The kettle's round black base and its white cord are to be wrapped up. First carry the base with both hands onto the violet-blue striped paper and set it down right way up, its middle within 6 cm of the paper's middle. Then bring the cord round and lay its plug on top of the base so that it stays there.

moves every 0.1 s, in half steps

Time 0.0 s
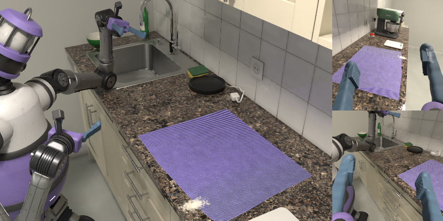C531 R433649493517507598596522482100e388717433 L466628617562507422430461441100e420703672

hold
L502500501
L506502501499500502500
L515504500500498504500
L526506501500498509500e507496499
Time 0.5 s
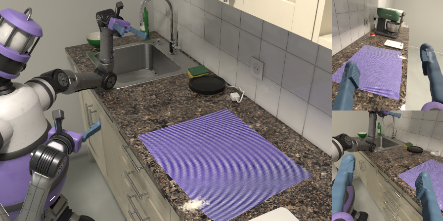C531 R433649493517507598596522482100e388717433 L468629617562508422431460440100e420703672

L536510503500496511500e514496493
L547514503499494513500e514494493
L556520503499494517500e516492494
L562526503500492520500e518486493
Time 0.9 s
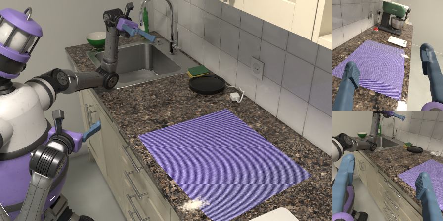C531 R433649493517507598596522482100e388717433 L478632617564514424437452438100e423701671

L569530502503490523500e518486495
L575538503505488524500e518484493
L579546504504486526500e519488491
L583554506506484527500e518484493
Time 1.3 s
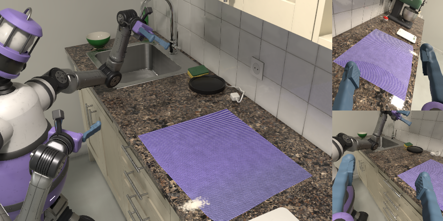C531 R433649493517507598596522482100e388717433 L494640618566529430453444432100e428698669

L583560510509482528500e518480493
L581566514513480530500e518478493
L579572520515478531500e518478493
L576578527515476531500e516478494
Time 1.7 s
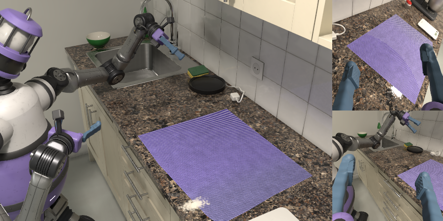C531 R433649493517507598596522482100e388717433 L513655621566550444477442422100e432693667

L568580534518474530500e513478495
L559580544521472527500e513476495
L552578551522470525500e510476498
L544578559524468526500e510474498
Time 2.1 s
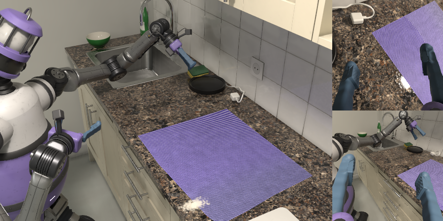C531 R433649493517507598596522482100e388717433 L527673630562571466506453412100e435687666

L534572566524470524500e511476496
L526564570523470521500e511478496
L518556573524472519500e505480498
L511548573523472517500e505482498
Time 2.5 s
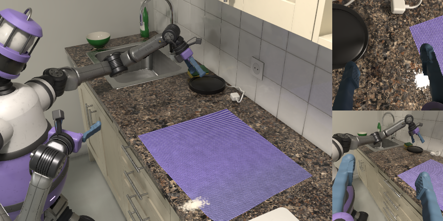C531 R433649493517507598596522482100e388717433 L533688645553585494533473409100e437683665

L506540570521474516500e503480499
L501534568520478513500e502482501
L497526562517480510500e502488501
L494520554516482509500e499488502
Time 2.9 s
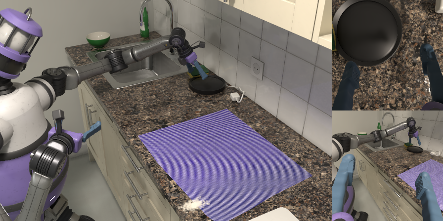C531 R433649493517507598596522482100e388717433 L533696660543589515550490414100e438679665

L494514543512486507500
L494508532509488504500
L497506521507492503500
L499504513
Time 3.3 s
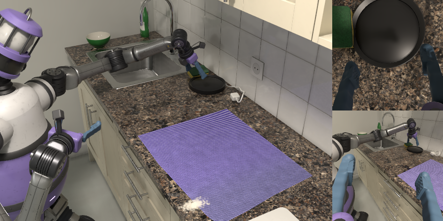C531 R433649493517507598596522482100e388717433 L532698668537589526558499419100e438678665

hold
hold
hold
L510518502500500500462
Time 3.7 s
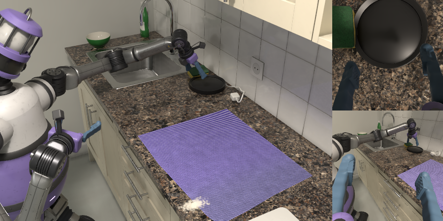C531 R433649493517507598596522482100e388717433 L533698669537589526559500419100e438678665

L521540507
L526554510502500501500
L525556509
L514550504
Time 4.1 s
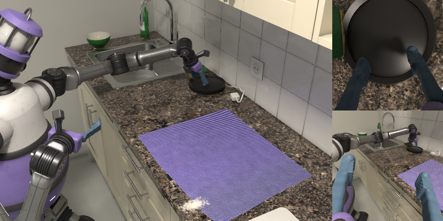C531 R433649493517507598596522482100e388717433 L538710671536589527559501419062e440681663

L502538501
L490520493
L482504486
L478502480
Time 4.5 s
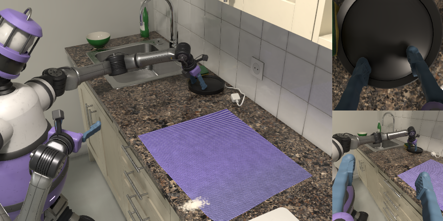C531 R433649493517507598596522482100e388717433 L535714669537589527559500419062e438682665

L479504478
L480504476
L481502474
L483504475
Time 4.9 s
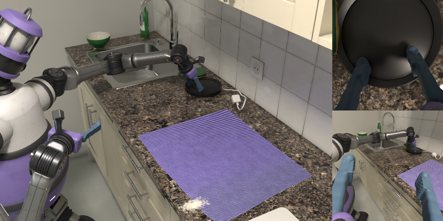C531 R433649493517507598596522482100e388717433 L531714663537589527559500419062e435682667

L483504479
L490504487
L498504495
hold
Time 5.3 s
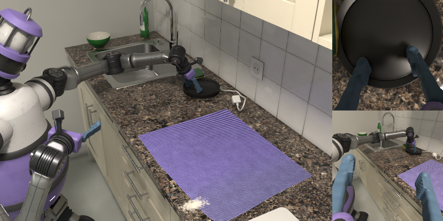C531 R433649493517507598596522482100e388717433 L529714661537589527559500419062e434682668

hold
hold
L507490510503504503494
L516480523504510506500
L524480535506514507500
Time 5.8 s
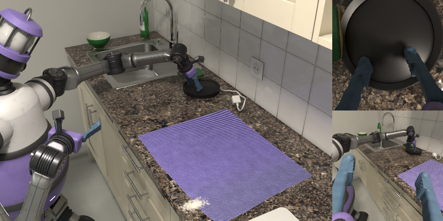C531 R433649493517507598596522482100e388717433 L531712664536589527556503417056e435682667

L528488541508518508500
L531496544509520509500
L531500544509518509500
L524508535507512505500
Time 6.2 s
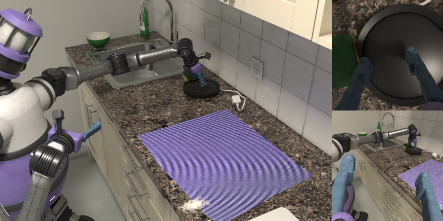C531 R433649493517507598596522482100e388717433 L537710673533590527543511410056e441680661

L514518522504508502500
L508518512
L507512505
L514510508
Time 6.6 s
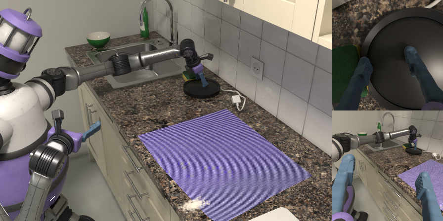C531 R433649493517507598596522482100e388717433 L540713676534590527540513409056e443680660

L524510515502498501503
L527510518
L526510520500500500509
L518510519
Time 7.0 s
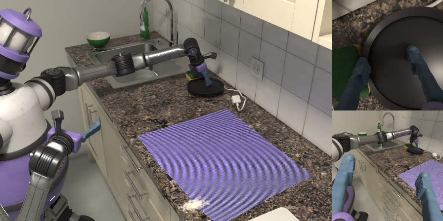C531 R433649493517507598596522482100e388717433 L545713680534590527540512409066e448678653

L509512515500498500508
L503512512500498500500
L502512510500500500507
hold
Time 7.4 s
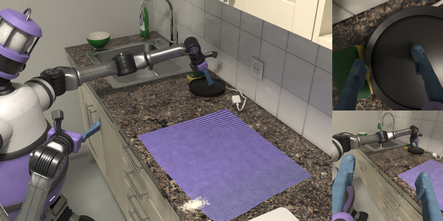C531 R433649493517507598596522482100e388717433 L546713682535590525540510409080e449677651

L501512507500498500500
hold
L499510506
hold
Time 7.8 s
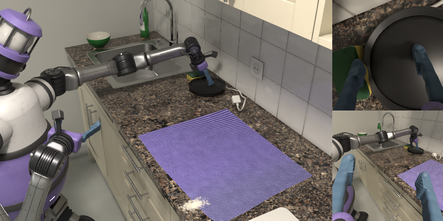C531 R433649493517507598596522482100e388717433 L546713682535590525540509409080e449677651

hold
L498512510500500500511
L496516514496500498517
L495520515490500498500
L496524514488498497518
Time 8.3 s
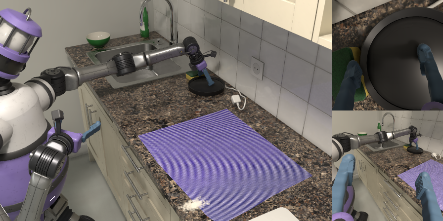C531 R433649493517507598596522482100e388717433 L546713683537590521539505408097e448677653

L496520514496498500500
L498520510503498503500
L499518506503498503500
L499516506501498503500
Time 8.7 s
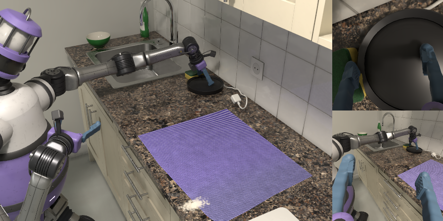C531 R433649493517507598596522482100e388717433 L545714684537590522540506409100e448677653

hold
hold
L498514499
L497512492
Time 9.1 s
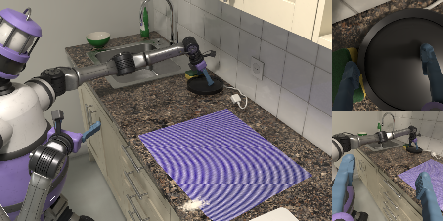C531 R433649493517507598596522482100e388717433 L545714684537590523540507409100e448678653

L497510481
L499510478
L499508478
L498510484
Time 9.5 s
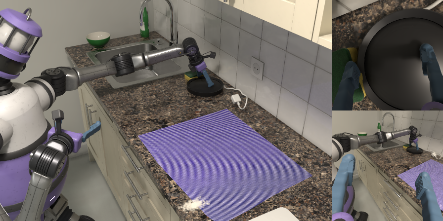C531 R433649493517507598596522482100e388717433 L544714680536590523541507409100e447679655

L498510490
hold
L501510498
hold
L501506498502500501490
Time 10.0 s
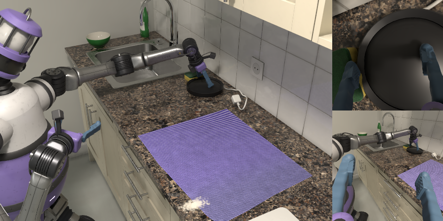C531 R433649493517507598596522482100e388717433 L544714679536590523541506409100e446679656

L500494500500500500490
L495480507496500498460
L481470524493500497460
L464470537491500496460
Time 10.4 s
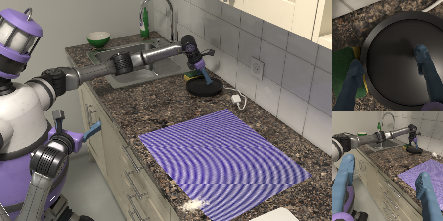C531 R433649493517507598596522482100e388717433 L542710681538590520541503409076e444678658

L464484537491500496468
L474500528491500496500
L487516514
L496528505
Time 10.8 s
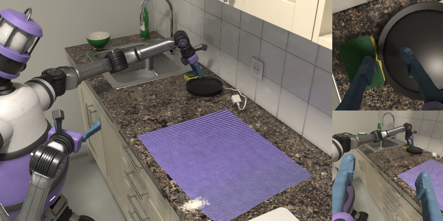C531 R433649493517507598596522482100e388717433 L536709687540590515541497409044e438679665

L499532502
L502530501497500501500
L502528501
L502528501497500501513
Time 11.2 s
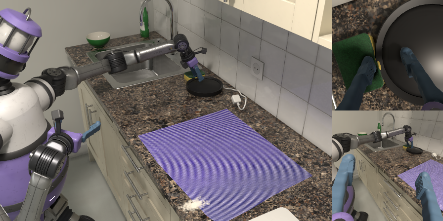C531 R433649493517507598596522482100e388717433 L536713687540590514541496409044e437680666

L503524499
L506524496499500502525
L506524496
L503524503499500502515
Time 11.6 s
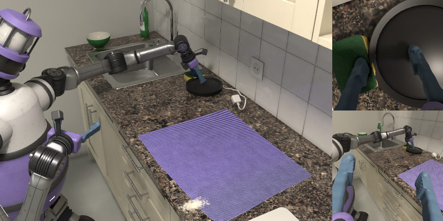C531 R433649493517507598596522482100e388717433 L537714686541590515540497408068e437681665

L503524503499500502500
L502524505498498504510
L505524504
L504524506
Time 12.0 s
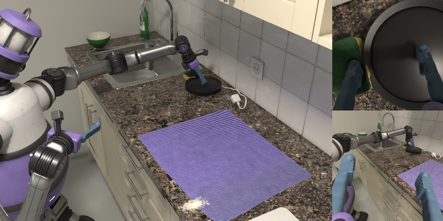C531 R433649493517507598596522482100e388717433 L538714685540590516540499408090e438681664

L503522503
hold
hold
L500516511496500500486
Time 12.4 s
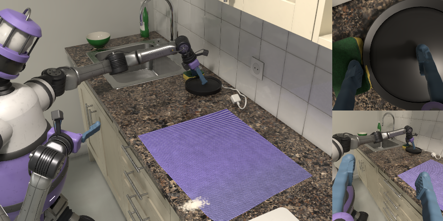C531 R433649493517507598596522482100e388717433 L538714685539590517540499409090e439681664

L497510516496500500471
L495506522494500499500
L496506518495500498475
L497506516495500498500
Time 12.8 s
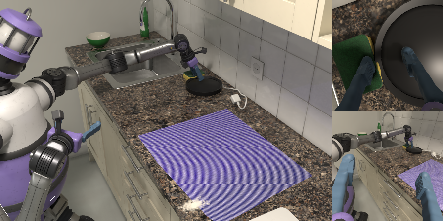C531 R433649493517507598596522482100e388717433 L536713689540590515541498409046e438680665

L498508514
L501512512505500504500
L503518508514500508500
L504522506516500507500
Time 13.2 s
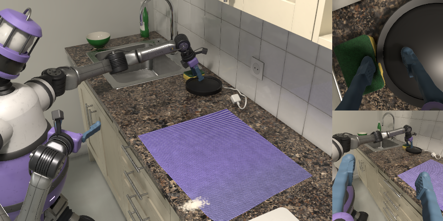C531 R433649493517507598596522482100e388717433 L536713690538590520540504409046e439680664

L504524506515500506508
L507526505
L508530501501500503516
L511532496
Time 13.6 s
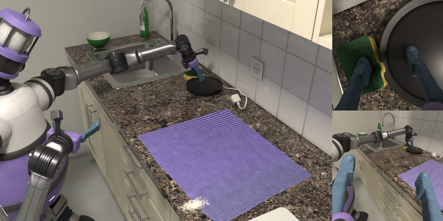C531 R433649493517507598596522482100e388717433 L537713690537590524540508409060e439680663

L511532494500500504510
L512532492500500504500
L512532492500500504510
L513532490
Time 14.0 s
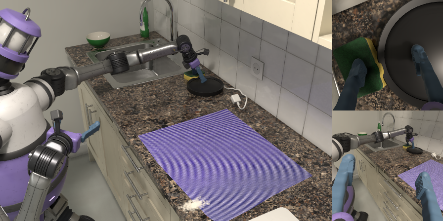C531 R432649493517507598596522482100e388717433 L538713689537590522540506409077e441680662

L510532491501500503509
L511532490
L510530491503500503508
L513532490
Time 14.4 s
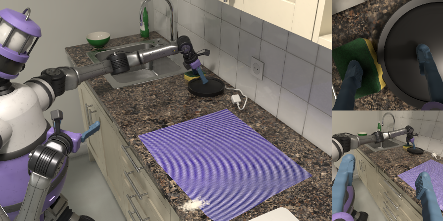C531 R433649493517507598596522482100e388717433 L539714687538590522540505409091e441680662

L510530493
L509530495
L508530497502500505500
L508530497
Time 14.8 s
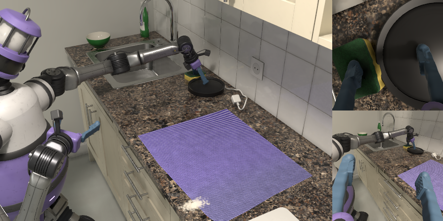C531 R433649493517507598596522482100e388717433 L539714687538590521540505409091e442680661

hold
hold
hold
hold
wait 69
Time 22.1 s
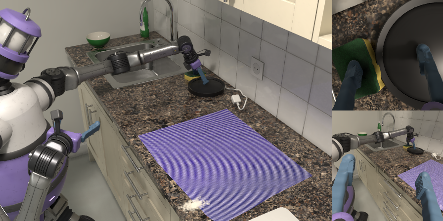C531 R433649493517507598596522482100e388717433 L539714687538590521540505409091e442680661

L506522496496500500500
L503514497488500497485
L496508509
L490504522496498498467
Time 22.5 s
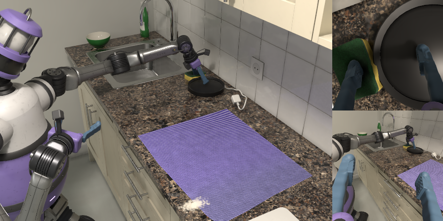C531 R433649493517507598596522482100e388717433 L539714687539590517540500408083e440680662

L490506528
L490508526496500500482
L489510530496500500500
L491510531
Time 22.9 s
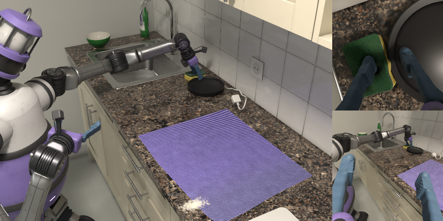C531 R433649493517507598596522482100e388717433 L536713693540590516540498409041e439679664

L496516524504500502500
L502522516511500505500
L504526511512500507500
L505530509508500506508
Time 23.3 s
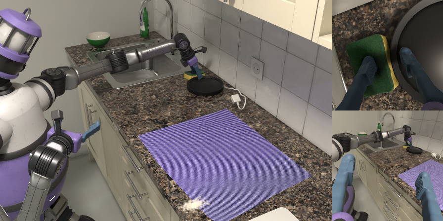C531 R433649493517507598596522482100e388717433 L536714695538590520540504408041e440679663

L506534507
L508536506501498503515
L510536502
L510536498500500504507
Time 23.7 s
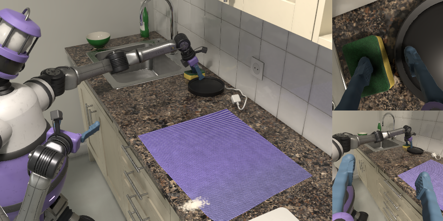C531 R432649493517507598596522482100e388717433 L537714695538590521541504409055e440679663

L511536496
L507536499502500505508
L511536496
L510536498502500505508
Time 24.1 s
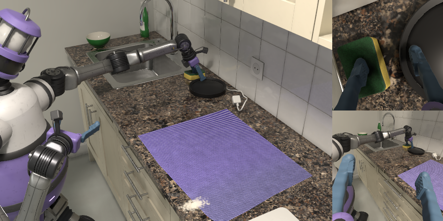C531 R432649493517507598596522482100e388717433 L538714694539590520540503409070e441679662

L511536496
L507536499505500504507
L509536495
L507536499504500506507
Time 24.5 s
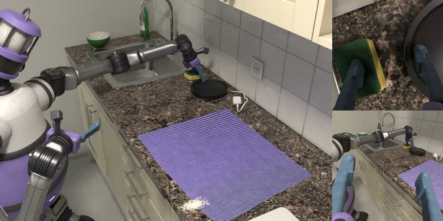C531 R432649493517507598596522482100e388717433 L539714692539590520540503409084e441679661

L510536498
L509536500504500506506
L510536498
L506534501
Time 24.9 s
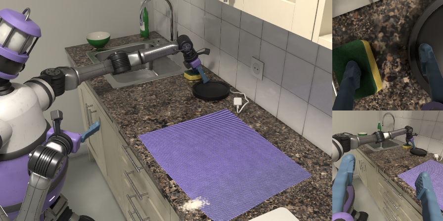C531 R433649493517507598596522482100e388717433 L540714691539590519540502409097e443679660

hold
hold
L508510497503500503500
L508484492
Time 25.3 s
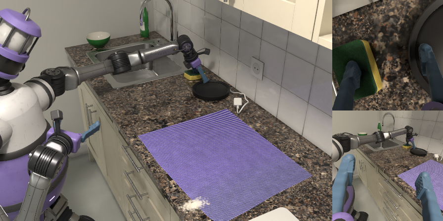C531 R433649493517507598596522482100e388717433 L540714690538590519540503409097e443679660

L509464480501498503500
L506456461
L507472444500498500500
L509494434498498499500
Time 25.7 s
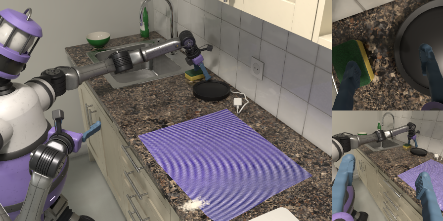C531 R433649493517507598596522482100e388716433 L542707682537591520542503409097e445677658

L511504426498498499500
L510504423496498498500
L509512425
L509522436498498499500
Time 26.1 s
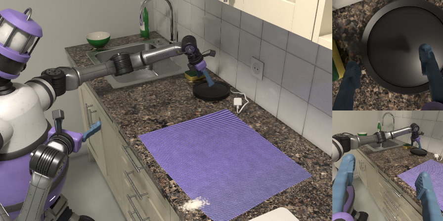C531 R433649493517507598596522482100e388716433 L544708666538591519543501410097e445679657

L506534457
L503538477
L501524492
L501508498
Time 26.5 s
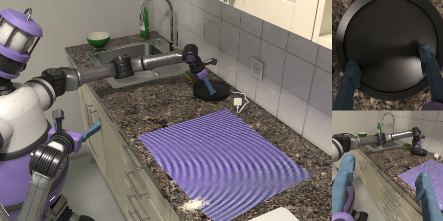C531 R433649493517507598596522482100e388717433 L544714659538591519544501410097e446682656

hold
hold
L500506500
L499510502
L489510510500494500500
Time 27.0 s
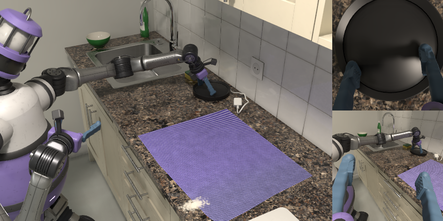C531 R433649493517507598596522482100e388717433 L544714659538590519544500410097e445683656

L475510517499486502500
L462510522499480502500
L451510522499478502500
L439510515499476502500
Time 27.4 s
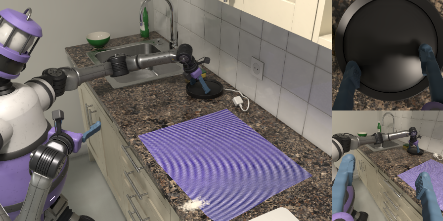C531 R433649493517507598596522482100e388717433 L535714663535590524557500418097e440683662

L431510507499476502500
L425510495498478504500
R503502503500500500485 L422510488498480504500
R507510518498502499500 L419510480498480504500
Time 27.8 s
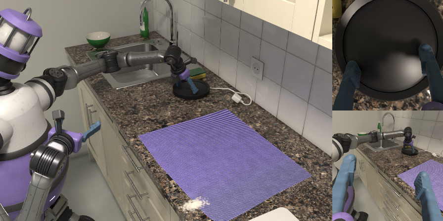C531 R434649494517507598596522482088e388717433 L519715661531591529569500428097e430682672

R512518536494502499500 L420510473498480504500
R516526553491502500500 L421510465498480504500
R522534564490504498500 L423510457498482505500
R526538570488504497500 L429510449496484505500
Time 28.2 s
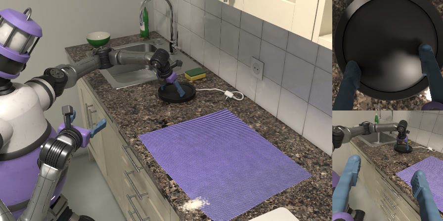C531 R438656506519513597596519478085e390718436 L502715653525591532579500438097e422679677

R526540575487504499500 L431510443496484505500
R525542577487506499500e519506530 L436510437498486505500
R527542578487506499500 L442510433497486503500
R527542578487506499500 L448510429497488503500
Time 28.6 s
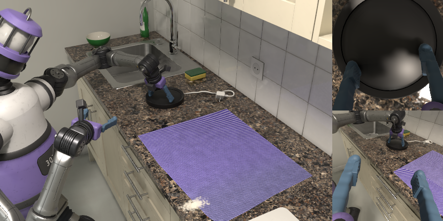C531 R443665524523523595595516473085e394719442 L489715639521592533585500447097e421678677

R527540578488506497500 L454510427497490503500
R527540578488504497500 L459508425497490503497e534514478
R527542578487504499500 L463508425498492504496e542514470
R528540576487506499500 L468510425498492504509e542510470
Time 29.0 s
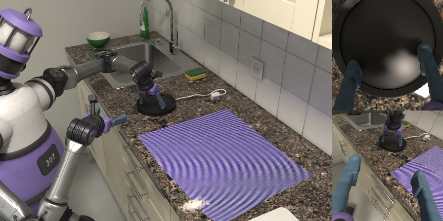C531 R449674541526531591594512469085e400718450 L480715623517593533589500454093e428682672

R526540575487506499500 L469510427497492503500e539494471
R528542576487506499500 L474510440499494502500e536480472
R527542578487506499500 L481506454499496502500e526480481
R527540578490506498500 L492486479e512476492
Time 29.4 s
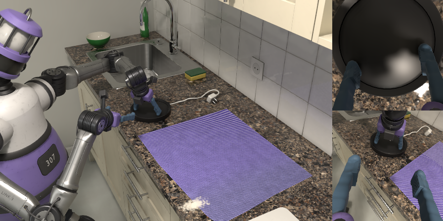C531 R455683558530539587593508464085e405716460 L475714611515593533590500457096e436679666

R526540575490504498500 L504462506496500500460e494466508
R526544575487504499500 L514444532493500497460e476472524
R526542575490504498500 L521444551487500494460e459482534
R526546575490504498500 L530460566483500495460e442488542
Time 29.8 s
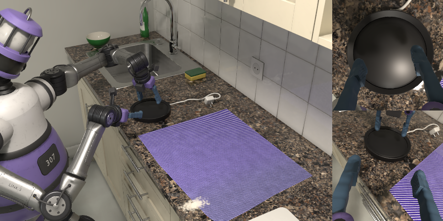C531 R461693575533545583592503462085e409714472 L479703620518595526591494458061e431673671

R525546572492504499500 L535476574482500492460
R521540562494504499500 L535486579480500491460
R519534552494504499500 L535488579480502491464
R515528540 L530490566484502491500
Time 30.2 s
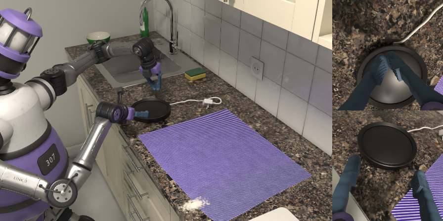C531 R465701589535550579591500460085e411713483 L487700637524597511590483459000e417672680

R510520526498502499500 L523494547490500493500
R505510513e505492504 L512498523
hold
L500500500
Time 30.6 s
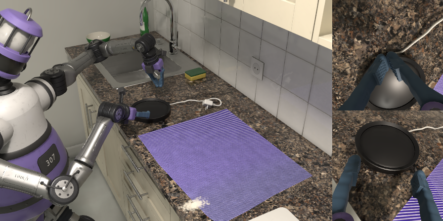C531 R466703591536550579591500459085e411711485 L489699641525596508589480460000e413672681

hold
hold
L500500500
hold
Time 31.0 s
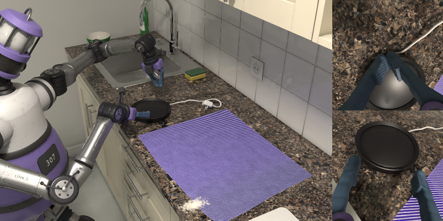C531 R466703591536550579591500459085e411712485 L489699642526596508589480460000e413672681

hold
hold
hold
hold
hold
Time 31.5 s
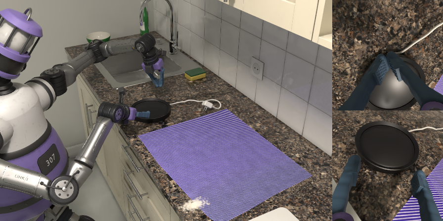C531 R466703591536550579591500459085e411712485 L489699642526596508589480460000e413672681

R504508506 L494510504493494495500
R505516513 L489522510485488489500
R507522518 L485530515482484487500
R509528519e501496507 L484536517480482485500
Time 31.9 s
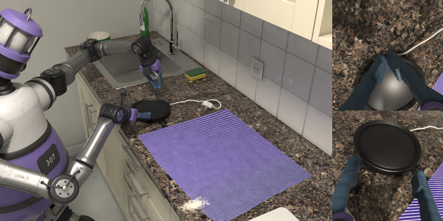C531 R467707594536550579591500459085e411712487 L487703643531595502590471469000e404672685

R506534516e505490498 L485544515479482484500
R504534511 L484550512480484487500
R504532506 L490548509488488493500
R503528503 L495542502495494496500
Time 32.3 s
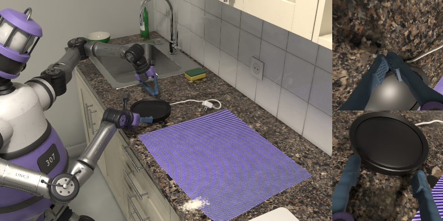C531 R468714596536550579591500459085e411712487 L484714646541591494590459484000e391670687

R507520510 L496532489
R507514518 L496518481
R509508524 L498508475
R510504522 L497502477
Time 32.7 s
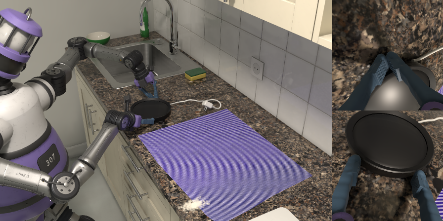C531 R470717599536550579591500459085e411712490 L483718643541591494590458485000e391670687

R507504518 L498502484
hold
hold
R503504517 L496500481
R504500519 L496498479
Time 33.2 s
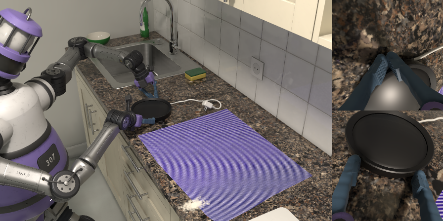C531 R470717600535550579591500459086e411712490 L483718643542591495590458486000e391670687

R504488519 L495484476
R504472519e513470510 L495468476
R503452519e521454507 L493454475
R502442516e518456508 L494446473
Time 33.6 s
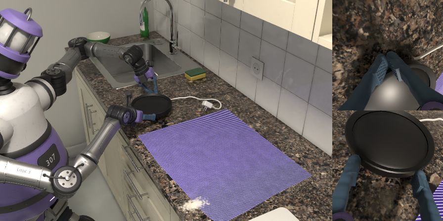C531 R471710599534551579592500460086e413707489 L483711643542591495590458486000e392670687

R503438512 L496442470
R504436511e517452505 L498440466
R503434508e520442500 L496438465
R504432506e514448502 L496436463496504498500
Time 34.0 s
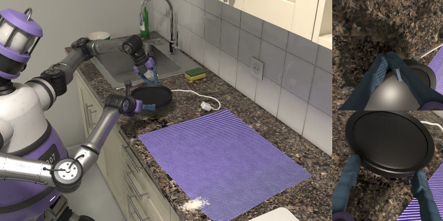C531 R471697597535551579592500460086e417697486 L484698640542591495590458486000e396671687

R504432506 L496436463
R504434506 L497434462
R505434504e511444500 L497434462
R505434504e511438500 L497434462
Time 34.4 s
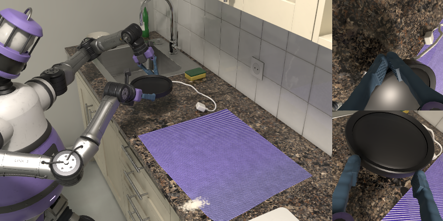C531 R472683593535551579592500460086e419687484 L484684637542590494589457486000e404671685

R505434504 L497432462
R504432506 L497432462498502499500
R505432504 L497430462
R504432506 L497430462
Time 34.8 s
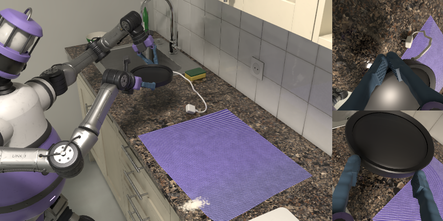C531 R473668589534551579592500460086e421678482 L485670633543590494589457487000e415670681

R504432506e500438509 L497430462498504499500e555480470
R504432506e499434506 L496430463e551474468
R502434505 L496432463e544464469
R504438506 L499434462e528452475
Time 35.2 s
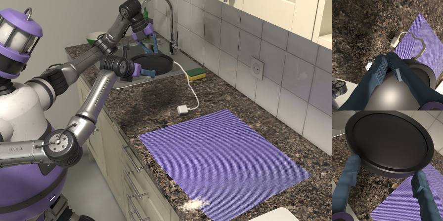C531 R474654586534551579592500460086e420666481 L486656629543590494589457487000e425665675

R504436506 L498432464499502497500e516440479
R502434505 L496428463e510434478
R502430505 L496424463e507428475
R504432506e487436520 L496422463e506428472
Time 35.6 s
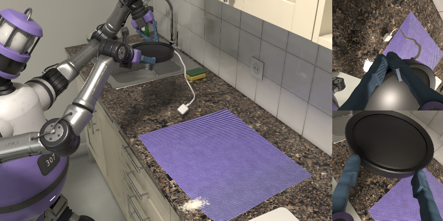C531 R474639582534550579592501460086e419658483 L487641625543590494589457487000e427652671

R503438508e484436517 L496428465e503436473
R500446509 L495438467e501444474
R500468515 L494460473e499462482
L494480480
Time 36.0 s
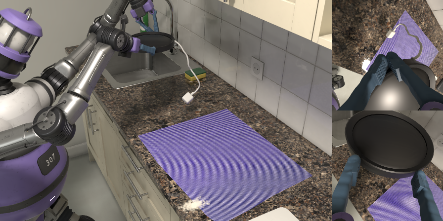C531 R475629580535550579592501460086e417648483 L487632623543590494589456487000e427641666

hold
R499502522
hold
L494492480501504498500
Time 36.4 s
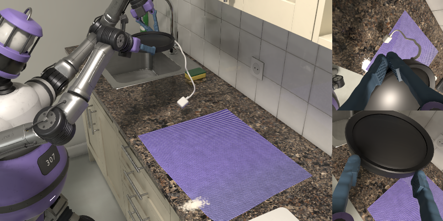C531 R475629580535550579592501460086e417648483 L487631623543590494589456487000e427641666

L493494482
L493494482
hold
hold
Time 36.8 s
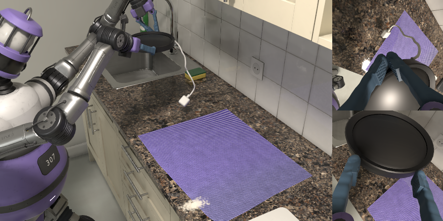C531 R475629580535550579591500460086e417648483 L487631623543590494589456486000e427641666

hold
hold
hold
hold
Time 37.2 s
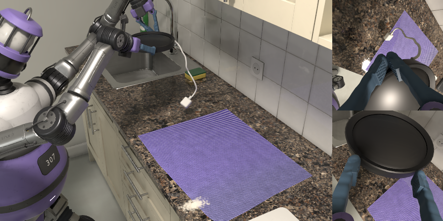C531 R475629580535550579591501460086e417648483 L487631623543590494589456486000e427641666

hold
hold
hold
R514502504 L505494463499502497500
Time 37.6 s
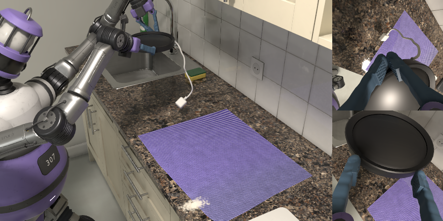C531 R475629579535550579591500460086e417648483 L488631623544590493589456487000e427641666

R528502486 L521494444
R538502473 L531494431500504496500
R540502469 L533492429
R540502469 L533492429500502496500
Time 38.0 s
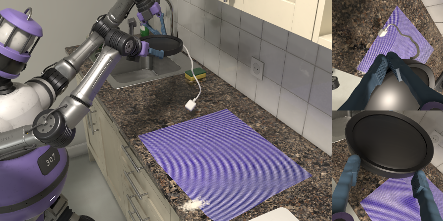C531 R483629569534550579592501460086e417648481 L496631612545589493588454487000e431638661

R541504468 L534492428500502496500
R542506468 L535496426500504496500
R542510468 L537502427498504495500
R541516472498506499500 L538510429498506495500
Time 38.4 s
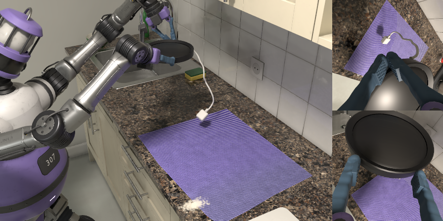C531 R493631557535550579591501460086e417648479 L505633600548587493586452486000e437634652

R539524476498508499500 L539518432500508496500
R536534479501508498500 L537528436500508496500e521496468
R533544484501510498500 L536536439497510497500e518502475
R530552491499512497500 L533544445497512497500
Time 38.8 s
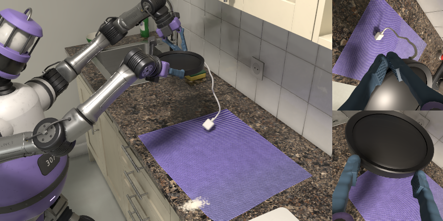C531 R500639548539550577589501455086e418652476 L515641591549586490585450483000e441635647

R528556497499512497500 L531550450499512497500
R527558499501512498500 L530552452499514497500
R527560499501512498500 L530552452499514497500
R527560499499512497500 L528552451499514497500
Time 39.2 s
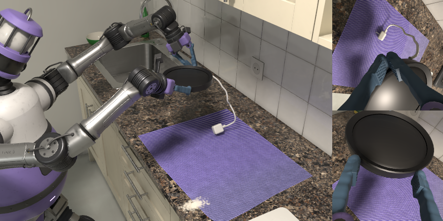C531 R506652543545550574585500448086e419661470 L524654584549586486582449476000e445640644

R528560497498512499500 L528554451497514497500
R528562497500514500500 L529556449497514497500
R529562498501514498500 L531556450499514497500
R530562496501514498500 L529556449499514497500
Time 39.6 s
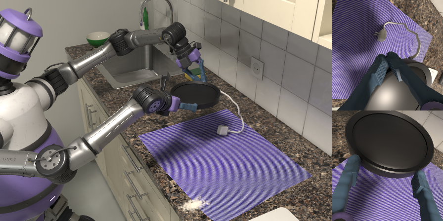C531 R512666538550550570581500441086e419669466 L533668578550585482579447470000e450646641

R530560496501514498500 L529556449497514497500
R530562496500514500500 L529556449497514497500
R532562497500514500500 L530558448498514499500
R533564495501514498500 L528558447498514499500
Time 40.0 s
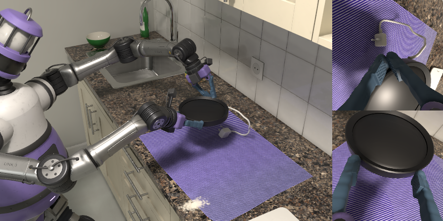C531 R518680534556551566576500435086e418676464 L542681572549584477576446464000e455652635

R534564493501514498500 L528558447497514497500
R534562493501514498500 L529560445497514497500e520522459
R534562493501514498500 L528560447498514499500
R533564495501514498500 L528562447498514499500
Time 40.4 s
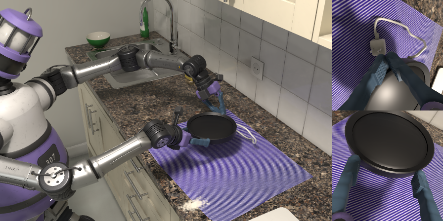C531 R524695529561550561571500429086e418683464 L551696564548583473572445458000e459658627

R535564496501514498500 L525564448496514498500
R532564497500512500500 L521562452496510498500
R529560500500510500500 L515560456498508499500
R523554503 L506554461498506499500
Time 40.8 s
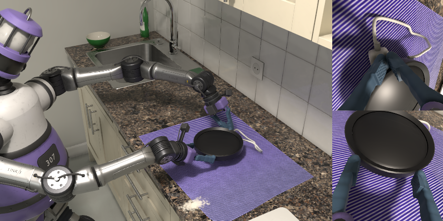C531 R528709525564551558567500426086e418689467 L558709559548582469569443455000e462666617

R519548506503506499500 L499552467
R515538511 L494548473
R514530513 L492556474
R514520513 L491558476
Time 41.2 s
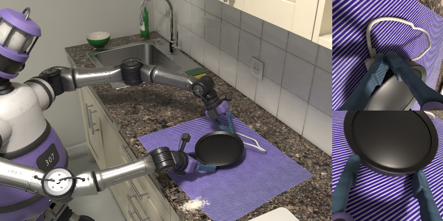C531 R529717524565550557566500425086e417693469 L559712558550580468567441456000e463669616

hold
hold
hold
L486544478
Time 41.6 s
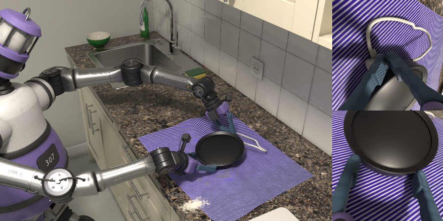C531 R529717524565550557566500425086e417693469 L559712558551580469567441456000e463669615

hold
hold
hold
hold
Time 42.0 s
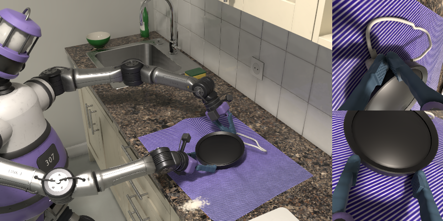C531 R529717524565550557566500425086e417693469 L560712558551580469567441456000e463669615

hold
hold
hold
hold
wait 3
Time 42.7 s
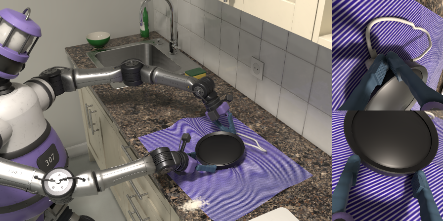C531 R529717524565550557566500425086e417693469 L560712558551580469567441456000e463669615

hold
hold
hold
hold
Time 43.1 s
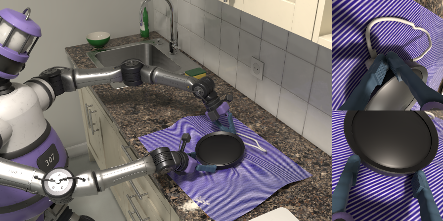C531 R529717524565550557566500425086e417693469 L560712558551580469567441456000e463669615

hold
hold
hold
hold
hold
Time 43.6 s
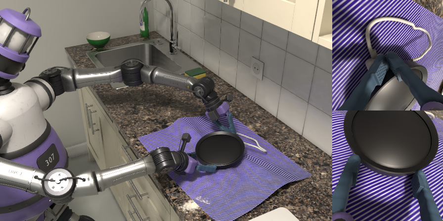C531 R529717524565550557566500425086e417693469 L560712558551580469567441456000e463669615

hold
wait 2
R511500516 L484540477
R511488516 L484528477
R511472516 L484514477
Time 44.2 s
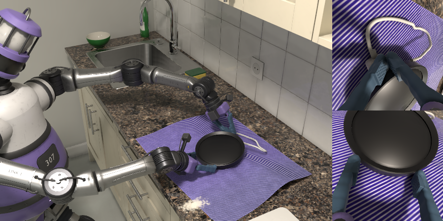C531 R529716524565551557566500425086e417692469 L560712558550581469568441456000e463669615

R509458515 L483496475
R504456511 L481480470
R498464499 L477474459
R493472490 L472478450
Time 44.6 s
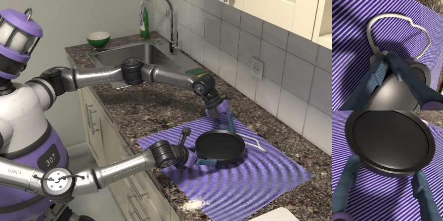C531 R529709522565551557566500425086e417689465 L558709556548582470569443455000e463667614

R492482488 L471484448
R493490490e493510486 L471490452
R497496501 L477494463
L484496473
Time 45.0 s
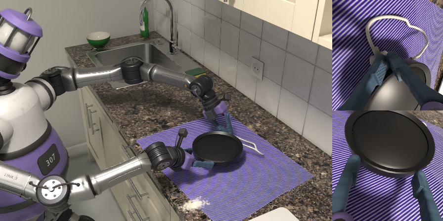C531 R526707517565551557566500425086e415691460 L556708551548582470569443455000e463665613

hold
hold
R505480518 L485480480
R504462521 L481462483496506498500
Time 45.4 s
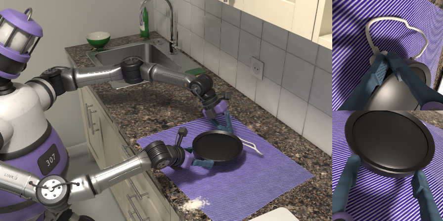C531 R526705517565551557566501425086e415691459 L555706551548582470568443455000e463665613

R500444524 L480444487495506496500
R499436526 L479434488495504498500
R499432526 L479426488493504497500
R499428526 L479424488493506497500
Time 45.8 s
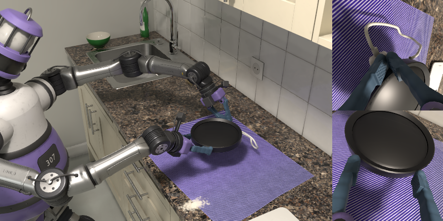C531 R524691519565551557566500425086e416684459 L554693554552579468566439456000e461660618

R499426528 L478420490493506497500
R499424528501502498500 L478418490493504495500
R498424530 L478418490495504496500
R498422530 L477416492495506498500
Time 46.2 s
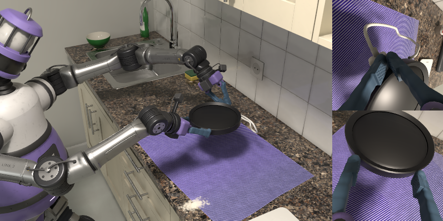C531 R523675522565551557566500425086e418675460 L553677556554577466564436458000e460654621

R498422530 L475414491493506497500
R499422528 L476414489493506495500
R499424528 L476416489495506496500
R499426528 L476418489495506498500
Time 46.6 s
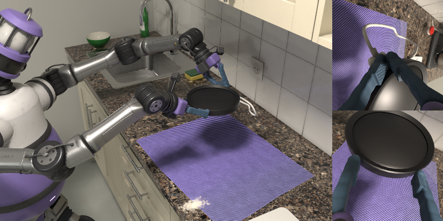C531 R521658525565551557566500425086e418665464 L551660559557574464562433459000e458648622

R499428528 L476418489495506498500
R499430528 L476420489495506496500
R499434528 L477422488
R499440526 L479428488495506498500
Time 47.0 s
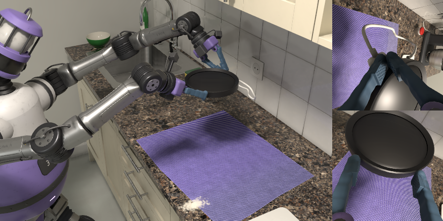C531 R520643528565550557566500425086e417654471 L549645562558572463560431460000e456642620

R500452524 L479440484
R501464522 L481452483496506498500
R503482519 L482470481
hold
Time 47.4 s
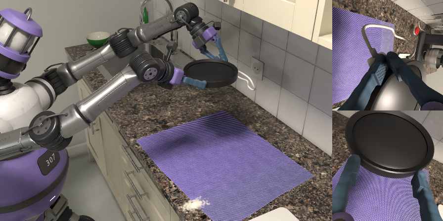C531 R519637529565550557566500425086e416647476 L549639563559572462560430461000e454638617

R506502516
hold
L484488477498504499500
L483488479498500499500
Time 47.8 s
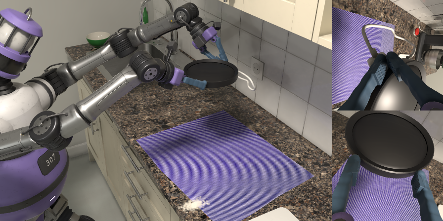C531 R519637529565550557566500425086e416647476 L549639563560571463560430461000e454638617

L483488479498494499500e491486505
L483488479497488501500
L482490481497486501500
L482490481498486499500
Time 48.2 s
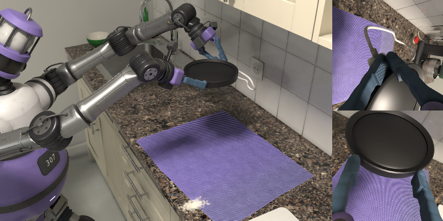C531 R519637529565550557566500425086e416647476 L548639563564571471564430469000e453636618

L484490482498486499500
hold
hold
hold
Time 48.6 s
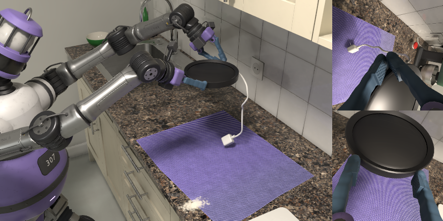C531 R519637529565550557565501424086e416647476 L548638564566571475566430473000e453635618

hold
hold
hold
hold
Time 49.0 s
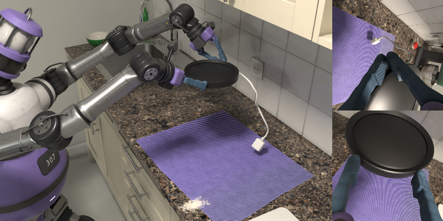C531 R519637529565550557565501424086e416647476 L548638564566571475566430473000e453635618

hold
hold
hold
hold
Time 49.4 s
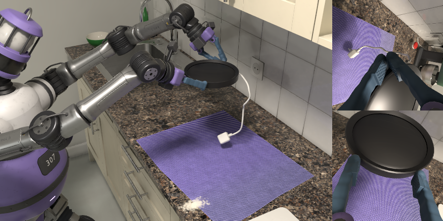C531 R519637529565550557565501424086e416647476 L548638564566571475566430473000e453635618

hold
hold
hold
hold
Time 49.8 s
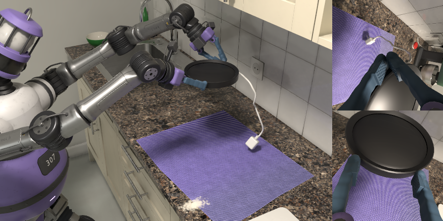C531 R519637529565550557565501424086e416647476 L548638564566571475566430473000e453635618

hold
hold
hold
hold
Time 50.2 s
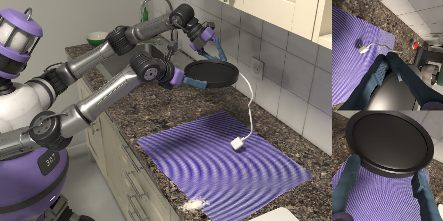C531 R519637529565550557565501424086e416647476 L548638564566571475566430473000e453635618

hold
hold
hold
hold
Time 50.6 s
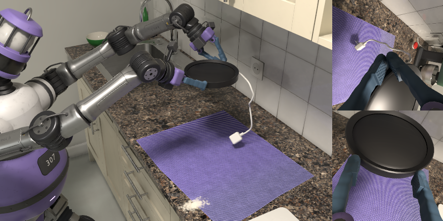C531 R519637529565550557565501424086e416647476 L548638564566571475566430473000e453635618

hold
hold
hold
hold
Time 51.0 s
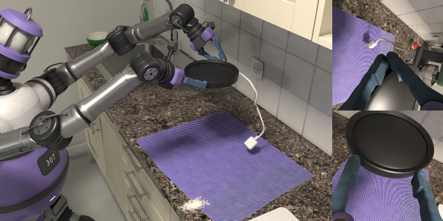C531 R519637529565550557565501424086e416647476 L548638564566571475566430473000e453635618

hold
hold
hold
hold
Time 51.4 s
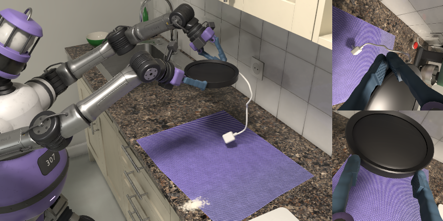C531 R519637529565550557565501424086e416647476 L548638564566571475566430473000e453635618

hold
hold
hold
hold
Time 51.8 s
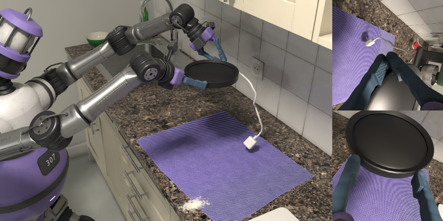C531 R519637529565550557565501424086e416647476 L548638564566571475566430473000e453635618

hold
hold
hold
hold
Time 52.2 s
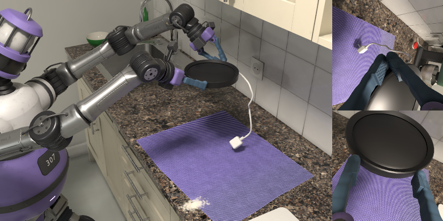C531 R519637529565550557565501424086e416647476 L548638564566571475566430473000e453635618

hold
hold
hold
hold
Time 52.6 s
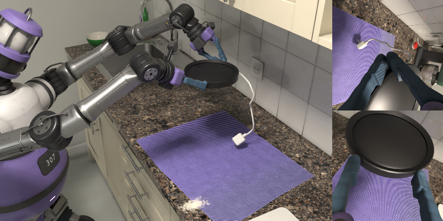C531 R519637529565550557565501424086e416647476 L548638564566571475566430473000e453635618

hold
hold
hold
hold
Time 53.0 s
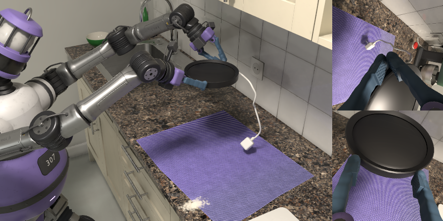C531 R519637529565550557565501424086e416647476 L548638564566571475566430473000e453635618

hold
hold
hold
hold
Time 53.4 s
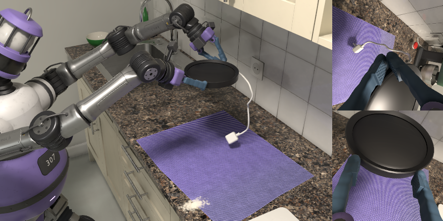C531 R519637529565550557565501424086e416647476 L548638564566571475566430473000e453635618

hold
hold
hold
hold
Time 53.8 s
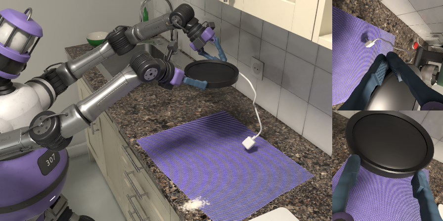C531 R519637529565550557565501424086e416647476 L548638564566571475566430473000e453635618

hold
hold
hold
hold
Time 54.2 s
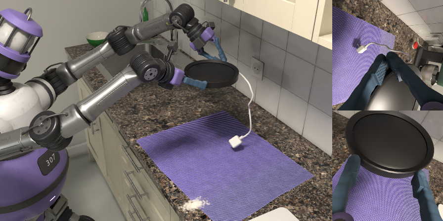C531 R519637529565550557565501424086e416647476 L548638564566571475566430473000e453635618

hold
hold
hold
hold
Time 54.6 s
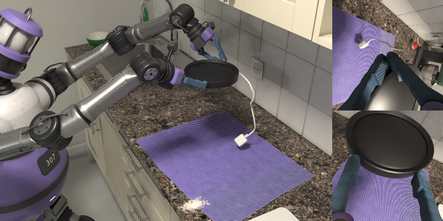C531 R519637529565550557565501424086e416647476 L548638564566571475566430473000e453635618

hold
hold
hold
hold
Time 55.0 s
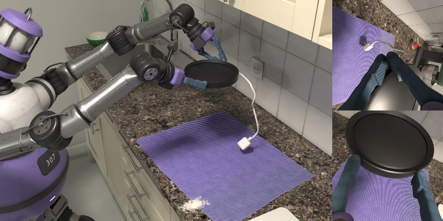C531 R519637529565550557565501424086e416647476 L548638564566571475566430473000e453635618

hold
hold
hold
hold
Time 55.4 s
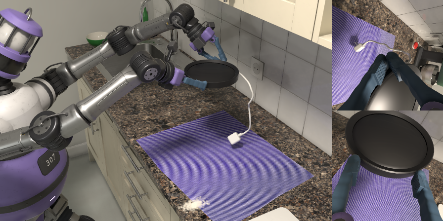C531 R519637529565550557565501424086e416647476 L548638564566571475566430473000e453635618

R510516513 L492506474497506501500
R514532508 L498524471497508501500
R517550505 L502540466499510502500
R515558506 L498548466499512502500
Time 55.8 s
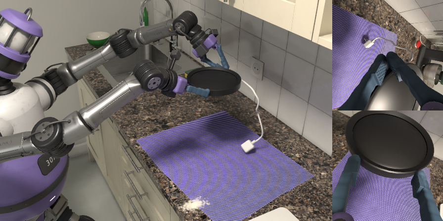C531 R522645527565550557565501424086e417651474 L551646562564572473566430471000e454638618

R508566506 L493556466500512504500
R505570509 L488560468500512504500
R504574506 L488566468500512504500
R503576508 L486570468501512507500
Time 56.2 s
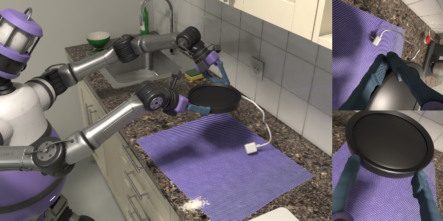C531 R522660525565550556565500424086e418662466 L551662559560574470566433466000e457645621

R501580507 L486572468501510507500
R502582505 L487574466501510507500
R504580506 L489574467501510507500
R503578508 L488576468501510507500
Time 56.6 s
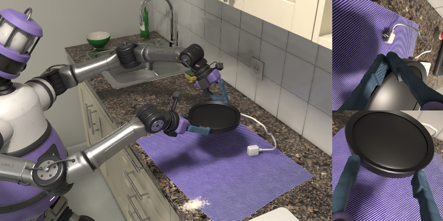C531 R522678522566550556565500424086e417674459 L551679557555578470567437462000e459652622

R503576508e498548499 L487574470501510507500
R503572508e497548503 L487570470503510508500
R503570508 L490566469502510505500
R503564508 L490562469502510505500
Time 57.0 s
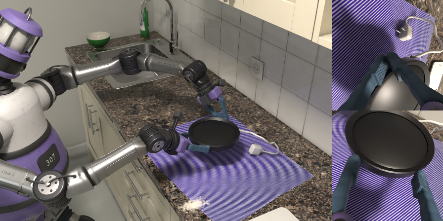C531 R523695520566550556565500424086e416685457 L551696554551581469568441456000e460659621

R503552512 L488552473502508505500
R503536512 L488536473500506504500
R502516514 L489516475
hold
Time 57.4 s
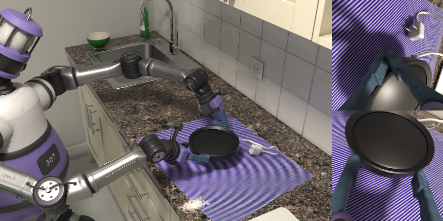C531 R523702519566550556565500424086e415689456 L551703553548582469568443454000e461663620

hold
R504512521 L488510482
R506528522 L492528483
R507536523 L494536484
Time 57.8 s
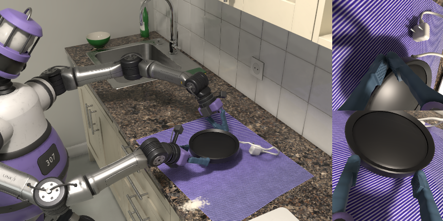C531 R523706520566551556565500424086e414691457 L552707554548582469568443454000e462664620

R507536523 L493536486
R506534522 L491534485
R506530522 L492530483
R506524522 L490526483
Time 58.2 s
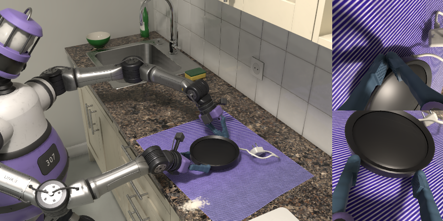C531 R524715521566551556565500424086e414695459 L552715555548582469568443454000e462668620

R504518519 L491520481
R503508519 L489510480
hold
hold
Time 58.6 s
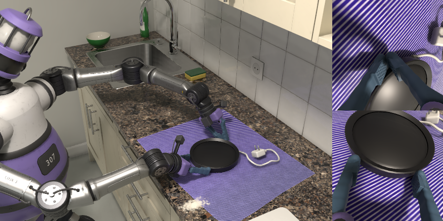C531 R524717521566551556565500424086e414696459 L553718555548582469568443454000e462669620

R500500520501500498500 L489498480497504501500
R498502523501502498500 L488500482497506501500
R496502524500502500500 L487500481497508501500
R495502526500504500500 L487498481497508501500
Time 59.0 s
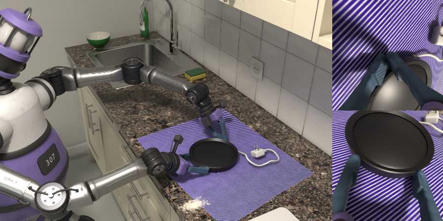C531 R523717522567550554563500422086e413697458 L552718555547582468567443453000e462670621

R495502526500504500500 L486498483499508502500
R495502526500504500500 L486498483499510502500
R495502526500504500500 L487498481497510501500
R496502524501504498500 L486498483497508501500
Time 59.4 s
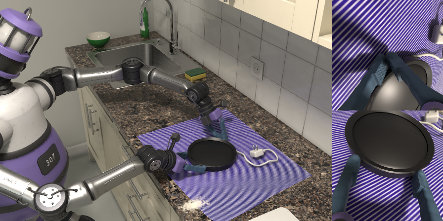C531 R521717524570550551559500419086e413697457 L552718556546582466565443450000e462670622

R496502524501504498500 L484498482497508501500
R496502524500504500500 L484498482499510502500
R495502526500504500500 L484498482499510502500
R496502524500504500500 L485498480497508501500
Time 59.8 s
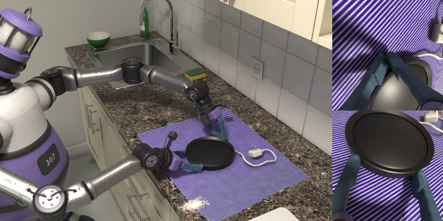C531 R519717526572550548556500417086e412698456 L551718557545582464562443447000e461671623

hold
L487498479
hold
hold
R490498509500500500510 L497494492
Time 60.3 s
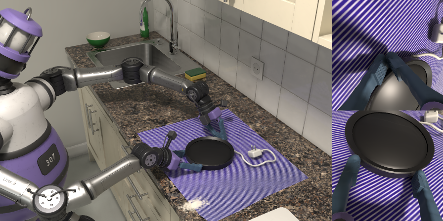C531 R518717526572550548555500417086e412698456 L551718557545582464562443447000e461671624

R478494499 L507488503499504502500
R478486486494500508500 L515464511503504499500
R482482470490502517500 L517442512508506492540
R493486457488502521500 L521426498518514479540
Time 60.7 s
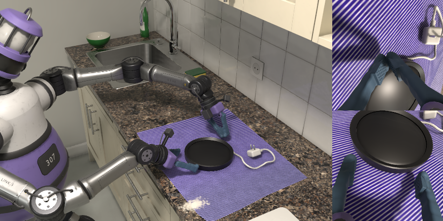C531 R514714523569556545554500416096e412695452 L553711558544582464559443443003e462668622

R505498445486502522500 L529424484527520468540e502454470
R509502440485502524500 L531440470534522463540
R510502443485502524500 L530460461537524462536
R511502441485504524500 L528476456537524462500
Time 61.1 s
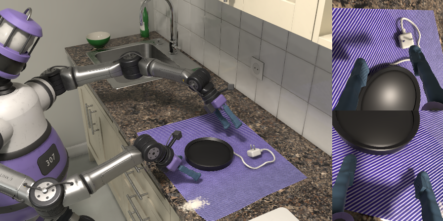C531 R515714511558572537553501415096e414687453 L560698552560575474532447421079e462661614

R511508441484504521500 L529486454535524461500
R505518459489502515500 L527496453535526461500
R503526479494502508500 L529502454537526462500
R501518492 L529506454534524463500
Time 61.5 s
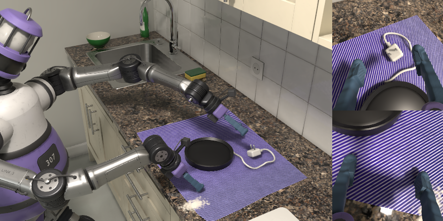C531 R517717501550582530551500414096e416683456 L566696542577561480501467406079e462661604

R501506498 L526508457531522465500
L519508467524516471500
R500504500499500502500 L512508477517510481500
L507504490509506491500
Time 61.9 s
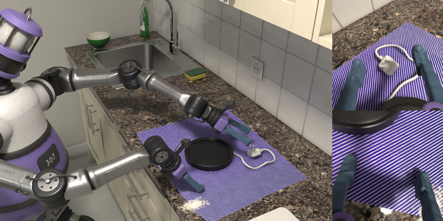C531 R517718501549582529551500414096e416683456 L570698534585548480484487402079e462663597

hold
hold
L501500498
R501504498
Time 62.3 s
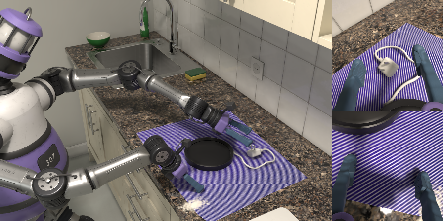C531 R517718501549582529551500414096e416683456 L571698534586547479483488402079e462664597

hold
hold
R501506498 L498502504497494501500
R500510500 L498504505497488503500
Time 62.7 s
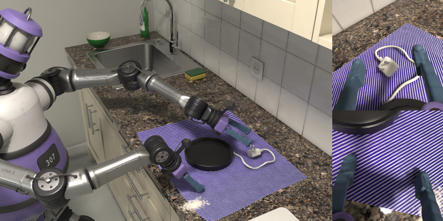C531 R517718501549582529551500414096e416683456 L570698534586547481486487402079e462664597

R495510502 L497504507494486504500
R489510506 L496506509493484506500
R482510512 L497504512494482504500
R478510514 L496502509494482504500
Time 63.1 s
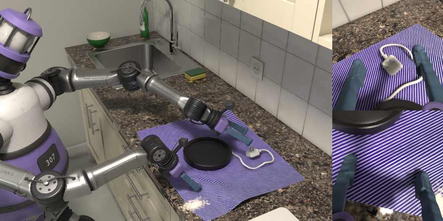C531 R514718503550582529551500414096e415684454 L569699536587549490499482402079e462663595

R479510513 L497504507496486505500
R482510512 L498504504497490503500
hold
hold
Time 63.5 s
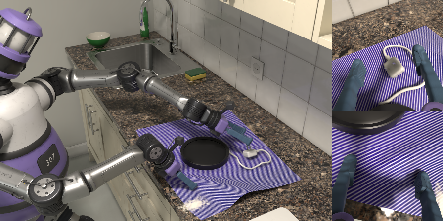C531 R512718505550582529551500414096e414685452 L569699537586550494505480402079e462663594

hold
R497510501
hold
L503506497500500500494
L513524490499502497500
L521542483500504496500
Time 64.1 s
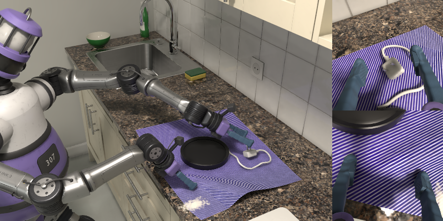C531 R511718505550582529551500414096e414685452 L571703536587549493504479402073e462665592

L523552482500504496500
L521550487
L516542494
L511532496
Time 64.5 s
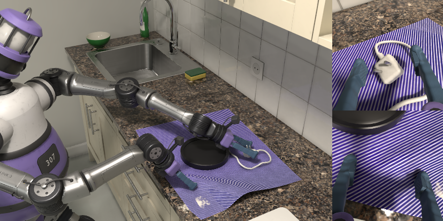C531 R511718505550582529551500414096e414685452 L575712533587548492502479402073e460675582

hold
hold
hold
L500502500500500500478
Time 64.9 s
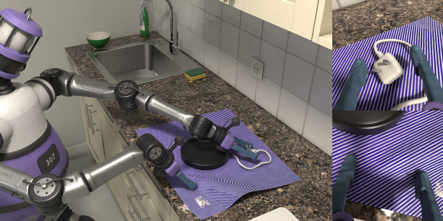C531 R511718505550582529551500414096e414685452 L575713533587548492502479402073e459677580

hold
hold
hold
hold
L502504501
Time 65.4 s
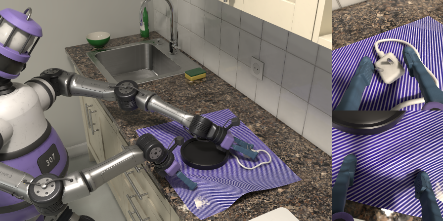C531 R511718505550582529551500414096e414685452 L575713533587548492502479402051e459677580

L502506501500502500460
L501504498500502500460
L500502500500500500460
L500502500500500500490
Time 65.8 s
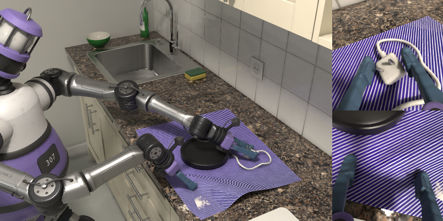C531 R511718505550582529551500414096e414685452 L575714533588547491501479402039e459677580

L500504500500500500490
L502502501500500500490
L502502501502500501490
hold
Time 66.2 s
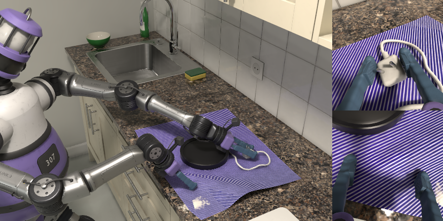C531 R511718505550582529551500414096e414685452 L575714533587548491501479402038e459677580

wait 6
L502504501
hold
hold
hold
hold
hold
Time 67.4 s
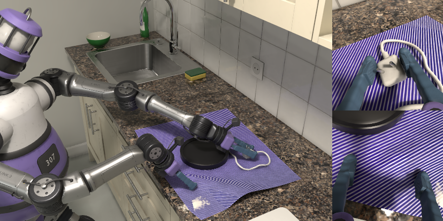C531 R511718505550582529551500414096e414685452 L575714533587548491501479402038e459677580

L496482498500498500500
L489460500500494500500
L473440501499490502500
R500510500 L455436498499488502500
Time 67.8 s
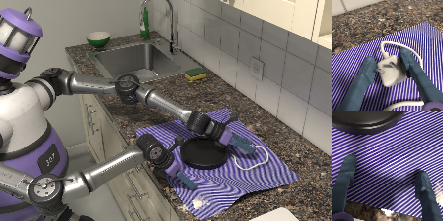C531 R511718505549582529551500414096e414685452 L572706533588548495506479402038e461670585

R505510498 L432446496499484502500e504430545
R513510495 L410462495498480504500e500436539
R519510491 L398472494500478504500e495444526
R519510491 L394480492500476504500e491450511
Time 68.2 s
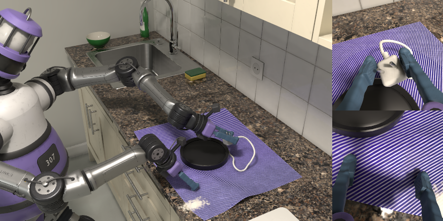C531 R514718504549582529551500414097e415684454 L553697532587549507519479404038e461656594

R517510490 L390494491500476504500
R518510488 L388510490500476504500
R519510491 L393524490500478504500
R519510491 L399532490500480504500
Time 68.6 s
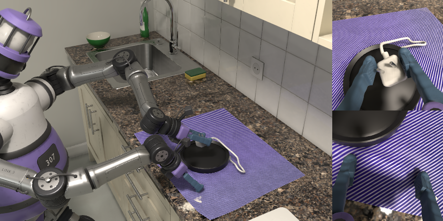C531 R517718502549582530552500414096e416683457 L529698531583551521536479409038e459651594

R520510489 L418538497500480504500
R520510489 L446542503500482504500
L500534511
R506510496 L547522517499496502500
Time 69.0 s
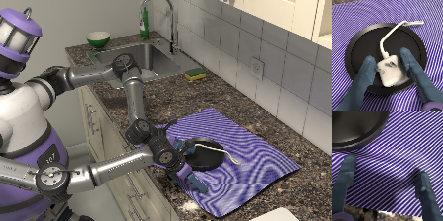C531 R520718501549582530552500415096e417682460 L518706532579553530546480414038e459654590

L562516519
L556518516
L545520511
R501510498 L532520507
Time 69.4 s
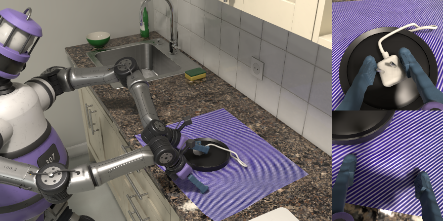C531 R520718500549582529551500414096e417682461 L530709535579553531548480414038e460658591

R501510498 L516514503
hold
hold
hold
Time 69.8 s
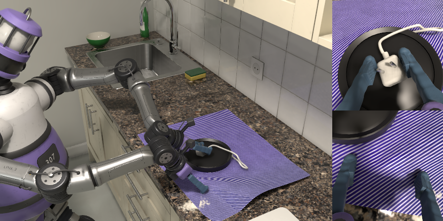C531 R520718500549582529551500414096e417682460 L532710536579553531547480414038e461659590

hold
L503504499500502500512
R501508498500500500504 L503504499500500500528
R501494498 L502502501
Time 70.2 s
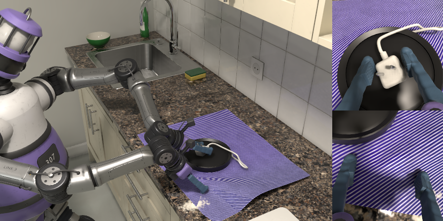C531 R520718500550582529551500414097e417682460 L532711536579553531547480414055e461659590

R497478497 L498494499
R486462496 L490480498e496480500
R477454492 L481464494
R467456485 L470452493
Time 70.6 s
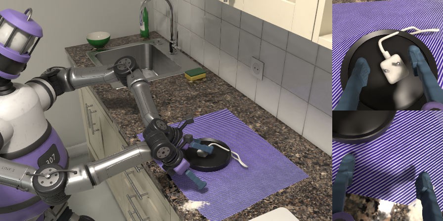C531 R518711499550582529551500414100e416680456 L530707535579553531547480414066e460655591

R456464485 L464446497500500500534
R449470482 L457446507
R446472478 L451448518
R444472479 L446456529
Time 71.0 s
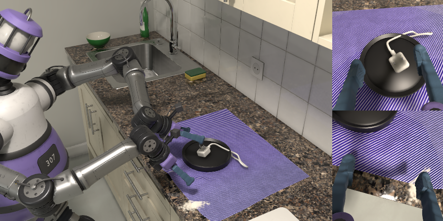C531 R507703495550582529551500414100e410679443 L520695537579553530547479414095e458647596

R440470478 L445462539
R438468477 L441464548
R434468475 L438464551
R434468475 L437466553e484466556
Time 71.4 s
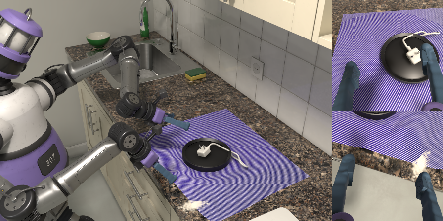C531 R493696490550582529551500414100e402678431 L507686546579553530547479414100e456641608

R439468475 L438466551e481466553
R450474480 L448472543e478466540
R464482486 L461480533e477466527
R482490492 L481490518e484476512
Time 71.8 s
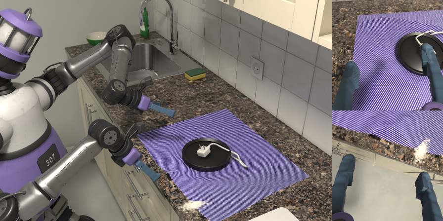C531 R481691486550582529551500414100e396676424 L496680556579553530547479414100e452633618

L496498505
hold
hold
R499500502
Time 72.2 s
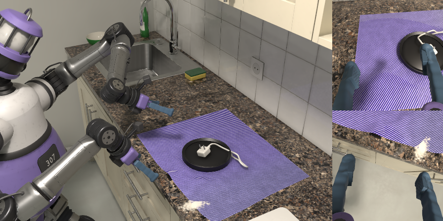C531 R481690485549582529551500414100e395676423 L495679557579553531547480414100e451632618

hold
L500500500
L500498500
hold
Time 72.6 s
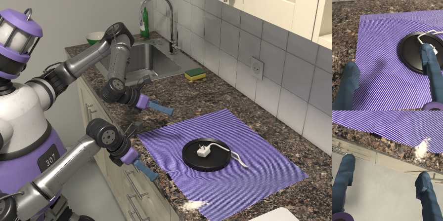C531 R481690485549582529551500414100e395676423 L495679557579553531547480414100e451632618

hold
hold
hold
hold
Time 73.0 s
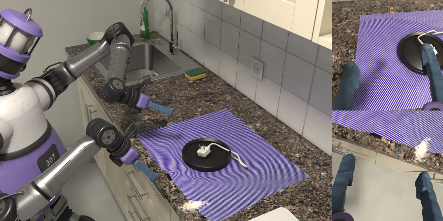C531 R481690485549582529551500414100e395676423 L495679557579553531547480414100e451632618

hold
hold
hold
hold
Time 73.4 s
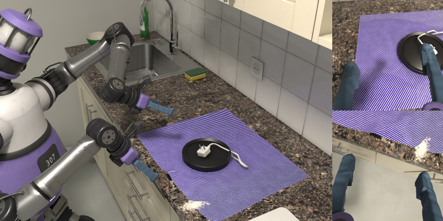C531 R481690485549582529551500414100e395676423 L495679557579553531547480414100e451632618

done
